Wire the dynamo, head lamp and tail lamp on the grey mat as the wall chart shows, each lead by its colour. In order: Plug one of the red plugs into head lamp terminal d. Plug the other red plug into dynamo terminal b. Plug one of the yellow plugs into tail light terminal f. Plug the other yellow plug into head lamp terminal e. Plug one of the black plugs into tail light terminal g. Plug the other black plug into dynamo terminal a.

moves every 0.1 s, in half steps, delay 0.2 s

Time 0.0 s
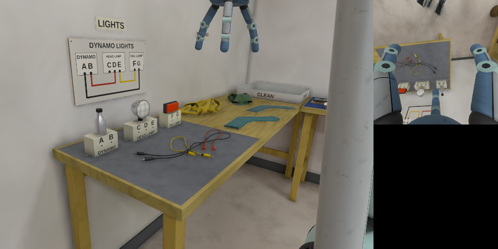C518 R524497404499600500406499467142t500418647i571541647m429541647e594430352

hold
B502500504
B508500515
B516501531
B523502545
B529503556
B533503564
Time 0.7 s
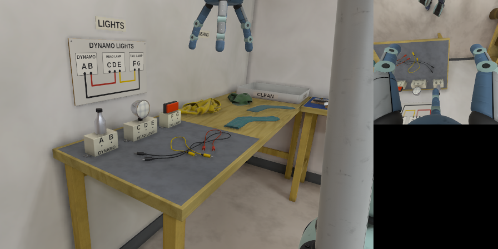C518 R517497403499600501409499459142t500418647i571541647m429541647e591430358

B536503569
B536503570
B535504569
B532503564
B528503554
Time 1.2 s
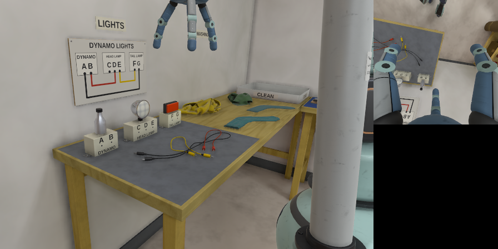C518 R496497400499600500422500437142t500418647i571541647m429541647e580430375

B522502542
B515501529
B507500514
hold
hold
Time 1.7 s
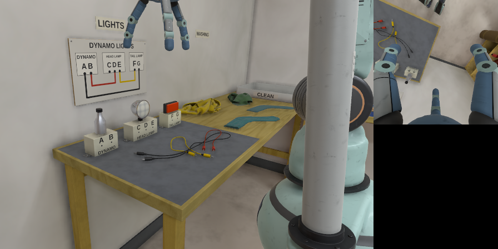C518 R485498395499600500432500427142t500418647i571541647m429541647e571430382

hold
hold
hold
hold
hold
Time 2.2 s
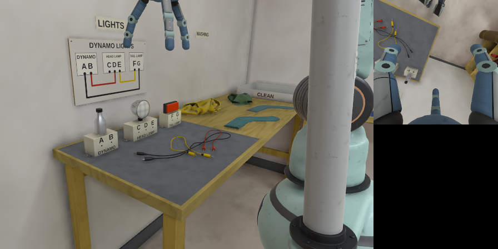C518 R485497395499600500432499427142t500418647i571541647m429541647e572430382

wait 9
R504508508498498498500t500508500i493496500m507496500
R507516518496496494500t500512500i490494500m510494500
R511524528496496492500t500511500i490494500m510494500
R515530537494496490500t500509499i491495499m509495499
R519536541494498488500t500506500i491495500m509495500
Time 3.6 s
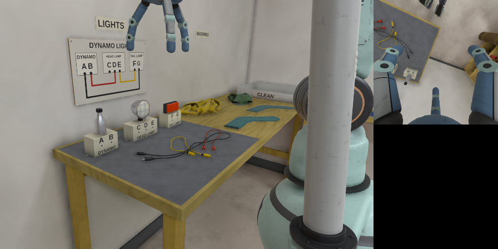C518 R487500398502600498433500425129t500428647i563536647m437536647e570430382

R519538545494502488500t500505500i490495500m510495500
R519538545494504488500t500505500i490494500m510494500
R519540545492504488500t500507500i490494500m510494500
R519540545492504488500t500508500i490494500m510494500
R520540547492504488500t500508500i490494499m510494499
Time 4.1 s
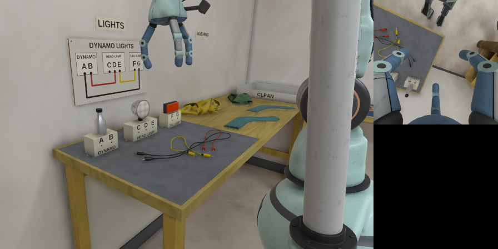C518 R492510409513599492433503426101t500437647i549528647m451528647e562431384

R519540545492506490500t500508500i490494495m510494495
R519540545492506490500t500508500i490494491m510494491
R519540545492506490500t500509500i489493487m511493487
R519540545492508492500t500511495i490494490m510494490
R519540545492508492500t500512491i490495494m510495494
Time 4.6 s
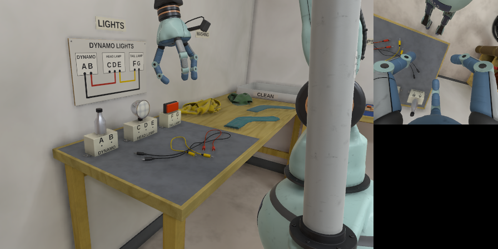C518 R498521421523596482430503429068t500450647i533519640m467519640e553434391

R519540545492506492500t500512488i491495498m509495498
R519540545492506494500t500513490i495497499m505497499
R519542545490506496500t500510494i496497500m504497500
R519542545490506496500t500507497i497498500m503498500
R519542545492506496500t500505499
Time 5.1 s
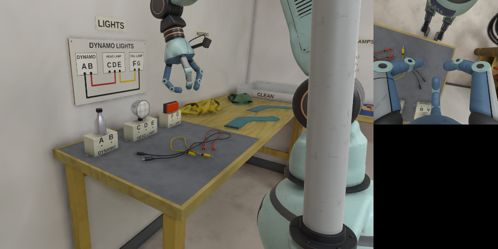C518 R503532434527592472425502434036t500469634i520512632m480512632e545439401

R519542545492506496500t500505500
R519542543490506498500t500505500
R519540543492506498500t500503499i498499499m502499499
R521542545492504498500t500507497i491495495m509495495
R519542545492504500500t500502499i496498498m504498498
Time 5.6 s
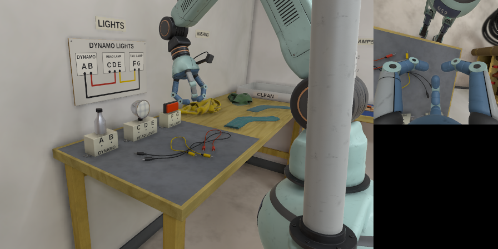C518 R508544446528588462421498438026t500478632i518510632m482510632e539446414

R519542543492504502500t500506497i491495495m509495495
R519542543494504502500t500498502i505503503m495503503
R519542543494504502500
R519544543494504504500
R517544543494502504500t500499501
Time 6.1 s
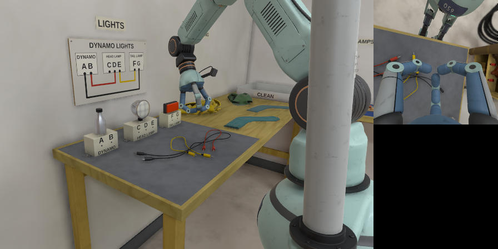C518 R514556458526585454419494442015t500482631i512507630m488507630e537456427

R517544543494502504500
R519544541496502506500
R519544541496500508500
R517544541496500508500
R517546541496500508500
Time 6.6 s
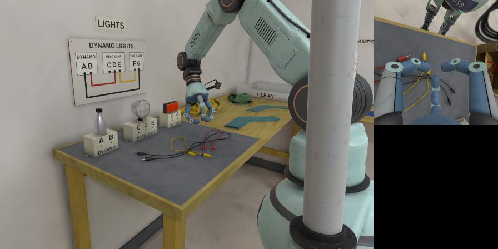C518 R519568469522583448418486444024t500480632i517510632m483510632e537467439

R517546539496498508500
R517548537496496510500
R515548535496496512500
R511544528496496512500
R507538520498496510500
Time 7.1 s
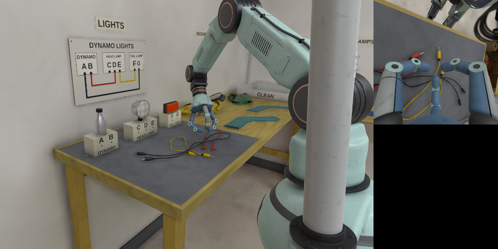C518 R523581480516581444421476443024t500480632i517510632m483510632e540481450

R506528512
R502520506500498502500
R500512500
hold
R500500500500500500500
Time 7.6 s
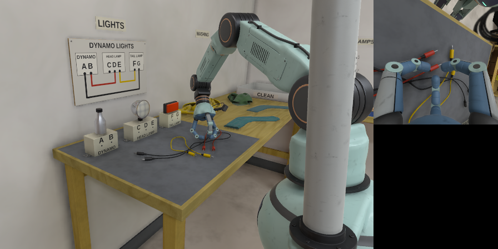C518 R525589484513581443424471442024t500480632i517510632m483510632e540487454

hold
R498500500
R494502492
R493508484
R491516482
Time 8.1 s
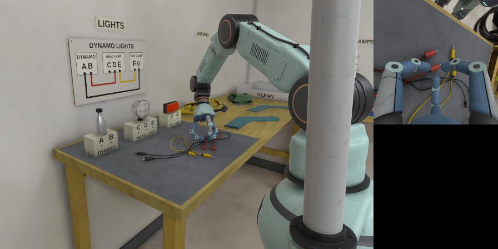C518 R524589483513581443424470442024t500480632i517510632m483510632e540487453

R493524484
R494526490500498500500
R496524494
R498520498
R500516500
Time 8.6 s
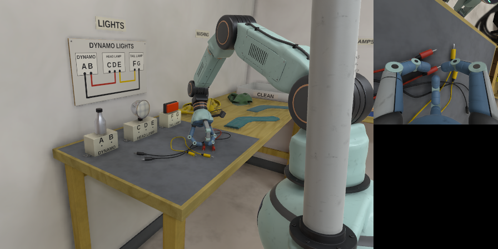C518 R522595480513581443425471441024t500480632i517510632m483510632e538489453

hold
hold
hold
hold
R500504500498500500500t500499501m499499501
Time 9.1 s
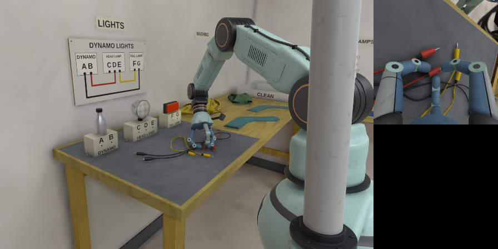C518 R522597480513581443425471441023t500481632i517510632m483510632e538490454

Rt500505501i496498500m503497501
hold
R502506498t500505500i496498500m504497500
Rt500504500i496498500m504497500
Rt500501498i497499498m503497498
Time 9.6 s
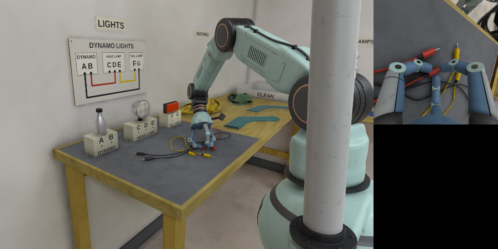C518 R522597480513581443425471441015t500485633i514508632m486509633e538490454

Rt500503498i496498497m504496497
Rm504496497
hold
Ri499499500
R500498498
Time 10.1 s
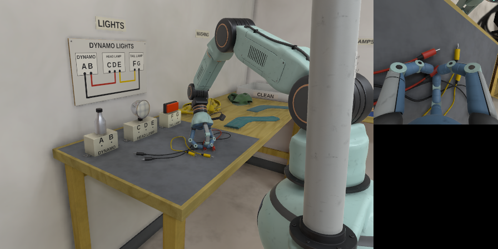C518 R523597480513581443425471441010t500487632i510506630m489509632e538490454

R500492498
R500486498m502496498
R500480500i500500501
R500474500t500502499
R500472500m502497498
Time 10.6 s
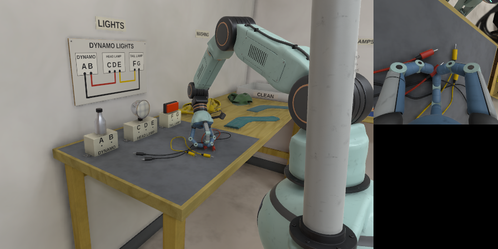C518 R523594480513581443425470441009t500486632i509505630m489508632e538488453

R500482500
hold
hold
hold
hold
hold
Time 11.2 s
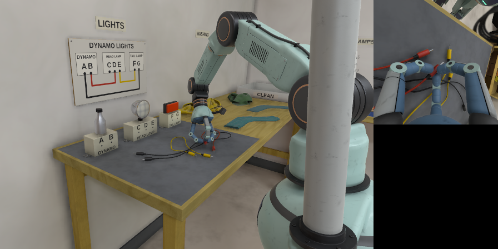C518 R523590480513581442425470441010t500486632i510506631m489508633e539486452

hold
R506476496502502500500
R514448492504506500500
R518422491506510502500
R520402491508514504500
R518386495512524506500
R514376500516532509500
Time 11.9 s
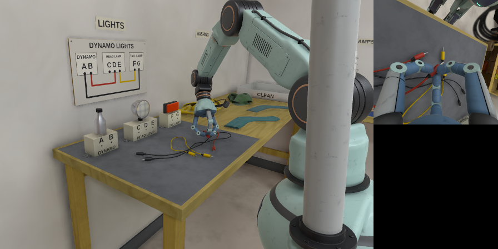C518 R525578478509583445422472445010t500486632i510506631m489508633e544471446

R508378508518540511500t500503499
R499388516518548513500i499499499m503496497
R493402522516552515500m503497498
R487416524511554516500t500502499i501500500m502497498
R483430527505554516500i501501501
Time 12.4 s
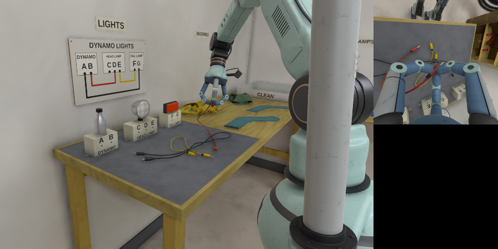C518 R527546480482590461409470472009t500487633i509505631m489508633e556449428

R481440529501554518500
R479450531497554520500
R479458529493552520500
R477466529489550522500
R475472529485550522500
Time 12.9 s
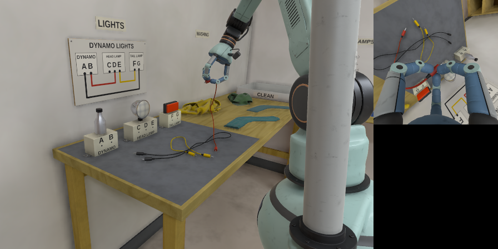C518 R521528489452586481413455519010t500487633i510506631m489508633e561443420

R475476529481550521500
R475480531479550523500t500503498i499500500m503497498
R475486531477548523500i499499499m503496497
R473490531475544523500i498499499
R469494531473544525500
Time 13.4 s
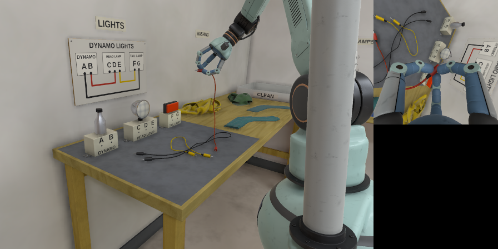C518 R514520498430571496443447562010t500487633i510506631m489508633e563442420

R467498533471542525500i499500500
R467502535469540525500
R465508537467540525500
R461518539465538525500
R455526542463534525500
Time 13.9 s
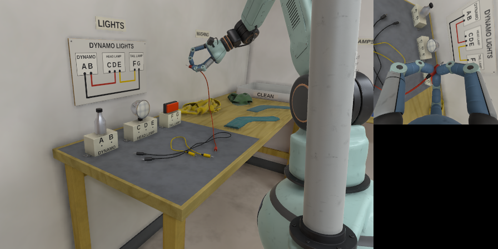C518 R504519507416554510485461591009t500487633i509505630m489508633e562446425

R448540546461532525500
R444554548459532525500
R440572548459528523500
R438588548463524519500
R440604544469518515500
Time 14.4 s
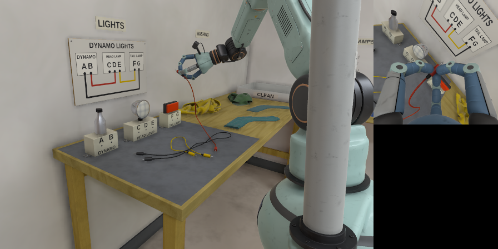C518 R491529520410539520521498598009t500487633i509505630m489508633e556458439

R445610536476512511500
R451614528482506505500
R455614525486502504500t500504497i501500501m504496497
R463602517492500502500
R474586511496500502500
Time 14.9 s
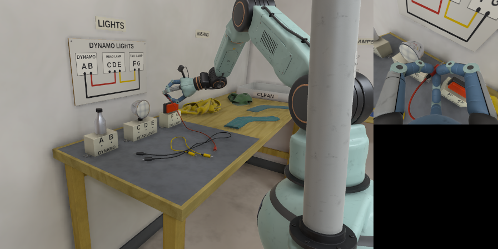C518 R476558531409535521531526591009t500487633i509505630m489508633e547483454

R484562507498500500500
R488542504500498500500t500503498m502496497
R494520500t500502499i501501501m502496498
hold
R500500500
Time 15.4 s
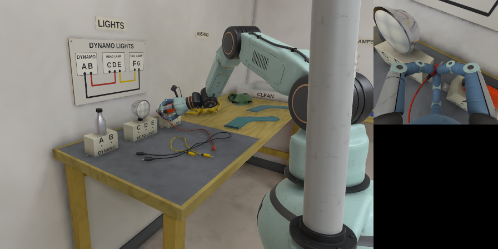C518 R470576533408534519530530591009t500487632i510505631m489509633e544497459

hold
hold
hold
hold
R488504492
R476508485
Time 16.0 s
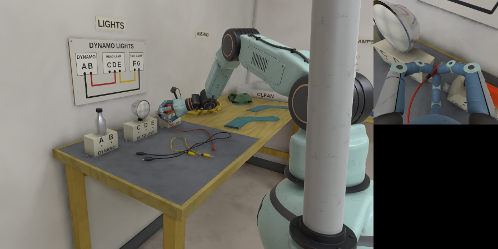C518 R470576533408534519530529591010t500487632i510506632m489509633e544497459

R478512485
R488516488m502497498
R494518490i499500500
R496522492i500500499m500497499
R498522496m499498500
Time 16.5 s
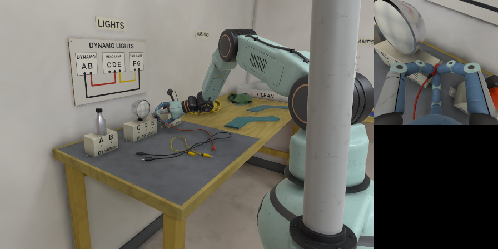C518 R465579530408534519530529591010t500486633i511506632m490508632e541498458

Rt500503498
R502498502
R504486506
R508480512t500502499i498499499
R510480514
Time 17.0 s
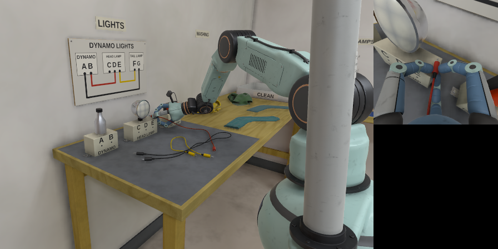C518 R465580530408534519530530591011t500486632i512507632m490507632e541498458

R506488508
hold
R500500500
hold
R504500498t500502499i498498499m503498498
R514496490502502498500t500507496i492495495m509494494
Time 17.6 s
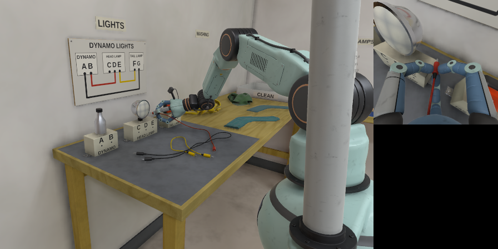C518 R467577532408534519530529591010t500487632i511507631m489507632e543497458

R527492479508502498500t500512492i486491489m515491488
R535490463522504495500t500515490i482490485m518489485
R538490449538508491500
R528492437546510490500t500516488i481489483m518489484
R516496435548510488500t500518487i479487480m520487481
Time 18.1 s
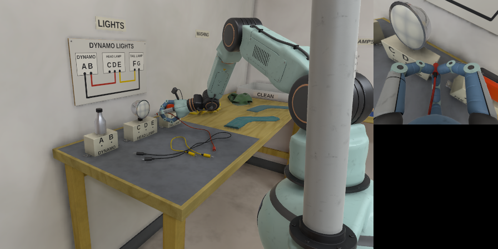C518 R474575525410534529535513593007t500488632i510506631m491506631e544485454

R502504438548510488500t500519485i477486477m522486478
R492514444550510488500t500520484i476485475m523485477
R482522451550510488500t500520483m523485476
R475532461546510488500
R473544473534506491500t500519484i477486476m522486478
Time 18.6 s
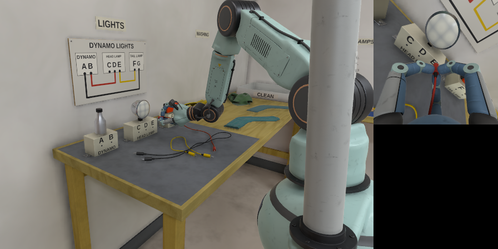C518 R474577509418525552542466584007t500489632i510507632m491506631e536480448

R474550485518504497500t500520484i476486476m523486477
R480544495508502498500t500517487i480487481m519487482
R488534500t500515489i481488484m518488485
R494518502
Ri481488483
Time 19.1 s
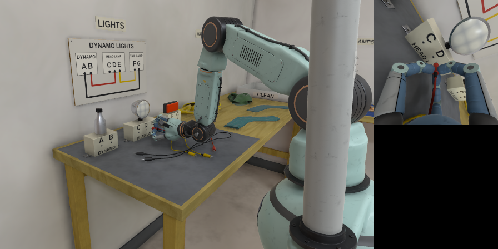C518 R469588505421519558543450575007t500488632i510506632m491506631e527492448

hold
hold
R494500502
R486502504500502502500
R484502505
R486500506498502500500
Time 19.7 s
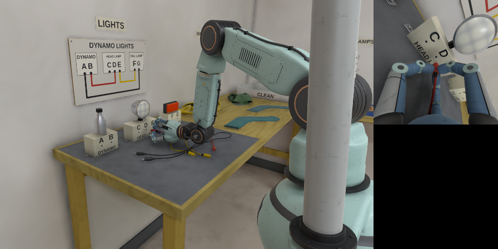C518 R467589506421519558544450575007t500488633i510506632m491506631e526493448

R488500508498502500500
R488500510
R490506508
R490508506
R488508508t500518486i479487480m520487481
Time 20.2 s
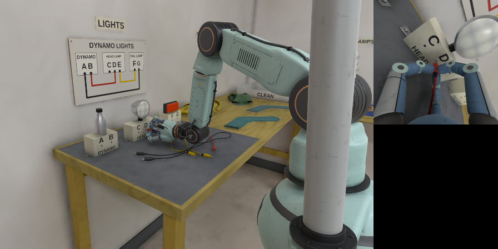C518 R464589508422519559545451575007t500488633i510506632m491506631e524494448

R486506510t500520484i477486477m522486478
R486506512t500521482i475485474m524485475
R484504511
R482504513
R479504515
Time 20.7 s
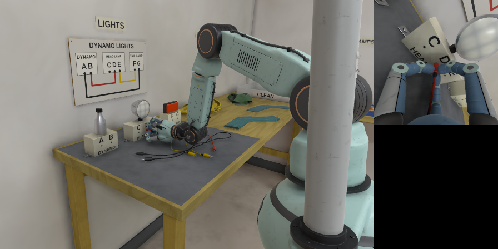C518 R462590509422519559545451575007t500488633i510506632m491506631e524496448

hold
R486502510
hold
hold
R496502504
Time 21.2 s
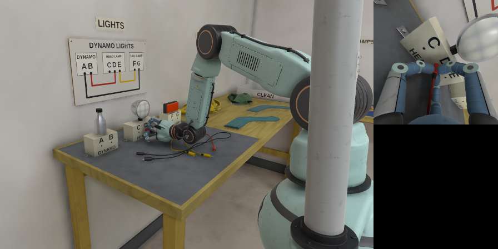C518 R461590509422519560545451575007t500488632i510506631m490506631e523496448

R502502500
R504502498
hold
hold
Rt500521483
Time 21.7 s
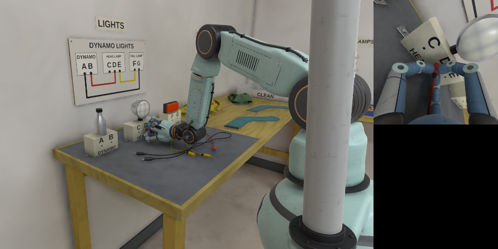C518 R461590509422519559545451575007t500488633i510506632m491506632e523496448

Rt500515488i481489482m518489483
Rt500502496i495497494m504497495
Rt500493500i506503500m493503500
Rt500491500i508504500m491504501
Rt500492500i508505501m491505502
Rt500496500i505503501m495503501
Rt500499500i501501500m499501500
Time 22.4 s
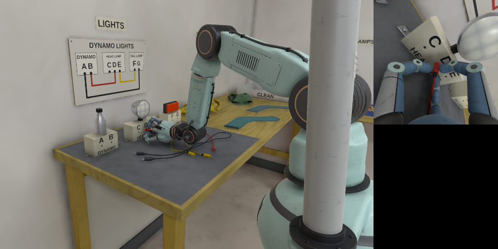C518 R462590509422519559545451575022t500480632i516510632m484509632e524496448

Rt500501500
R502498498i499499500m501499500
R508498494
R518496489
R527490483
R531480483502492498500
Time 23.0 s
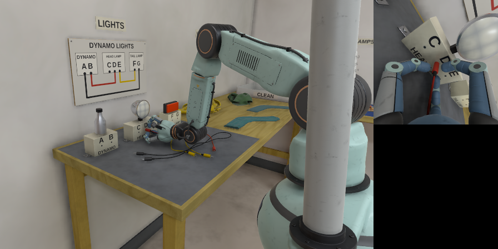C518 R463590508422519559545451575024t500480632i517510632m483510632e524494448

R533472485504482496500
R545468483506468494500
R557468480508456492500
R573472476510450490500
R587476475512446488500
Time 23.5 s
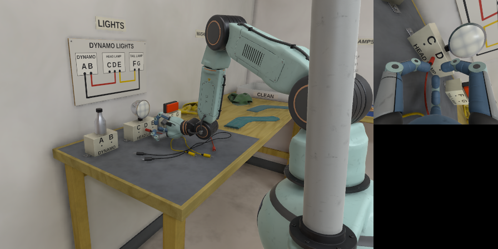C518 R473583503414520546530447579023t500480632i517510632m483510632e536486451

R595482473515444484500
R597488475517444483500
R593494475517446483500
R589496477517446481500
R581500481517446477500
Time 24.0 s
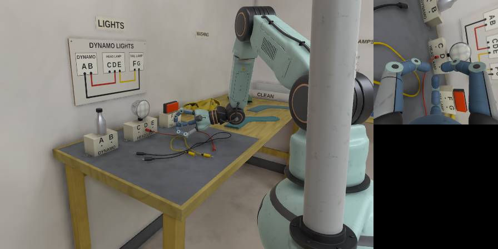C518 R497578494405530503482436574023t500480632i517510632m483510632e558480456

R575504483519448475500
R567506482517448475500
R559508484515448474500
R552510488515448472500
R546512490515450472500
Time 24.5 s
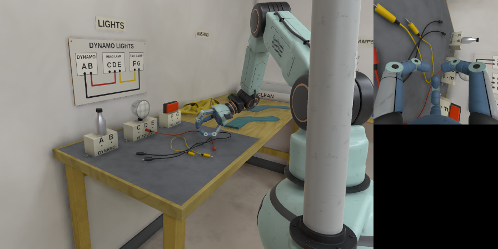C518 R518579487422552467438435544023t500480632i517510632m483510632e564478456

R540512489513450472500
R534512489513448472500
R526514491511448472500
R522516493509450472500
R516516495507456474500
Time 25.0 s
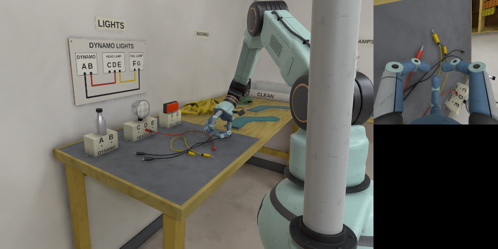C518 R531583483459573446413451500023t500480632i517510632m483510632e559477455

R510514496507464480500
R506516496502474486500
R504518498500482490500
R502512498
hold
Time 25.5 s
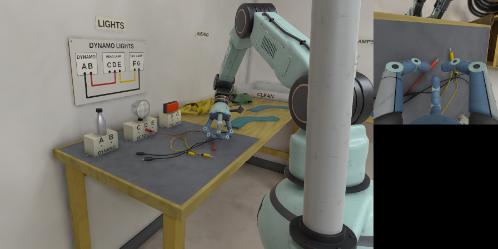C518 R535588482493580441410469468023t500480632i517510632m483510632e551481454

R500500500
hold
R498502500
R492504494
R486508486500498498500
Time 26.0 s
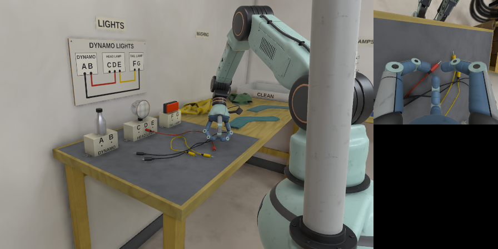C518 R535589482495581441411470466023t500480632i517510632m483510632e551481455

R485516483
R486524488
R492526492
R496524496
R498520498
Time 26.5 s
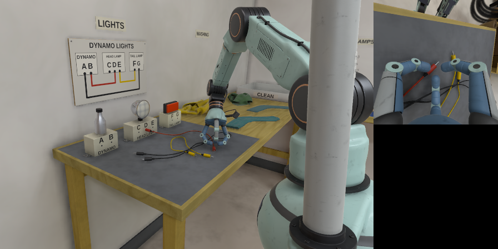C518 R532594478496581441411471466023t500480632i517510632m483510632e548483455

R500514500
R500508500
hold
hold
R500504500500498500500t500504500i496498500m504497500
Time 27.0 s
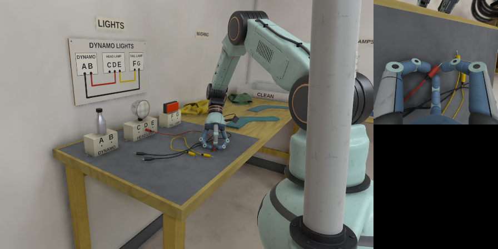C518 R532597478496581441411471466023t500481632i517510632m483510632e548484455

hold
R498506500i496498500
Rt500503500i496498500m503497500
R500506498t500499501i499500500m500499500
Rt500501499i497498498m502498498
Rt500502499i497498498m503497498
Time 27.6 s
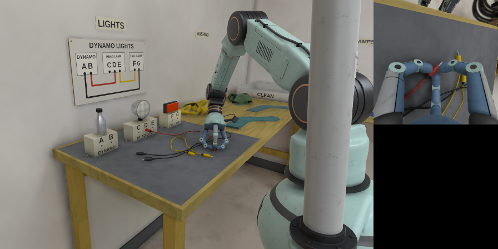C518 R532597478497581442411471465013t500485632i512507632m488508632e547485455

R500504498
R500500498
R500494498i498499499
R500486498i499500500
R500478500i500500501m501497499
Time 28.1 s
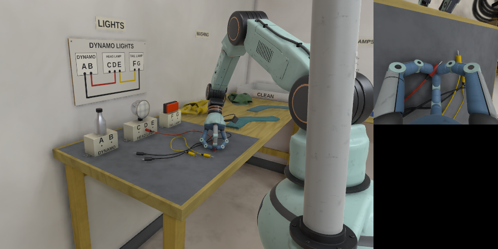C518 R532597478497581442411471465010t500485632i509505631m489508632e547484455

R500474500
R500474500i501500500
R500484500
R500494500
hold
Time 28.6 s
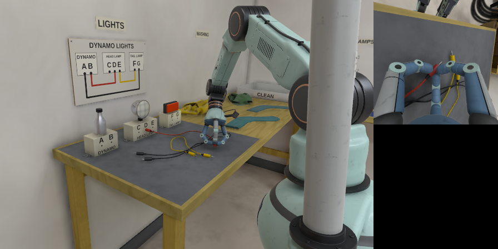C518 R532591478497581441411471465010t500485632i509505631m489507632e548480453

hold
R498494500504502496500
R496488500508506490500
R492484500515514484500
R486484502521520479500
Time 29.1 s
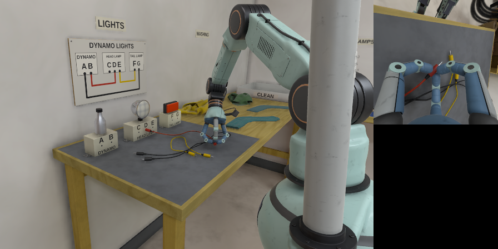C518 R531590478498582443410474465010t500485632i510505631m489507632e547478452

R480482501529524475500
R474482501535528473500
R468480503537534475500
R464478503539536479500
R458476503540536487500
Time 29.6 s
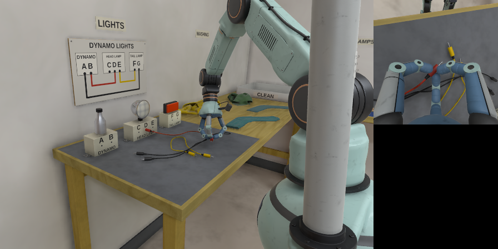C518 R526585479506593465401501484010t500485632i510505631m489507632e543466441

R452474504542538493500
R446474504542540499500
R442476504540540507500
R438476504536540515500
R436476506533540521500
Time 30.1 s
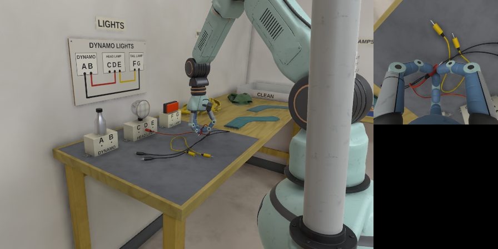C518 R513579481507600500403507523010t500485632i510505631m489507632e539454426

R434476506529540527500
R432476506525538531500
R430478506521538535500
R430480506517538541500
R430484506513536542500
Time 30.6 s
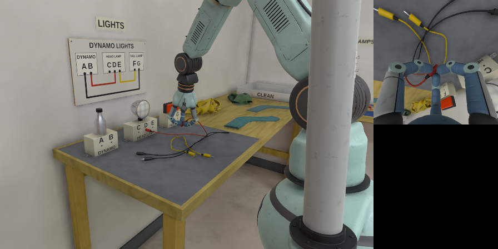C518 R494572484489595528420475554010t500485632i510505631m489507632e537449418

R430486504507534544500
R430488504500532548500i499500500m502497498
R434488506496532548500t500503499m503497498
R438492504492530546500i498499500
R440494502488524546500
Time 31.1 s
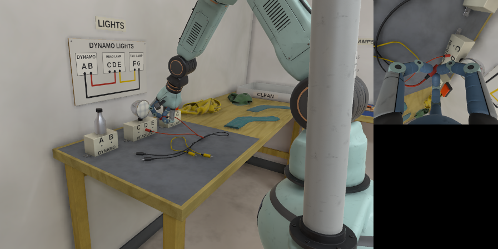C518 R474567486463583542459445573010t500485632i510505631m489507632e535450417

R442496502484522548500
R444500502478522547500t500503498m504496497
R446502502474522545500
R448504500472520545500
R452506500470518545500
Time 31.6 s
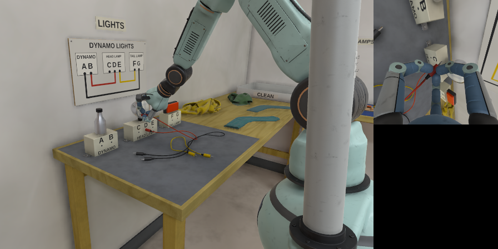C518 R457566487440568542502449586009t500485632i508505630m489508633e530455421

R456508501467516543500
R460512501465514543500
R462516501463512541500
R468518499459510539500i501500500m502495497
R472520497457508537500
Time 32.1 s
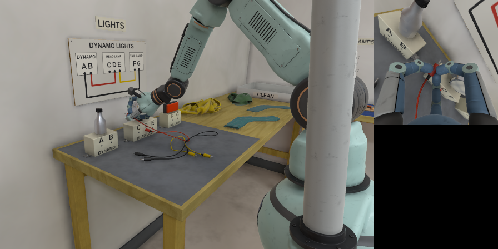C518 R444567486421551534531484594008t500485632i508504630m490508632e525465428

R476522497461504531500
R478526495467502523500i499500499
R484530495475502515500t500502499i500501501m500496499
R490532496486500508500
R494522496494500504500i501501501
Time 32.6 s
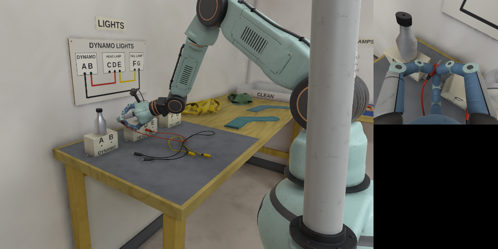C518 R436573485410538523534527590008t500485632i508505630m490508632e521477435

R498508498498500502500
hold
hold
hold
hold
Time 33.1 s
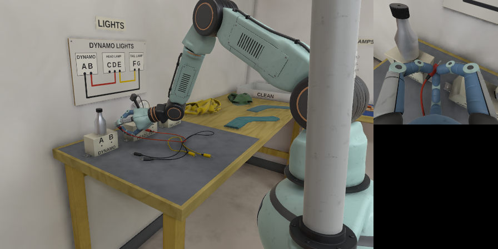C518 R435577484409536521533532589010t500485632i509506631m489507633e520480437

R490502494496504496500
R480506485492510494500
R483510483494508496500
R490516488
R494518492
R496520494m500498499
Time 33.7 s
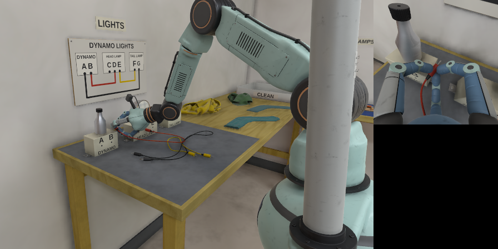C518 R432579482411540524538534586009t500485632i509506631m489507632e518480434

R498520496i501500500
R500514498i499500500m501499500
R502498502t500503499
R504486506
R508480510
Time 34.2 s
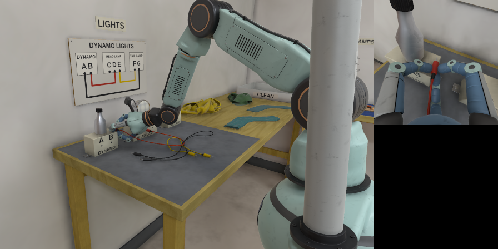C518 R431581481411540524538534586011t500484633i512507632m490506631e517481434

R510480512
R506488508
hold
hold
R516496491502500500500t500503498i497498498m502498498
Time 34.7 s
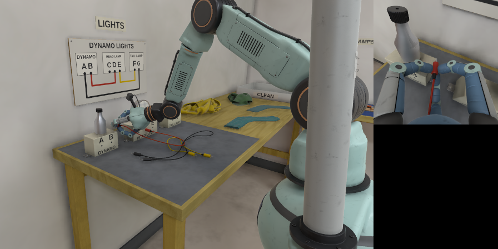C518 R433577483411540523538534586010t500485633i511507632m490507632e519478434

R533492481508500498500t500508495i491494493m508494493
R539490469524502495500t500513491i485490487m515491487
R539492457540504491500t500515490i482489484m517489485
R534494453548504490500t500516489i481488483m517489485
R528496453552504490500t500518486i479487479m519488482
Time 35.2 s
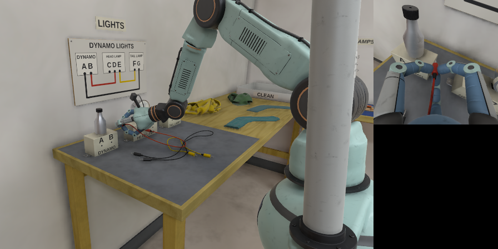C518 R440575478413539530540522589007t500486632i510506632m492506630e520472430

R515504458554504488500t500520484i476486476m521486479
R505512464554504488500t500521483i475485474m522486477
R497522470552504488500t500520484i477486476m521486479
R489530480550504490500t500518486i478487479m519487482
R480542489538504493500t500516489i481488483m517489486
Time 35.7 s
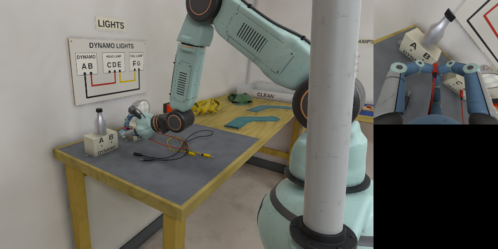C518 R445576467418528550543473586007t500487633i510506632m492506630e511475423

R478548497522502497500t500516488m517489485
R482546501
R488536502
R496520500500500500500
hold
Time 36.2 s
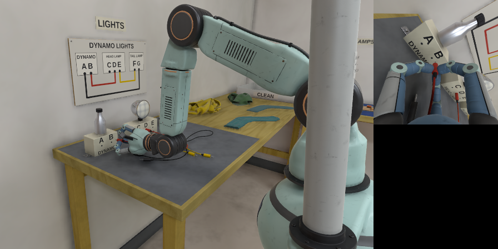C518 R440587466421519558543451575007t500487633i510506633m492506631e502490423

R500500500
hold
hold
R494500504500502500500
R488500506500504500500
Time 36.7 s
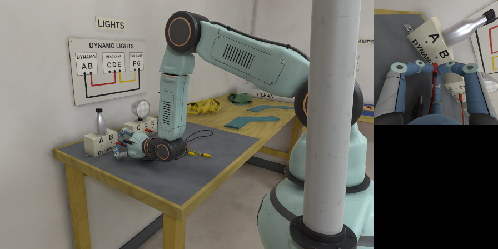C518 R440589466421519558543451575007t500487633i510506633m492506631e502491423

R486500506500506498500
R488500508
R488500508
R488500510
R488504508
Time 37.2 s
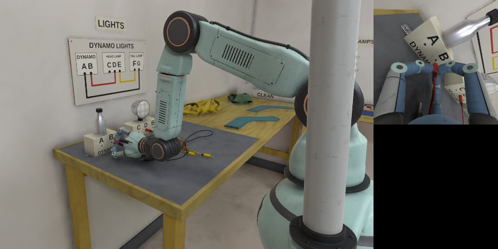C518 R437589468423519560545450574007t500487633i510506633m492506631e501492422

R490508506
R488508508t500518486i478487479m519487481
R484506511t500520484i476486476m521486478
R484506511t500522483i474485473m523485476
R486504510
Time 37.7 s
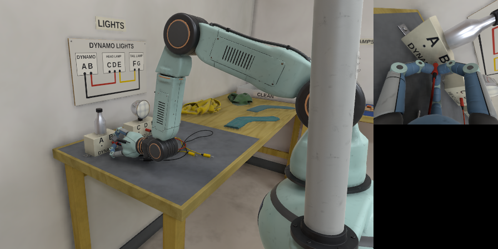C518 R435589469423519560545450574007t500487633i510506632m492506631e501493422

R484504511t500521483i474484473
R482504513
R482504513
hold
R488502510
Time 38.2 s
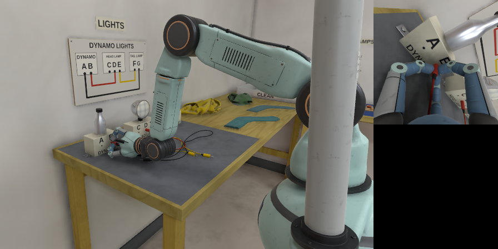C518 R433590470423519560545450574007t500487632i510507632m492506631e500494423

hold
hold
R496502504
R502502500
R504502498
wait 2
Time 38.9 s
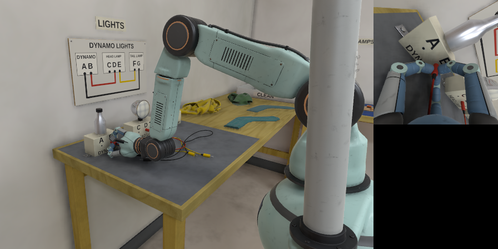C518 R433590470422519560545450574007t500487632i510507633m492506631e500494423

hold
Rt500515488i480488480m517489483
Rt500503496i494496493m503497495
Rt500494500i506502499m492503501
Rt500492500i507503499m489505501
Rt500492501i508504500m489505502
R500498500t500496500m494503501
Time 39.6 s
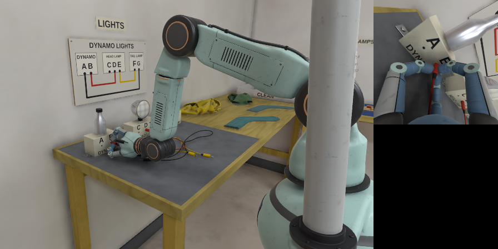C518 R434590470423519560545450574012t500484632i512507632m490507631e500494423

Rt500499500i501501500m498501500
Rt500501500m501499500
R502500498
R508498494
R516494489
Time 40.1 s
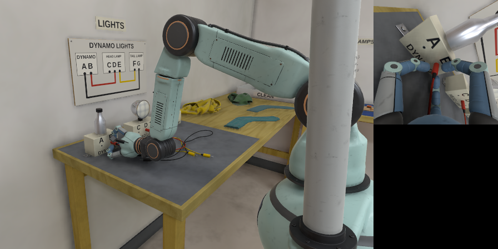C518 R434590470423520560545450574025t500479633i518510632m482510632e500493423

R525490483
R525484485502498490500
R522480491507494480500
R522480495513490468500
R524482497517486459500
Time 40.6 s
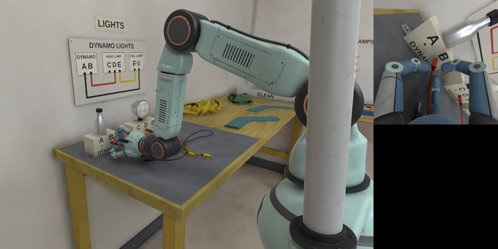C518 R439587467423523560542447574024t500480633i517510632m483510633e503486422

R526482497520484455500
R530484497520480451500
R534486499520478451500
R538486499522476451500
R540488499520472453500
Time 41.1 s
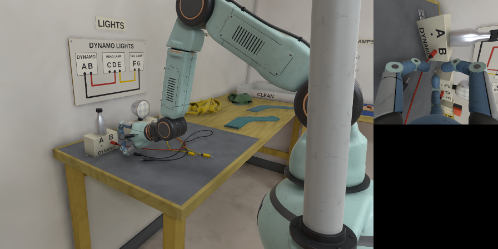C518 R446583465428544554504425566024t500480633i517510632m483510633e512470419

R542488501518472453500
R544488501518470453500
R546490502518468453500
R548492502516468454500
R550492504515466456500
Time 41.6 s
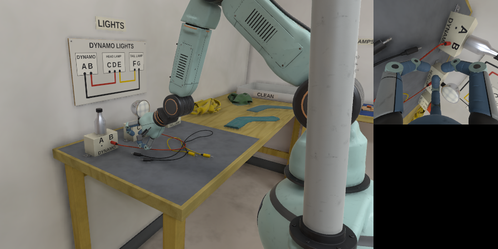C518 R458580465439565546453424545024t500480633i517510632m483510633e523458417

R550494504513464456500
R552494504511462456500
R552494504507462456500
R552496506505462458500
R552500506505458458500
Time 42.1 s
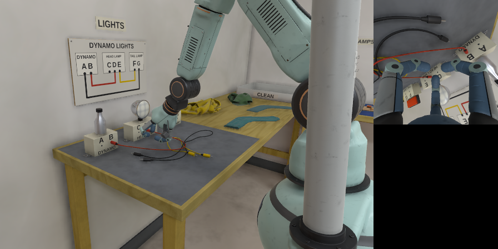C518 R473579466456581538415448513024t500480633i517510632m483510633e532451414

R554500506503458458500
R554500506499458460500
R552500506497456462500
R550500508495454464500
R550502508493454464500
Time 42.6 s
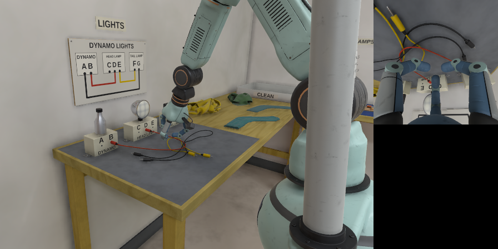C518 R488579466477594526404484475024t500480633i517510632m483510633e536448415

R548504506489456464500
R546506506485456465500
R542506503483454467500
R540506503481454469500
R538508505479454471500
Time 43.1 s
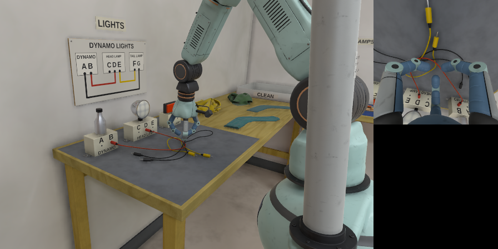C518 R503580467501599512423509436024t500480633i517510632m483510633e536451419

R536510503477456471500
R534510503475456473500
R530510503471456475500
R526510503469456477500
R524512503467458479500
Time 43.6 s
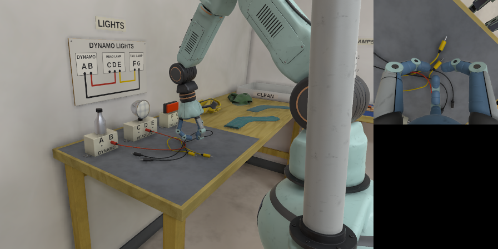C518 R513583468526596496461507408024t500480633i517510632m483510633e532458426

R520512501467462479500
R518512501469464481500
R514514500472472485500
R510514500478480489500
R506514498484486493500
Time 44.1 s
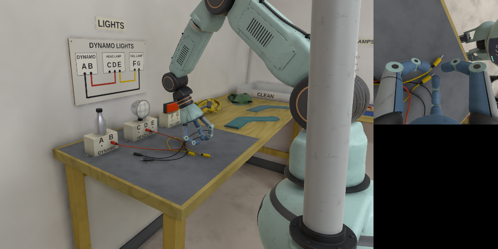C518 R520585468548586481496481402024t500480633i517510632m483510633e526470433

R504512498490492496500
R502508498
hold
hold
hold
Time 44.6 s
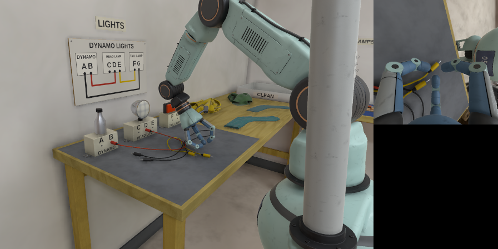C518 R522588467554581477503470405024t500480633i517510632m483510633e524474435

R506502492
R511508484
R511518482
R511526484500498500500
R506528488
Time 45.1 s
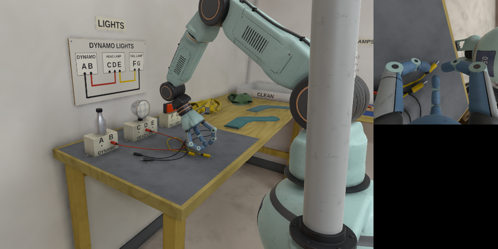C518 R523590464554581477503471404024t500480633i517510632m483510633e524473435

R504526494
R502520498
R500514500
R500508500
hold
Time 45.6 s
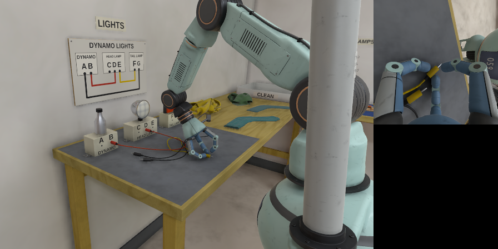C518 R524597463554581477504471405024t500480633i517510632m483510633e522476436

hold
hold
Rt500504500i496498500m504498500
R500504498498498500500
Rt500504500m504498500
Rt500504501i496497501m504498500
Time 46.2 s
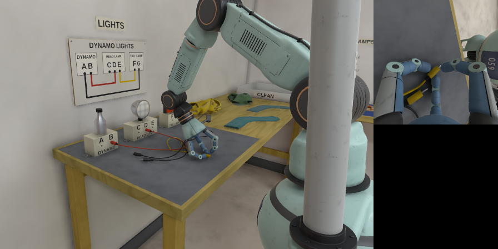C518 R524597463554581478505471404018t500483632i515509632m485509633e522476436

R500504500t500499500i500499500m500500499
Rt500501499i497498498m503498498
Rt500501498i497498497m504497497
hold
R498498500t500502500
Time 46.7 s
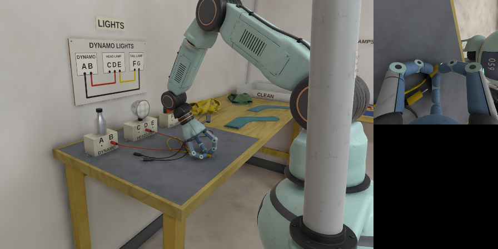C518 R524597463554581478505471404012t500485631i511506631m488508632e522477436

R498492500
R500484500m502497499
R502478500t500501499i501501501m500498499
R500474500
R500474500
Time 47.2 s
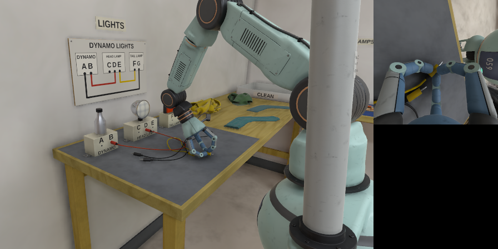C518 R524594463554581478505470405010t500485632i510505630m489508632e523475435

R500484500m502497499
R500494500
hold
hold
R506466496504506502500
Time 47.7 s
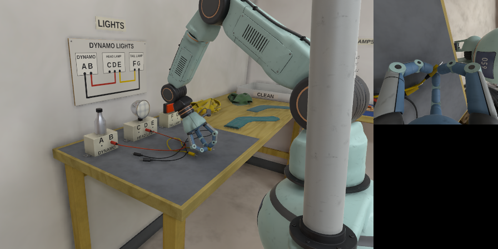C518 R524590463554581478505470405011t500485632i511506631m489507632e524472434

R512430496510514506500
R512408502516528515500
R508404510519542519500
R499414518521548519500
R493430522519550519500
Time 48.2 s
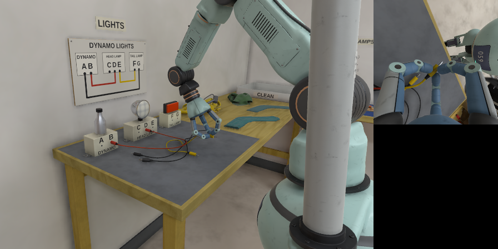C518 R526572463541588477487481403011t500485632i511506631m489507632e535456426

R491442526515552519500t500502499i499499500m501497499
R489450528511554518500t500503499
R487458528509554516500m502497498
R485460528509554516500t500502499m502497498
R485464528507556518500t500502499
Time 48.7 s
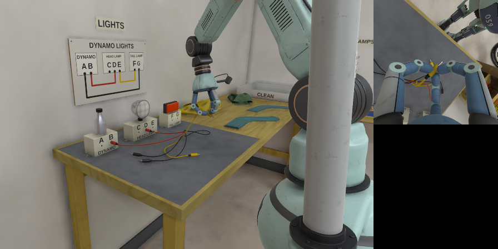C518 R523556470514596477444489418010t500485632i510506631m488507633e546447421

R485468530503556518500
R485472530499556518500
R483474529497554518500
R483474529497554518500
R481476531495554518500
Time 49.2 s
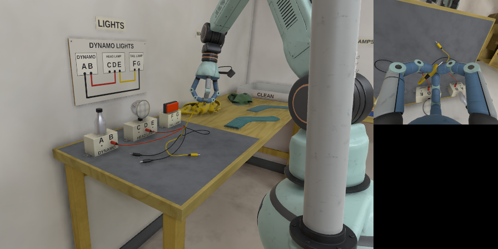C518 R517548478485597480412478457010t500485633i510505631m488507633e552445420

R481478533491554520500
R479480533489554520500
R477482533487552520500
R477484535485552520500
R477486537483552519500t500503498
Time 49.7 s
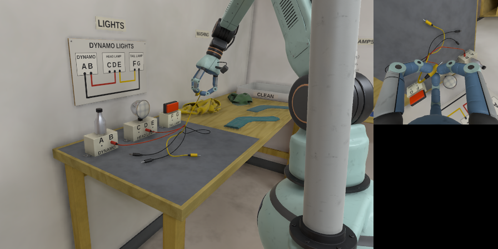C518 R511541488459590486409460508010t500485633i510505631m488507633e555445422

R475488537481552521500i499499500m503496498
R473490537479550521500
R475492537477548521500
R475494537475546523500m503496497
R473496537473546523500
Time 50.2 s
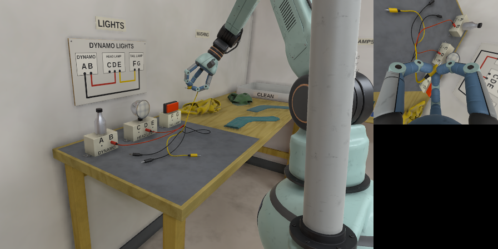C518 R503538498438578495434451557010t500485633i509505631m488506633e557447426

R471500537471546523500
R471502537471544523500
R471506537469542523500
R471510537467542523500
R469514537465540525500
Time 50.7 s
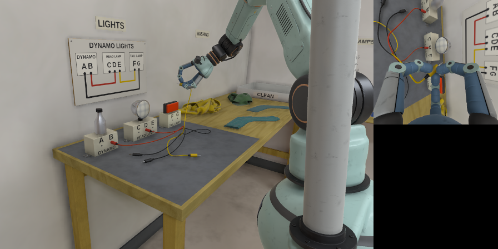C518 R495537509422563505475462589010t500485633i509505631m488506633e556453433

R467518539465538525500
R463524543463536525500
R460534545461536525500
R454550546461534525500
R450566548461532525500
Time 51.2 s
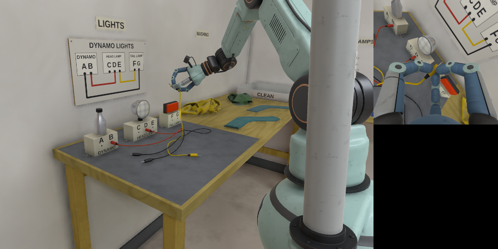C518 R485543521413547515515496599010t500485633i509505631m488506633e553462442

R446586544465526521500
R449602540471520517500
R459598527482512511500
R471584515490504506500
R480562505496500502500
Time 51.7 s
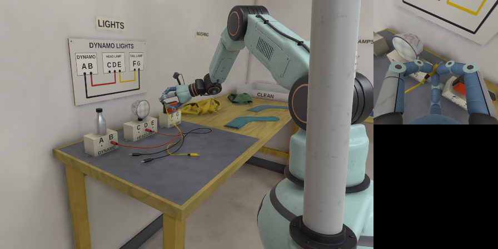C518 R472566532409537522533529590010t500485633i509505631m488506633e545486455

R488544504498500500500m502497497
R496522502t500502499i501501500m502498498
hold
R500500498
hold
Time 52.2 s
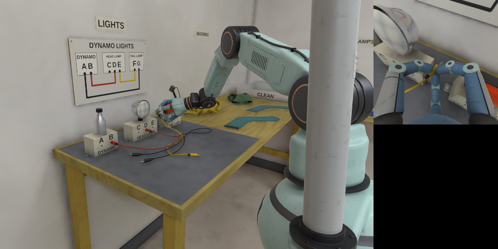C518 R469576533409536521533532589010t500485632i510505631m488507633e543495458

hold
R492506494506496502500
R486512488510492504500
R486516486506494504500
R490516488
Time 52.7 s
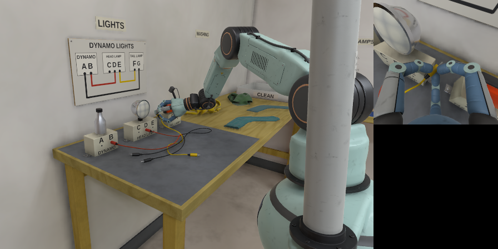C518 R467577532408534519530529591010t500485632i510506631m488507633e543497458

R492518490500498500500m501498499
R494522492
R498520496
Ri499500500
R502498502m498499501
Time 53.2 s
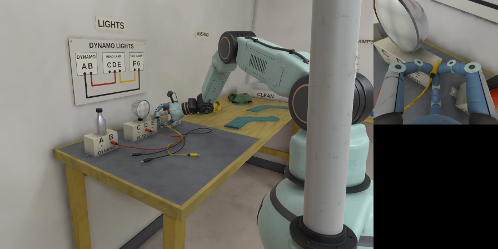C518 R466581530407533518528528592011t500485633i512506632m490507631e542499459

R506486506
R508478512
R508480512m501499500
R506488508
hold
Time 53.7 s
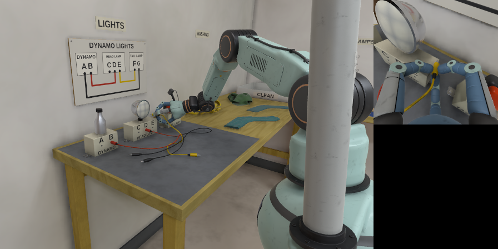C518 R467577532408534518528529592011t500486632i511507632m488506633e543498459

hold
hold
R516496495504502500500t500505497i495496497m506497496
R536492489508502498500t500510494i489493492m513493491
R555490486522506495500t500514490i483489485m518490484
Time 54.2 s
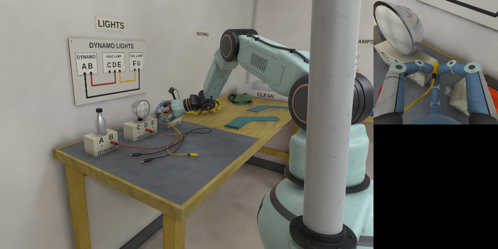C518 R469576532408533519529527592010t500486632i511506631m489506632e544496458

R562490488536508491500t500514490
R566492498544510487500t500514489i482489483m517490485
R566498510548512488500t500514490i482489484m517490486
R557506520550512488500t500513490i483490485m516490487
R547512530550512488500
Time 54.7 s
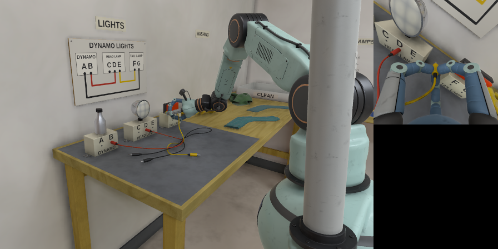C518 R486574531413531538538493592007t500488631i510506631m491505631e549485456

R537522537550512488500
R525532541546510490500
R513542538532506493500t500514489i482489483m517490485
R505548536516504497500
R499544526t500514490m517490486
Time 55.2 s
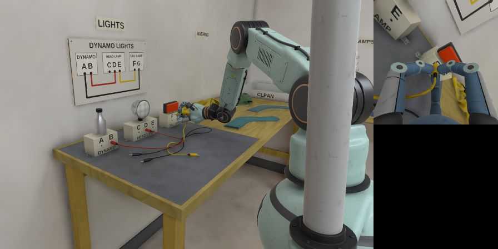C518 R495581541420520557543453577007t500488631i510506631m491505631e551495460

R496534512t500514489m517490485
R496518504t500515490i481489484m519489484
Rt500514490i482490484m518490484
hold
hold
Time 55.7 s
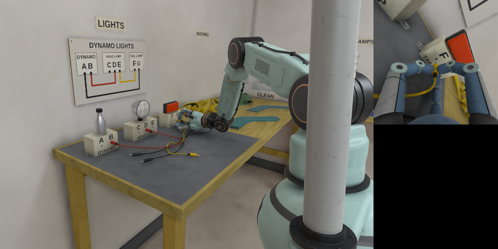C518 R494588545421519558543451576007t500488632i510506632m491505631e550503463

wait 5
R500502500
hold
R500500500
hold
hold
hold
hold
R496500504502502498500
R492502508
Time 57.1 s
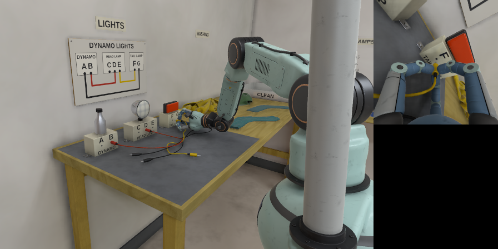C518 R494588545421519558543451576007t500488632i510506632m491505631e550503463

R490502508500502500500
R492502508
R490500510500502500500
R488500510
R488506508
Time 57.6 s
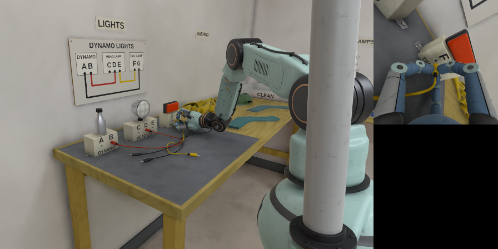C518 R492589547422519559544450575007t500488632i510506632m491505631e549504462

R490510508
R490508508t500516489i480489482m519488483
R486506510t500517487i478487479m521487480
R484504511t500519485i476486476m523486477
R486504510t500520484i475485474m524486475
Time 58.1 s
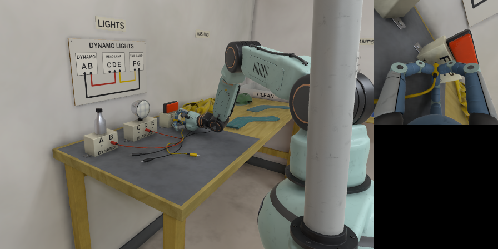C518 R489589549422519559545450574007t500488632i510507632m491505631e547507463

R482504511i475485475
R480504513
R482504513
hold
R488502510
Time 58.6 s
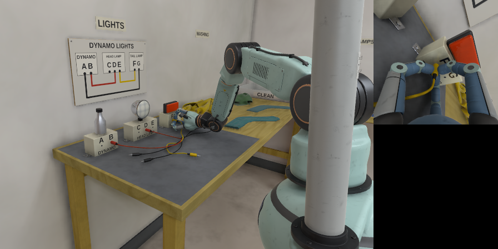C518 R488590550422519559545450574007t500488631i510507631m491505631e547508463

hold
R488502508
R496502504
R502502498
R504502498
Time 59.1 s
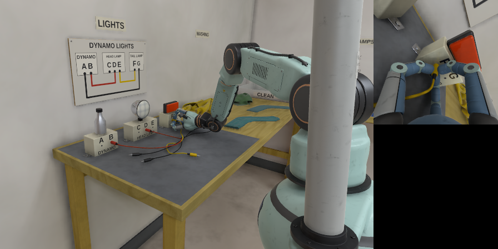C518 R488590549422518559545450574007t500488632i510507631m491505631e547508463

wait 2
Rt500518486i477486477m522487478
Rt500508493i487492489m511493490
Rt500496499i501500498m497501499
Rt500492501i507503500m492505501
Rt500492501i508504501m490505502
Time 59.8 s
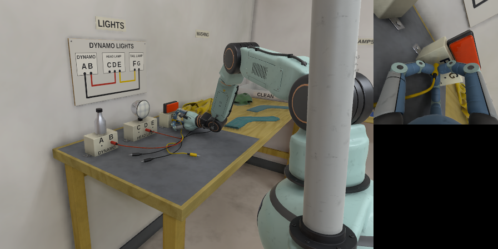C518 R488590549422519559545450574008t500487632i511506632m491505631e547507463

Rt500494501i508504501
Rt500498500i503502501m497502501
hold
R502500498t500501500i499500500m501500500
R504498496
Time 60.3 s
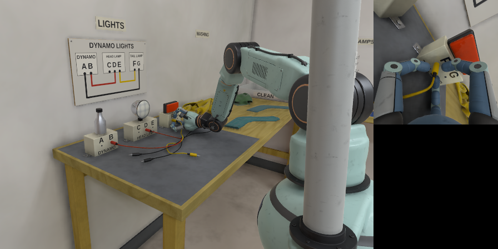C518 R489590549422519559545450574026t500479632i518511633m482510633e547507463

R512496492
R523494485
R525486481502496496500
R521478481506488492500
R517476481510480486500
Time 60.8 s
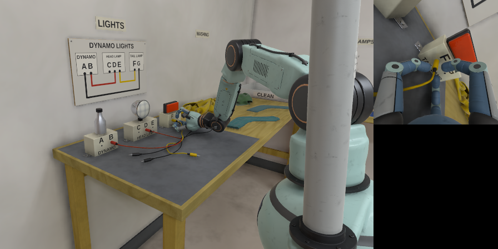C518 R493588546422520559543449575024t500480632i518510633m483510633e549503462

R513480476517472479500
R511480472523464475500
R511480466525458475500
R511484460525456473500
R511484456525456473500
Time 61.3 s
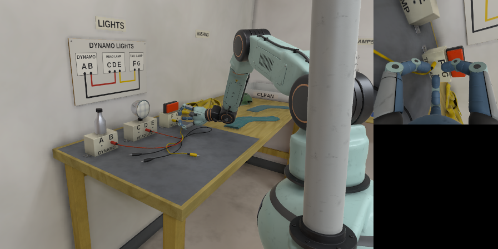C518 R496583538412528539511431572024t500480632i518511633m483510633e555496462

R510486454523456473500
R508488452523454473500
R508490450523454475500
R508492448521454475500
R508492446521452475500
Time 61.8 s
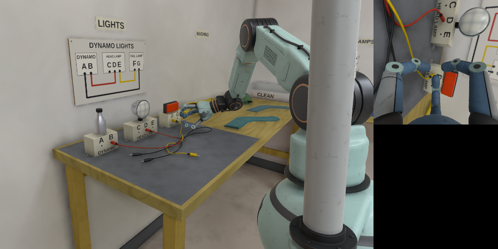C518 R499580524411545510465420549024t500480632i518511633m483510633e558487459

R506494446521450477500
R504496448519450477500
R504496448519452477500
R504496448517452477500
R504498446517450479500
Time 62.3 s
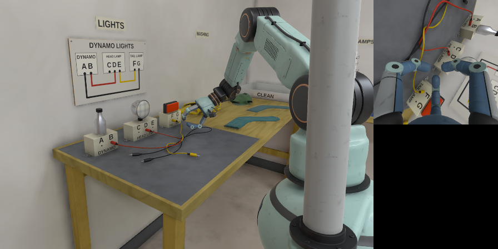C518 R501579509426565484433426509024t500480632i518511633m483510633e555480455

R504500448517448479500
R504500450515448478500
R504502452513448478500
R502502454513448478500
R502504454513448480500
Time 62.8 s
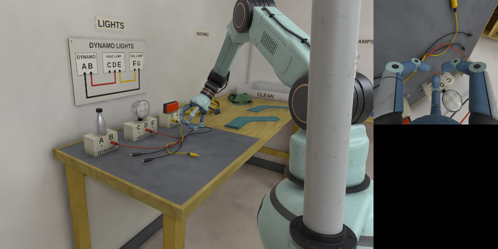C518 R503579495454582465426443464024t500480632i518511633m483510633e548475450

R501506456511448480500
R503504458509448480500
R503506458509446480500
R501508462507448480500
R501508464507448478500
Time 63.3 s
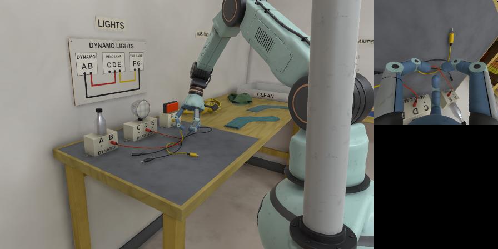C518 R505581482489591460445461426024t500480632i518511633m483510633e539472444

R501508466507446480500
R501508468505446480500
R501508470503448478500
R501510472503448478500
R501512476503446480500
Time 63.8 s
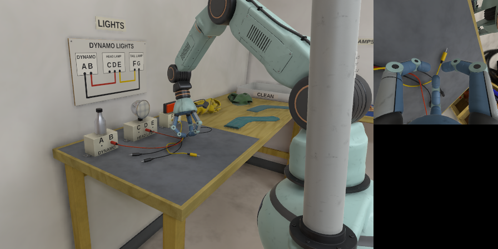C518 R506583473526591469483473405024t500480632i518511633m483510633e528472437

R503512478501446478500
R503512482501452480500
R501512484501460482500
R500514488498470486500
R502516490498480490500
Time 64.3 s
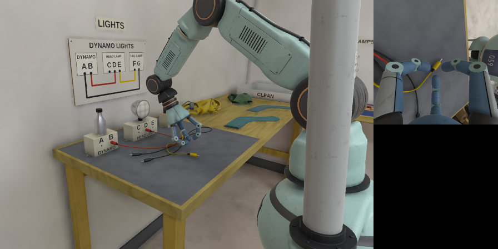C518 R508587468553584489522473406024t500480632i518511633m483510633e518474430

R502512494498490494500
hold
hold
hold
R506504492500498500500
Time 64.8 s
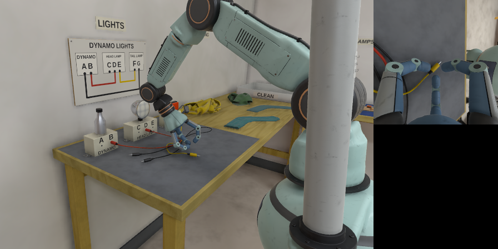C518 R508589467558581493530470409024t500480632i518511633m483510633e516476430

R515508484
R517516483502496500500
R514524486
R508526490500498500500
R504524494
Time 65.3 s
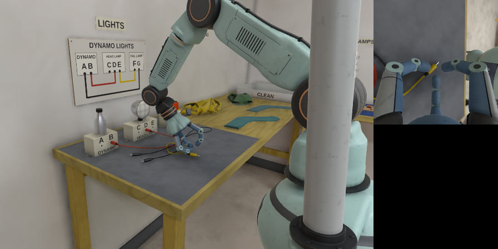C518 R511592464559581495532471410024t500480632i518511633m483510633e515476429

R502520498500498500500
R502514500
R500508500
R500504500
hold
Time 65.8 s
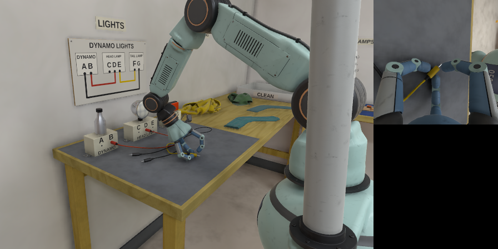C518 R512597463559581496533471410024t500481632i518511633m483510633e514478429

hold
R500504500498504500500t500504501i496497500m504497500
R500504500498508500500
Rt500504500i496497500m504497500
R502504500t500504500i496498500m504497500
Rt500501499i498499498m502498498
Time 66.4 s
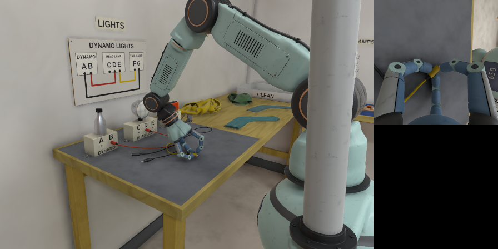C518 R511597463558581494530471409016t500484633i514508633m487508633e515478430

Rt500502498i496498497m504497497
hold
Rt500503499i497498499
R502496498
R502492498
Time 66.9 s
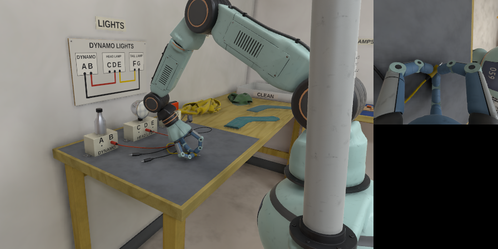C518 R511597463558581494530471409010t500486631i510506630m489507632e515478430

R500484500
R500478500t500501500i501501501m502497499
R500474500
R498474500500502500500
R500484500
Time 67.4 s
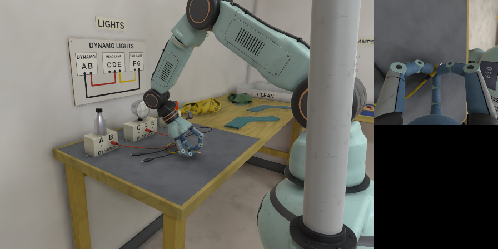C518 R512592463558581493530471409010t500486632i510506631m489507633e516475429

R500494502
hold
hold
R506466496504504502500
R514430494508512508500
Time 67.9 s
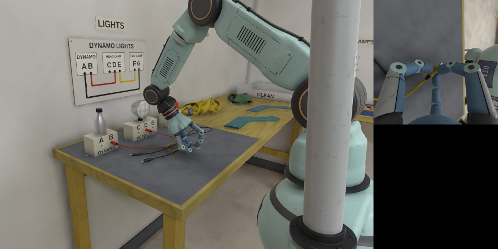C518 R512590463558581493529471409010t500486633i510506631m489507633e517474429

R516410501513528516500
R512404510517542521500
R505416518515548523500
R499432522515552523500
R497444524513554520500
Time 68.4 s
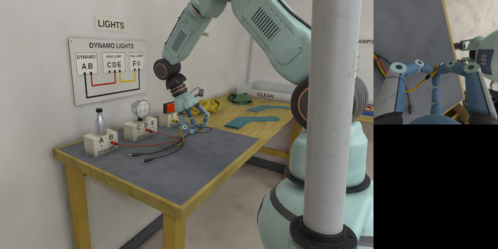C518 R514568465542590489505486401010t500486633i510506631m489507633e531455422

R495450524511554520500
R493458526509552520500
R491462528507554520500
R491466528503554520500
R491468526501554520500
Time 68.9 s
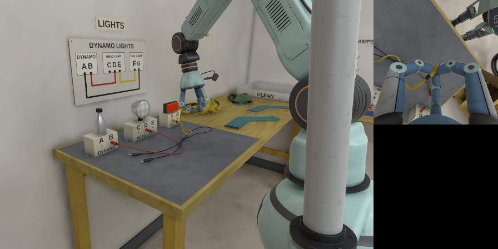C518 R512555471516597484457492410010t500486633i510506631m489507633e542448419

R491472526501554518500
R489474528499556518500
R489474528495556520500
R489476530493554520500
R487478530493554518500
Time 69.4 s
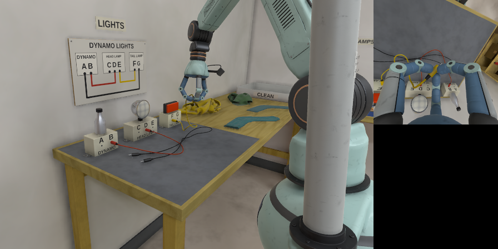C518 R508547479488598482419480444010t500486633i510506631m489507633e548446420

R487480530491554518500t500502499m501497499
R485480532489554520500
R485484534487552520500
R485486534483552519500
R485486534481552519500t500503498i498499499m503496497
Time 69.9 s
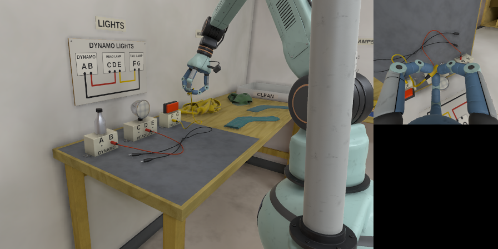C518 R504541488463592486408462493010t500486633i510506631m488507633e552446422

R483488533481550519500
R481490533479550521500t500504498m504496497
R481492535477550521500
R481494535475548521500
R481498535473546521500
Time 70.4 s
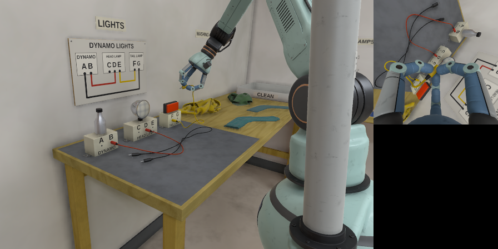C518 R498537497441580492426449544009t500486632i509505630m488507633e554448427

R481498535471546521500
R481502535469546521500
R479504535469544523500
R479506535469542523500
R479510533467540523500
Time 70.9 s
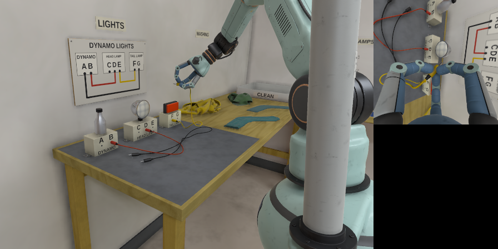C518 R492537508424565502464456583009t500487632i509505630m488507633e555453433

R477514535465540523500
R475518537463538523500
R471524539461538523500
R469534543461536525500
R464546545461534525500
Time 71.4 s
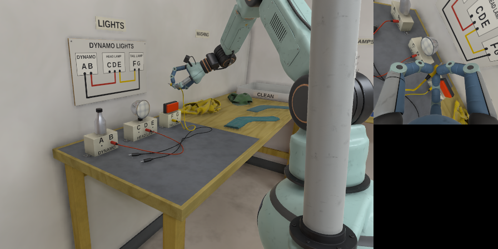C518 R485541518414549512506486599009t500487632i509505630m488507633e553461441

R458564547461532523500
R454586544463528521500
R455602538467522517500
R461600527478514511500
R471584515490506506500
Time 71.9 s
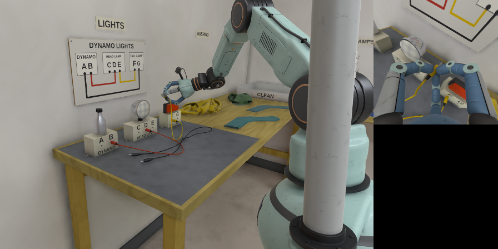C518 R474560531410537521531525592009t500487632i509505630m489507633e547481453

R482562507496500502500
R488544504t500503498i501500501m503495497
R494522500t500502499i501501502m502496498
hold
R502500500i501501501
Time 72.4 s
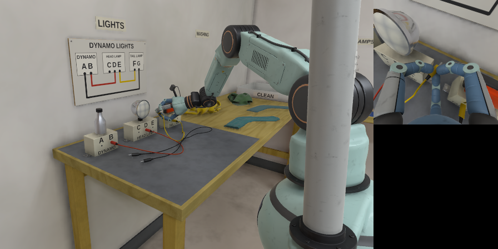C518 R469576533409536520532531590009t500487632i509505631m488507633e544495458

hold
R498502500
R490506494i500499499
R484512487502498502500
R484516485
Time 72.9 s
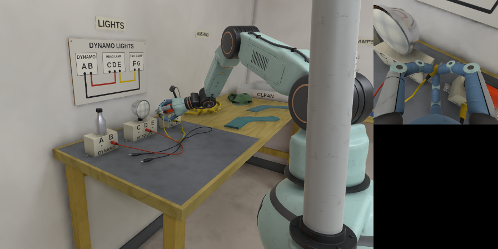C518 R468576533409536520532531590010t500486633i510506632m488507633e543495458

R488518488m502497498
R494518490
R496520492
R498520494i500501501
R500512500t500503498i499501500m499498500
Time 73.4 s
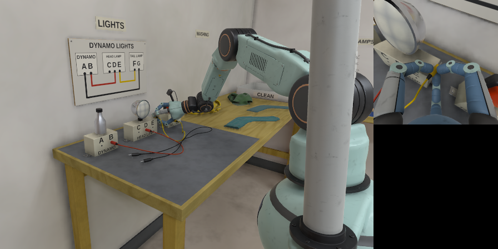C518 R466580530408535520531530590010t500485633i511505631m490507632e541498458

R502500504
R504486508i497499498
R508478512
R510478512i499499499m502499499
R506488508
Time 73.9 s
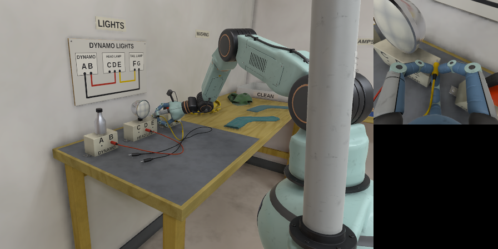C518 R466578531409535520531530590010t500486632i511507632m488506632e542497458

hold
hold
hold
R516498491502500500500t500502499i497498498m503498498
R531494479508502498500t500507496i491495494m509495494
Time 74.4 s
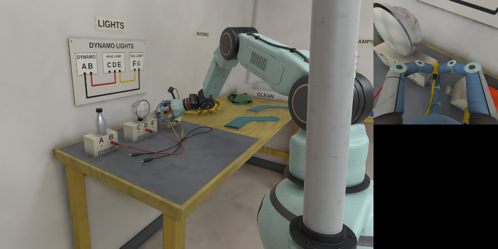C518 R467577532408535520531530590010t500487632i511507632m489506632e543496458

R539488469522504495500t500512492i485491488m515491488
R541488459538506491500t500514490i482489484m518489484
R536492453546508490500t500515489i481488483m518489484
R526498451548510488500
R515504456550510488500t500517487i478487479m520488481
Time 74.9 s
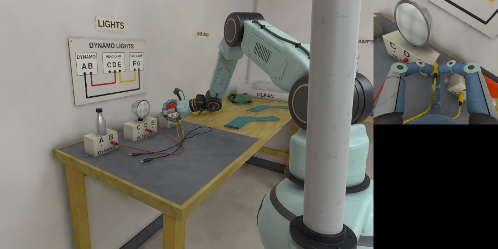C518 R477574523412533533537504593007t500488632i511506632m491506630e544483453

R503512464550510488500t500519485i476486476m522486478
R493522472550510488500t500520484i475485474m523486476
R487532480548508488500
R482544489534506491500
R480550497518504497500
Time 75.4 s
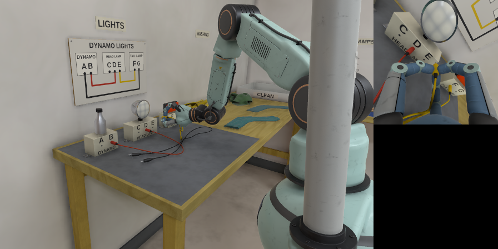C518 R478578515419522555543458580007t500488632i510506632m492506631e537483450

R482546501t500519485i476486476m522486478
R488536504t500516488i480488481m519488483
R494518502500500500500t500515489i481488483m518489485
R498506500
hold
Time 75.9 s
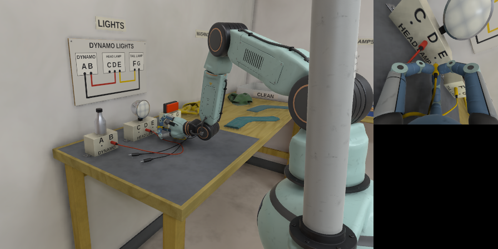C518 R474589515421519558543451576007t500488632i510506632m492506631e532494453

hold
R496502502500502500500
R490502504502504500500
R486502506502506500500
R486500508
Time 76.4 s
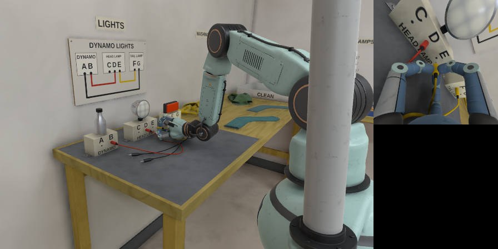C518 R473589515422519559544451575007t500488632i511506633m492506631e531495452

R486500510
R488502510
R488504508
R488508508
R486508510t500516488i479488481m519488483
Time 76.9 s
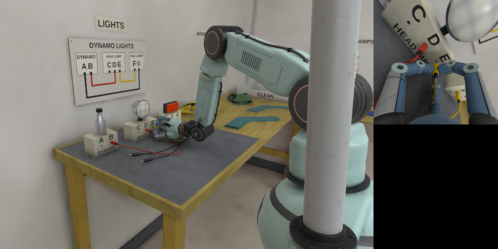C518 R470589517423519561546450574007t500488632i511506632m492506631e530496452

R482506511t500518486i477487478m521487480
R479506515t500520485i475485476m523486477
R482506513t500521483i474485474m524485475
R484504511
R482506513
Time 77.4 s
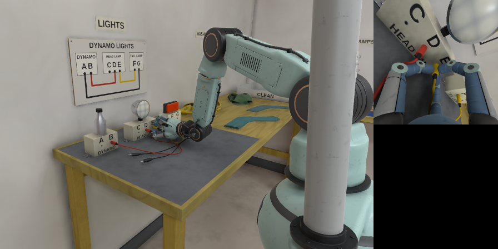C518 R468590519422518560546450574007t500488632i511506632m492506631e529498452

R482504513
hold
hold
R496504504
R502504498
R504504498
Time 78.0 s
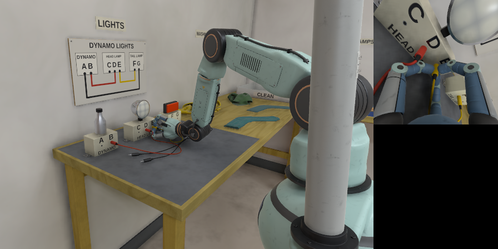C518 R467590519422518560546450574007t500488632i511506632m491506631e529498452

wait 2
Rt500518485i476486476m522486478
Rt500508492i486492487m511492489
Rt500496499i500500497m497501499
Rt500492501i506503500m491504501
R502502498t500491501i507504500m489505502
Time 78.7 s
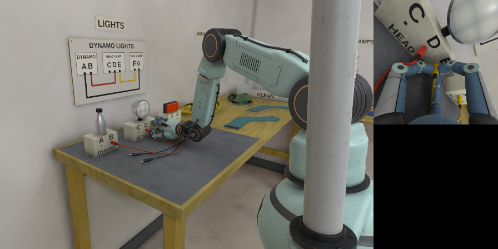C518 R467590519422518561546450574008t500487632i512506632m492506631e529498452

Rt500492501i507505501m490504502
Ri503502501m496502501
Rt500497500m500501500
R502500498i499499500m502499500
R504500496t500499500
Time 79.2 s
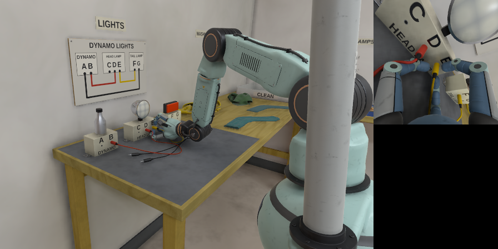C518 R468590519423519561546451574027t500478633i518511633m481511633e529498452

R512498492t500500499
R523494485t500501500
R527484479498498498500
R523472473494490496500t500502500
R517464461490480492500
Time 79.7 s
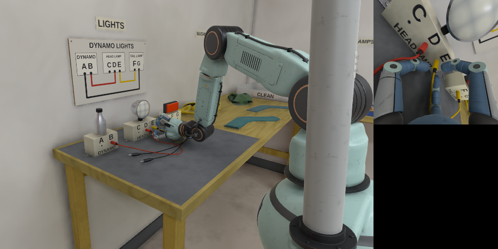C518 R472589516422520560545451574025t500478632i517510633m483510633e531494452

R516464445488470486500
R515466422487460482500t500501500
R511472404485454477500
R506480394487450476500
R502488390489450474500
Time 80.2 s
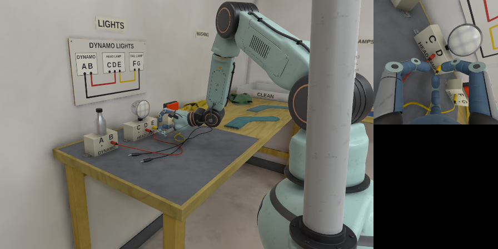C518 R476580497413537532514455588024t500480632i517510633m483510633e539476447

R498494390493450472500
R496500396497450472500
R493506404499450472500
R491510412503450474500
R491514422509450474500
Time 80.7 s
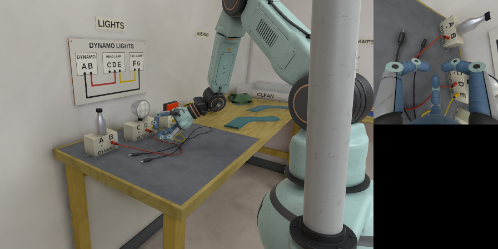C518 R475580467420560491463463585023t500480632i517510633m483510633e539464437

R490520432511450474500
R492522446513454476500
R493520464513464480500
R493520478511474484500
R494522486506482490500
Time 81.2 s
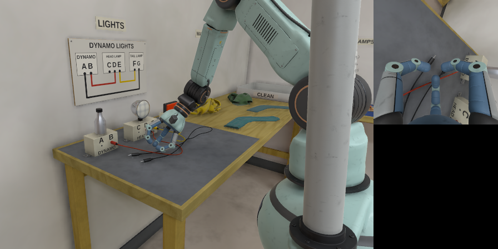C518 R473585449444577469424468557023t500480632i517510633m483510633e532462431

R496518492504488494500
R498508498
hold
hold
R490504502
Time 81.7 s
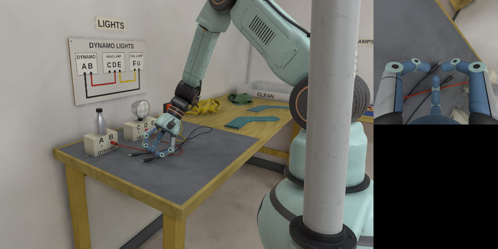C518 R473589447452581467418470549023t500480632i517510633m483510633e529464431

R480508503498500500500
R478516505
R480522505
R486526504
R494526502500502502500
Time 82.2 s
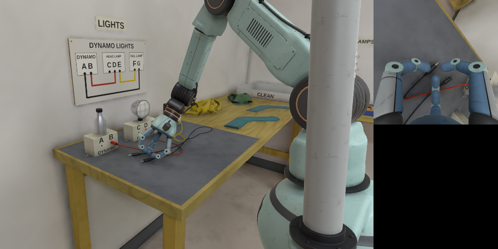C518 R468592448452581467418471549023t500480632i517510633m483510633e526468432

R498522500
R500514500
hold
R500504500m499500500
hold
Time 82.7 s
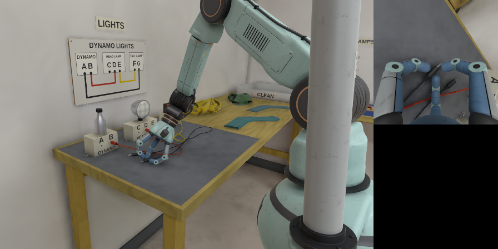C518 R467597448451581467418470550023t500481632i517510633m484510633e525471434

Rt500499501
Rt500504501i496498500m503497500
R500504500500502500500
Rt500505500i496498500m504497500
Rt500504500i496498500m504497500
R498506500t500501499i497498499m502498499
Rt500503498i496497497m503497497
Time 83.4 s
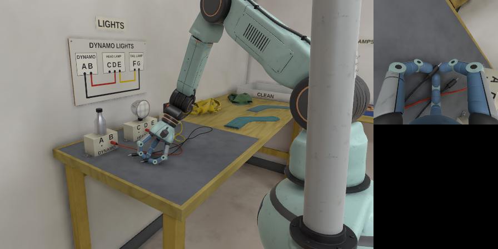C518 R467597448451581468419471550013t500485633i513508633m488508632e525471434

Rt500503498i496498497m503497497
Rm503497498
hold
R500498500
R500494500
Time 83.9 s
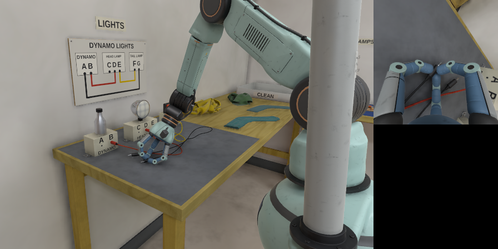C518 R467597448451581468419471551009t500486632i509505630m489508632e525471434

R500486500i500500501
R500478500t500502499m502497499
R500474500
R500474500
R500484500
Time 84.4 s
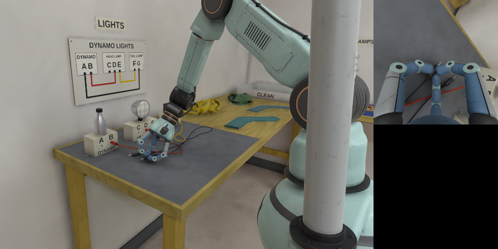C518 R467593449451581468419471550009t500486632i509505631m489508632e526468432

R500494500
hold
hold
R506478498500502500500
R514452496502504502500
R520424501504510506500
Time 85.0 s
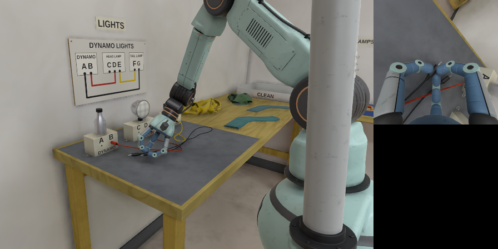C518 R468590448451581468419471551009t500486632i509505631m489508633e528465431

R524408511504516506500
R525398527500526508500
R527396543498534512500
R524402559494542514500m503497498
R522412571488546514500m502497498
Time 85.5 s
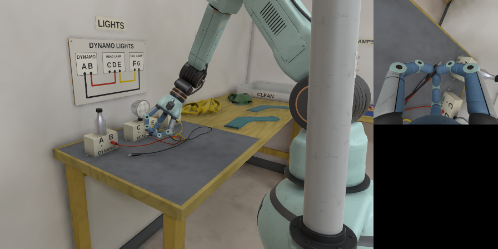C518 R473566453441578479431465563009t500486632i509505631m489508633e542448419

R517426579483548515500
R513438582481548515500
R511450586477548517500
R509458590475546519500m503497498
R505468596475544521500t500503498i499499499m503497497
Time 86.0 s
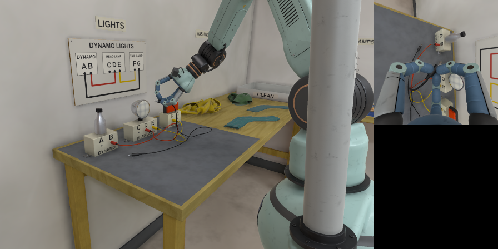C518 R478544474426567498470469590009t500486632i509505631m489508633e551443417

R503478598473544523500
R501492600471542523500
R497504600469538525500
R493522604467536527500
R489542604467532525500
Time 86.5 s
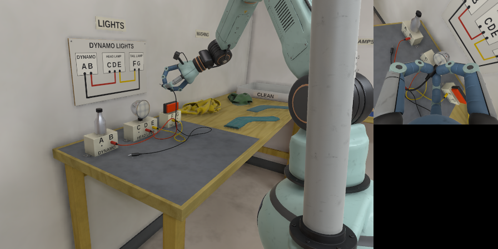C518 R479538501416552515514494599009t500486632i509505630m489508632e551451429

R481566595471526523500
R477584583475520519500
R474600565482514513500
R472610547486508510500
R473600529490502506500i500500501m503496498
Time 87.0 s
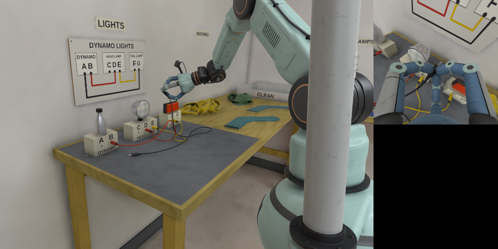C518 R475553527411539523535526590009t500486632i508505630m489508632e547475450

R477584515
R484564505498500500500
R490544502i501501501m502496498
R496522500m501497498
hold
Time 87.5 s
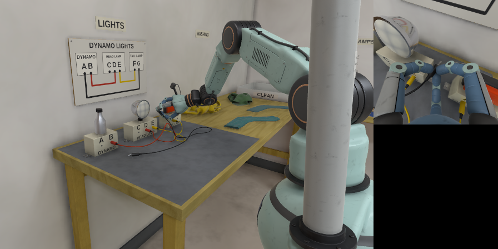C518 R469575533410537522535534587009t500486632i509505631m489508633e543494458

Rt500502499
hold
hold
hold
R488502494504496500500
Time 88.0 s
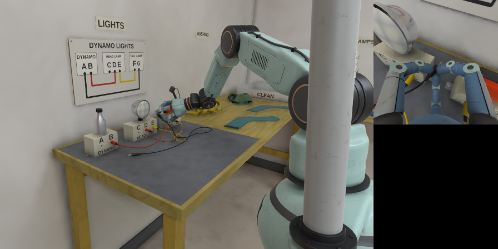C518 R469577533410538522535534587010t500486632i509505631m488508632e543495458

R480506487508492502500
R482512487506494502500
R488516488
R494518490
R496520492m501498500
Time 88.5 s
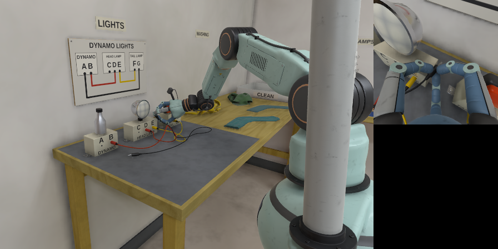C518 R466578531409536520532531590009t500486632i509506631m489508632e541497458

R498518496m499498501
R500516500m498499501
R502502502
R504488506
R506480512i497499498
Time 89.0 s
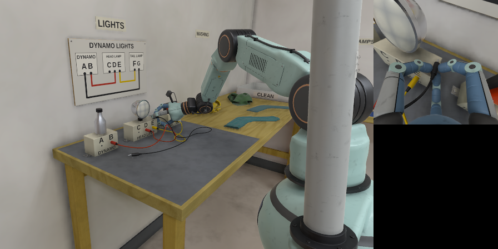C518 R465581530409536520532531590012t500484633i513506633m490507631e541498458

R510480512
R508488508
Rt500501499i499498499m502500500
hold
hold
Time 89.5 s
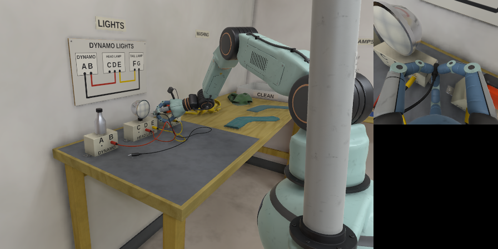C518 R467577532409536520532531590010t500487632i511507632m488507632e542496458

hold
R516498495502500500500t500504497i494497496m506498496
R536494489508502498500t500509494i488493491m513494491
R558490492524504495500t500514490i482490484m518490485
R572488500540506491500i482490484
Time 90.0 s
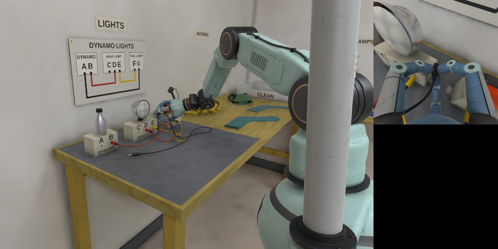C518 R468577532409536520532530590009t500487632i511506632m489507632e543495458

R578492515548508490500
R579496529550510488500i482490483
R573504542550510488500
R564512554552510488500
R550526560552510488500
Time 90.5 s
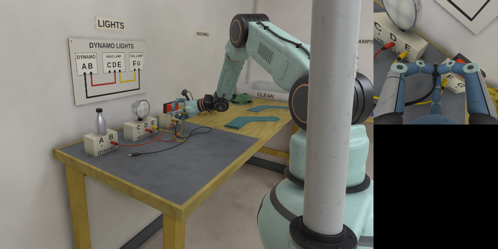C518 R490574536415532541540489591007t500488631i510506631m491507631e552487458

R538534559550508488500t500515489i481489483m518488483
R524540555532506493500t500517488i479488480m520487481
R513546544514504496500t500519486i477487477m522485478
R503542528t500520485i476486475m523485476
R497534516
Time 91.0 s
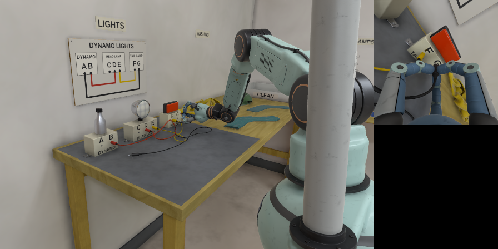C518 R501583551420520557543452576007t500488631i510506631m491507631e555503464

R496520506t500517487i479487479m521486480
Rt500514490i481489484m518488485
Rm518488484
R500500500
hold
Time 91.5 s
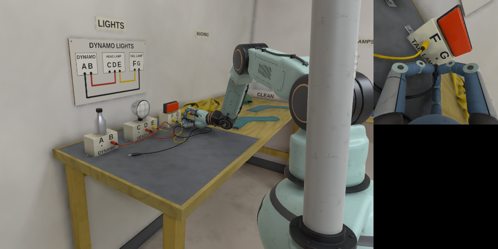C518 R501589554421520558543451576007t500488632i510506632m491507632e555508465

R494500502502502500500
R490500504502506502500
R488502506
R490502508500504500500
R490500508
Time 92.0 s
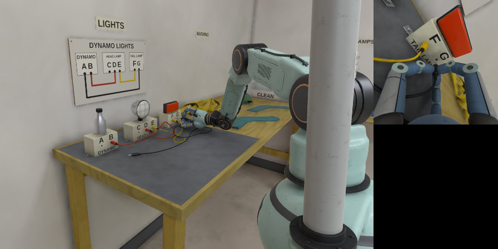C518 R499589555422519560545451574007t500488632i510506632m491507632e554509465

R486500508
R488504508
R490506508
R488508508t500517487i479487480m520486480
R486506510t500519485i477486477m522485477
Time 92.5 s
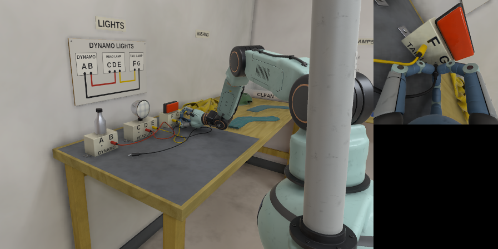C518 R497589557423518561546450574007t500488632i510506632m491507632e552510465

R484506511t500520483i475485474m524484474
R486506512
R482506513
R480504513i475485475
R482504513
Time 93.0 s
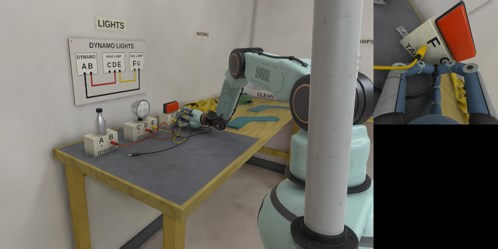C518 R495589558423518561546450574007t500488632i510506631m491507632e551512465

hold
hold
R496502504
R502502498
R502502498
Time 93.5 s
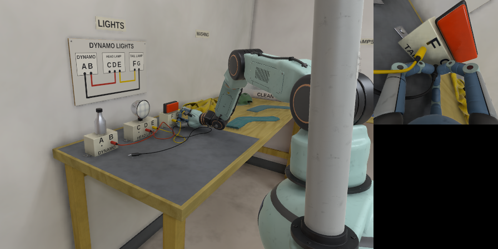C518 R494589559423518561546451574007t500488632i509506631m490507632e551512465

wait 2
Rt500518485i478487478m522486477
Rt500509493i488493490m512492489
Rt500496499i502501499m498500498
Rt500492501i508504501m492503501
Rt500491501i509505501m491504501
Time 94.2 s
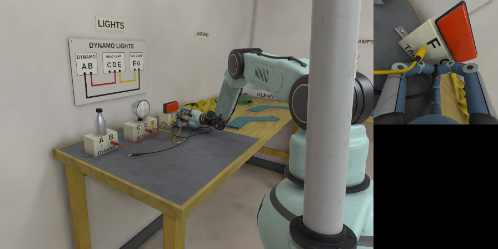C518 R494589558423518561546450573007t500488632i510506632m490507632e551512465

Ri508505502m492504502
Rt500496500i503502501m497502501
hold
R502500498m501499500
R506500496
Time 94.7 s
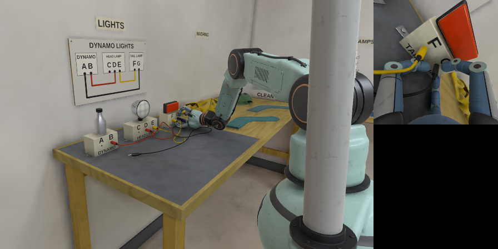C518 R494590558423519561546451574026t500478633i518511633m482511633e551512465

R512496492t500501500i499500500
R523492485
R525488481496498498500t500502500
R517482481490494494500
R507478480482488489500
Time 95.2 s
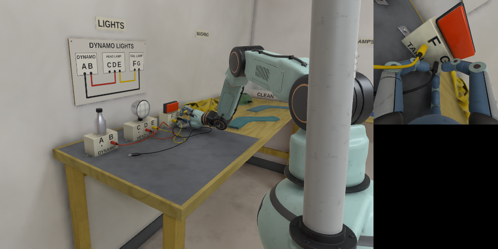C518 R498589556423519561546451574025t500479633i517510633m483510633e553507464

R501480476475482481500
R497480468471482473500
R493480460471482467500
R490482454473484461500
R486484449477486455500
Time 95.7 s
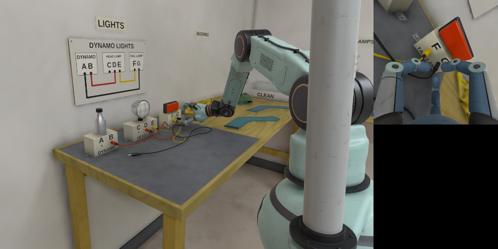C518 R499584548422543544528461588024t500480633i517510633m483510633e555492460

R482486441482490451500
R476488433488492452500
R471488425496492450500
R467490415504490450500
R463490409512488452500
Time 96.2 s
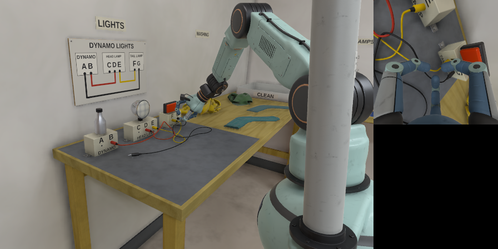C518 R495581532444578528505470595024t500480633i517510633m483510633e545474449

R459494403517486459500
R459496405521484469500
R463498415519482481500
R467500425516482489500
R474502441512484494500
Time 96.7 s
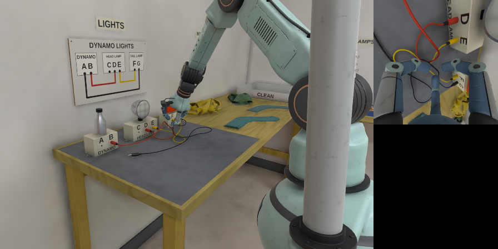C518 R485579507472589536481458589024t500480633i517510633m483510633e534461431

R481502457508488498500
R487502470504490500500
R487502474502492502500
R489502476504492502500
R489500476504492502500
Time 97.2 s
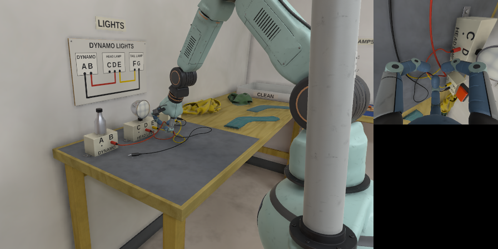C518 R479579494470586540469451581024t500480633i517510633m483510633e532458425

R487500474502492502500
R487502472502490502500
R483504465500486506500
R477506455496484510500
R476506449494482512500
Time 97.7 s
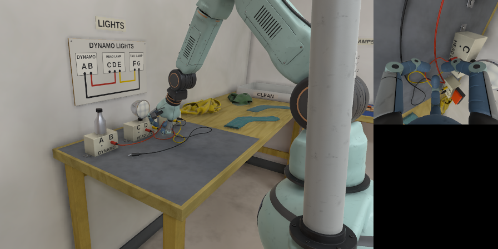C518 R476580487465584541463448577024t500480633i517510633m483510633e531456423

R476506447494480512500
R472508443487476516500
R468514437479472517500
R466516439473470515500
R468518445468468511500
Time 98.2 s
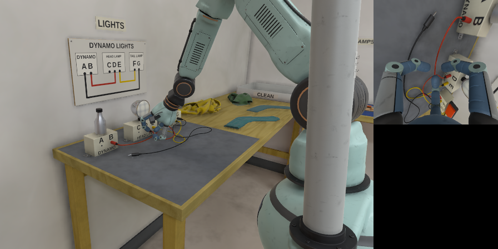C518 R467581472448581525455449573024t500480633i517510633m483510633e530457423

R475520455466468505500
R483520469472474499500
R487518482480480495500
R490520490486486496500
R494516494492492496500
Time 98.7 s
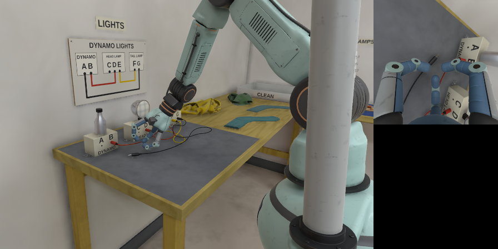C518 R460586458442580488438465571024t500480633i517510633m483510633e527464429

hold
hold
R500500502
R492502506
R482508509
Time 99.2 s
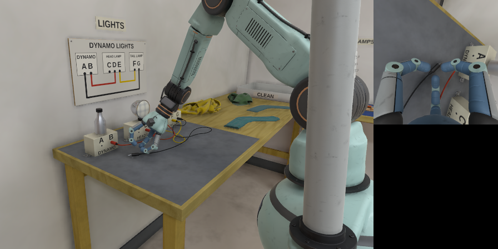C518 R459589457445581481434470569024t500480633i517510633m483510633e525467430

R478516509
R480522509500500502500
R486524508
R494524504
R496520502
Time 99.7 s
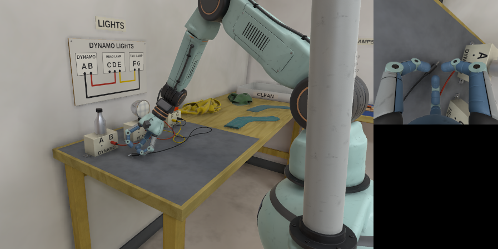C518 R455593459444581481434470569024t500480633i517510633m483510633e522472433

R498516500
R500508500
hold
hold
R500504500t500504501i496497500m504497500
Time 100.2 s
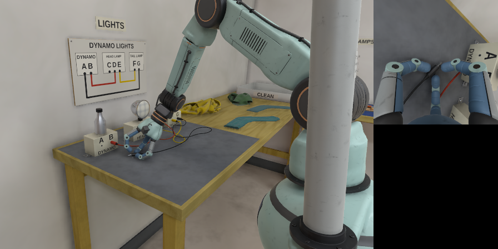C518 R454596460444581481434470569023t500481632i517510633m483510633e521475434

R500504498
R500504498t500504500i496497500m504497500
Rt500504500i496498500m504498500
R500502500500502500500t500501499i497498498m503498498
Rt500503498i496498497m504497497
Rt500503498i496498497m504497497
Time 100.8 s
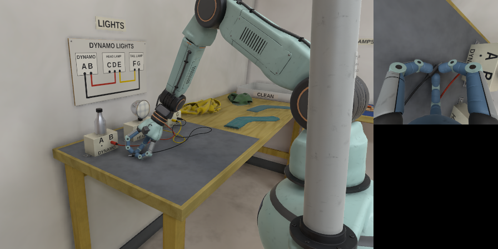C518 R454597459444581481434470569012t500486633i512507633m488508633e521474434

Rt500502499i498499499m502498498
R500496500m502498499
R500490500
R500484500i500500501
R500478500
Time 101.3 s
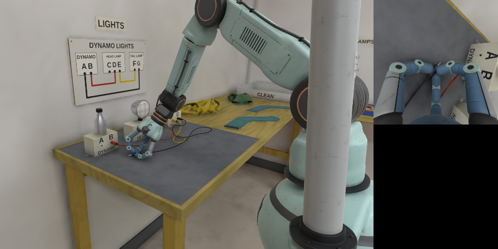C518 R454596459444581482434470569009t500486632i509505630m489508632e522474433

R500474500
R500474500
R500484500
hold
hold
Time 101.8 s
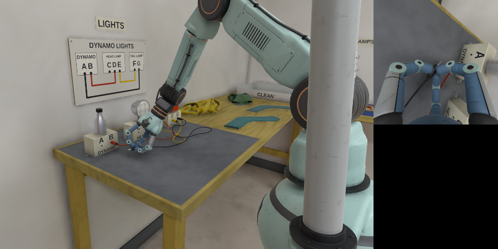C518 R455590459444581482434470569009t500486632i509505631m489508632e523470431

hold
R502476502498504504500
R502450504496512508500
R502436510490526512500
R497434516481536515500
R491434526477542519500
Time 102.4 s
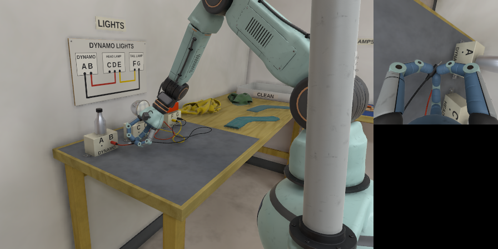C518 R455581461438577485444470577009t500486632i509505631m489508632e527464429

R487436532475546521500
R483442535473546523500
R481448539473544525500
R475456543471544525500
R472466545471544525500
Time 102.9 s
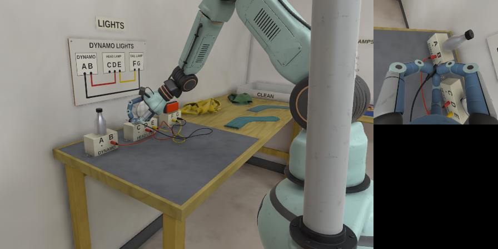C518 R450563470420560498486484598009t500486632i509505631m489508632e533458427

R471480543469542527500
R469496539467540527500t500503499i499500500m503497498
R467520535465540525500i499499499
R465542529465538521500i498499499
R469562517473526515500t500503498m504496497
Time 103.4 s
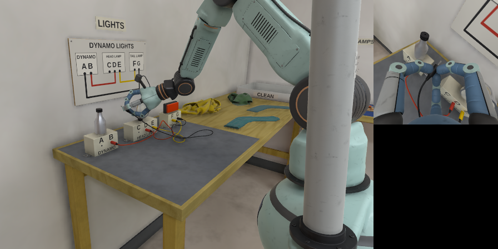C518 R442559482410541517526518595009t500486632i509505631m489508632e529464430

R476574507482516507500
R482562501490508502500
R490542498494502500500i501500500m503496497
R496522498t500502499i501501501m502496498
hold
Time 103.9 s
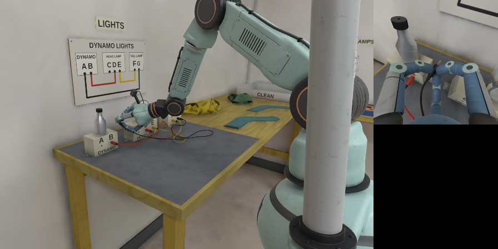C518 R436575484410538523537535586008t500486633i508505630m490508632e521477435

hold
R488506492498504496500m501496498
R478514485498506496500
R481516483498504496500
R490516488
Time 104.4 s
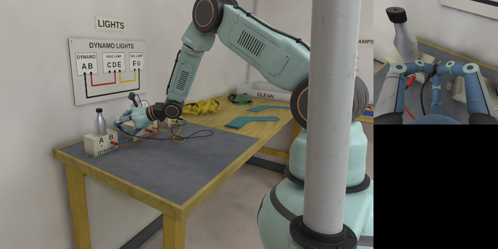C518 R433577483412540524539535585009t500486633i509505631m489508633e519478434

R494518492500500500500
R496522494m501497499
R500518496i501500500m500498500
Rt500503498
R502504502
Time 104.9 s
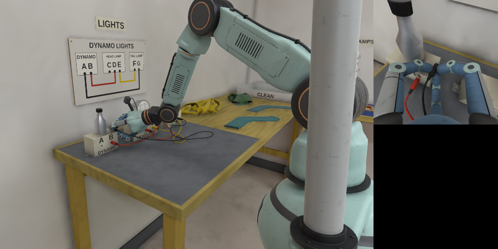C518 R431580481412540525540535585011t500484634i512506632m492507631e517480434

R504492506
R508484510
R510480514
hold
R502496502
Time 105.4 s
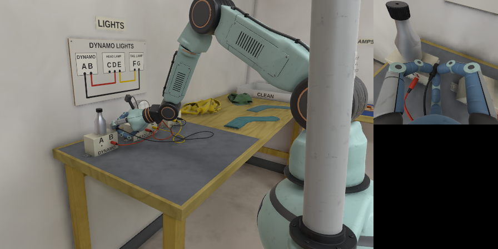C518 R433577483412541524540535585010t500485633i510506631m489507632e518478434

hold
hold
R496506496502498500500
R492512494506496500500
R490516492
R492514492
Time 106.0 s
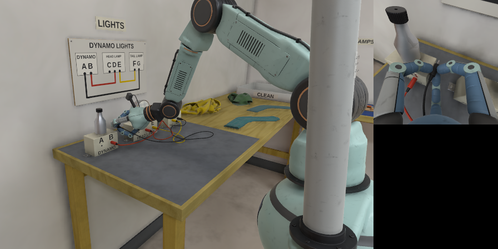C518 R432578483412541524539534586010t500485633i510506631m489507632e518479434

R496514494
R498516496
R500516496
R500512498
R500504500
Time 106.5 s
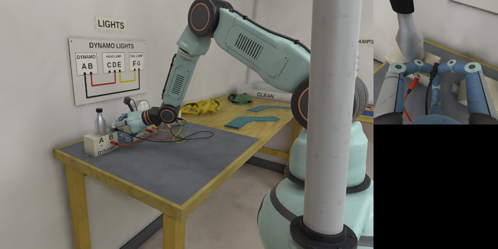C518 R431581481411540524538533586011t500485633i513506632m491507631e516481434

R502494502
R506486506
R508484510
R506490508
R502496504
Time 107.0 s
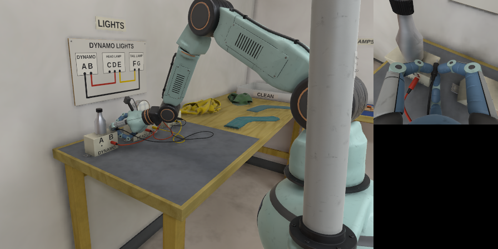C518 R432579482412540524538533586010t500485632i511506632m489507632e518479434

hold
hold
R514496488502500500500t500503498i497498498m503498498
R529492477508500498500t500508496i491495494m509495494
R535490463524502497500t500512493i486492489m514492489
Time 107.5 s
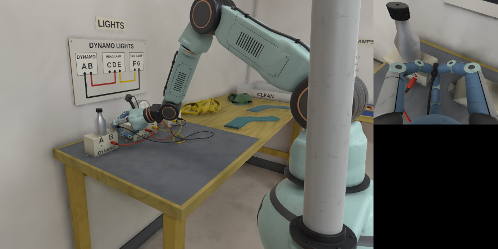C518 R434578482412540524538532586010t500486632i511506632m489507632e519478434

R536490449540502493500t500515490i482490485m518489484
R528492441548504490500t500516489i481489483m518488483
R518494437552506488500t500517487i479488480m521487481
R504502440552506488500t500519485i477487477m523486478
R494510446552504490500t500520484i476486475m524485476
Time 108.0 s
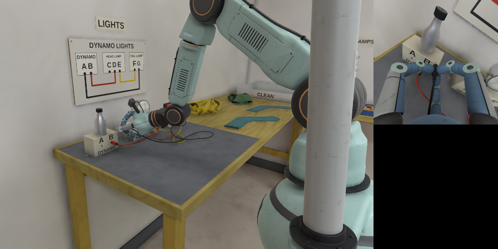C518 R442575468416535541542497590007t500488632i509505631m491507631e516471425

R484520453554504490500m524485475
R475528461550504490500t500519485i477487478m522486478
R473540473536504491500t500521483i475486475m524484475
R472546485520502497500t500520484i477487477m523485477
R478544495508500498500t500516488i480489482m520487482
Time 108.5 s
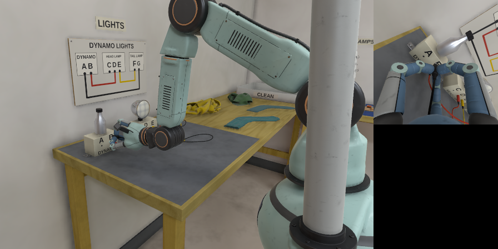C518 R437581457420521557543454577007t500488632i509505632m491507632e502483416

R486536500502500500500i481489483m519488483
R496520502t500516488
hold
hold
R500500500
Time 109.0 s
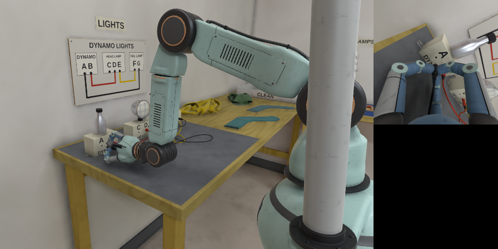C518 R434589457421519558543451575007t500488633i509505632m491507632e498491416

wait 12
R492500502500502500500
R486500504500504500500
R484500503500504498500
R486500506
R488500508
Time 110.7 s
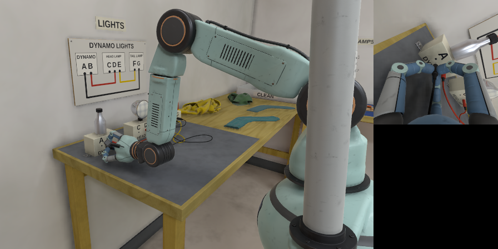C518 R432589457422519560545451575007t500488633i509505632m491507632e497491415

R488502510
R488504508
R490506506
R488506508i480488482m520487482
R486504510t500518486i478487479m522486479
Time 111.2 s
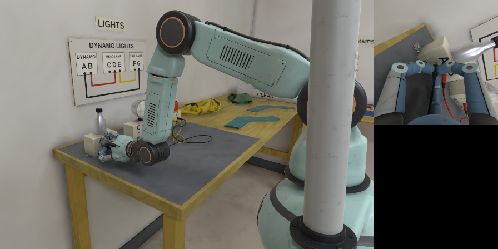C518 R429589459422519560545451574007t500488633i509505632m491507632e497492415

R486504510t500520484i476486476m524485476
R486504510t500521483i475486475m525484474
R482504513
R480504513
R482504511
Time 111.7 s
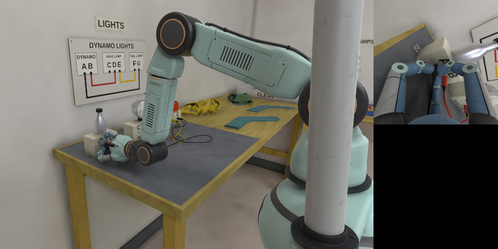C518 R427589460422519560545451574007t500488633i509506631m490506632e496493416

hold
hold
R496502504
R502502500
R502502498
hold
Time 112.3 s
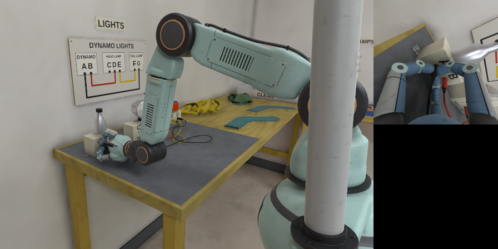C518 R427589461422519560545451574007t500488633i509506631m490506632e496493416

R502502500
hold
Rt500521482
Rt500515487i482489483m519488481
Rt500502495i496497495m505496494
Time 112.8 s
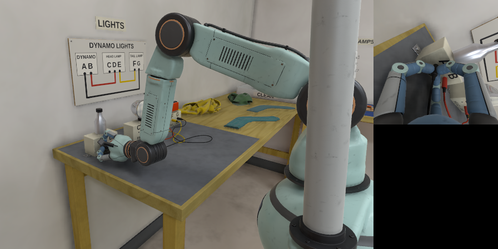C518 R427589461422519560545451574007t500488633i509506631m490506632e496493416

Rt500493500i507504501m494503500
Rt500492500i509505501m492504500
Rt500492500i510506502m491504501
Rt500496500i505503501m494503501
Rt500499500m498501501
Rt500501500i499500500
R502498498
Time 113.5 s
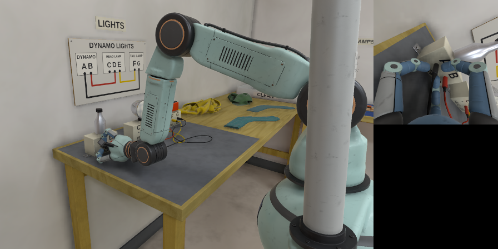C518 R427590460422520560545451575026t500479632i518511633m482511632e496493416

R508496494t500501500i499499500
R516494489m501500500
R525490483
R527482481
R527472483
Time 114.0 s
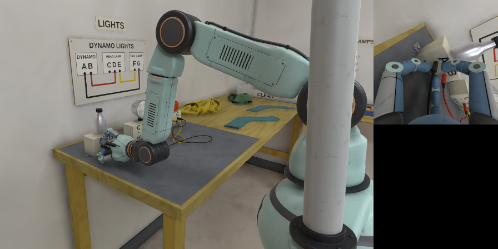C518 R430588458422520560545451575024t500480632i517510632m482510633e497491415

R531458479
R539446473
R543436471
R545430469
R547428468
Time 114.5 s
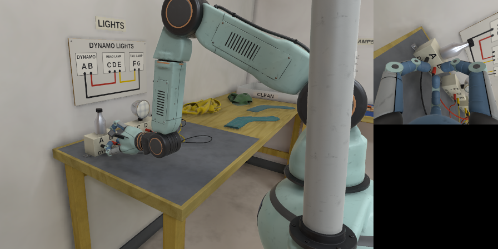C518 R440576451422520559544451575024t500480632i517510632m483510633e502477411

R545430469
R539438473
R533448479
R523464485
R514476490
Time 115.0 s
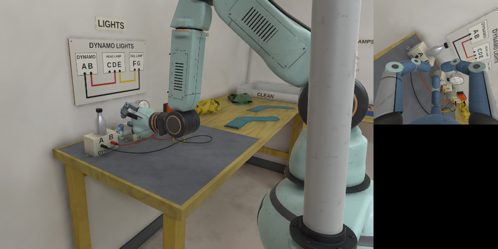C518 R452558443422520560545451575024t500480632i517510632m483510633e513460404

R506488494
R502496498
hold
hold
hold
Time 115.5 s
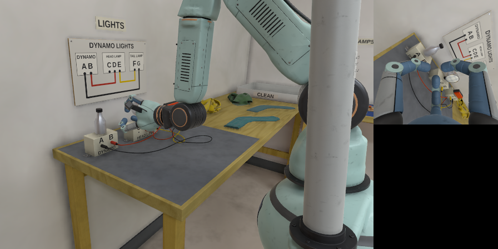C518 R454554442422520560545451575024t500480632i517510632m483510633e516456403

hold
hold
hold
hold
hold
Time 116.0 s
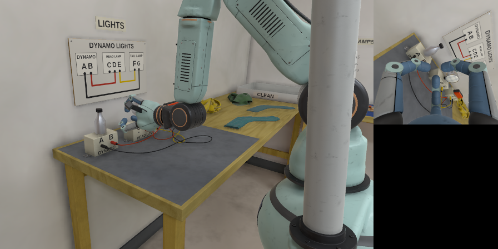C518 R454555442422520560545451575024t500480632i517510632m483510633e516456403

hold
hold
hold
hold
hold
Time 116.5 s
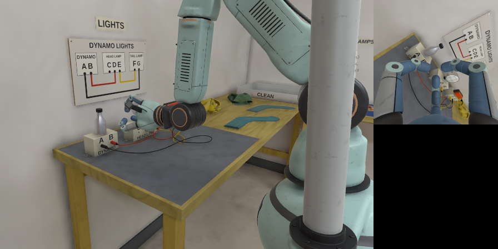C518 R454555442422520560545451575024t500480632i517510632m483510633e516456403

done
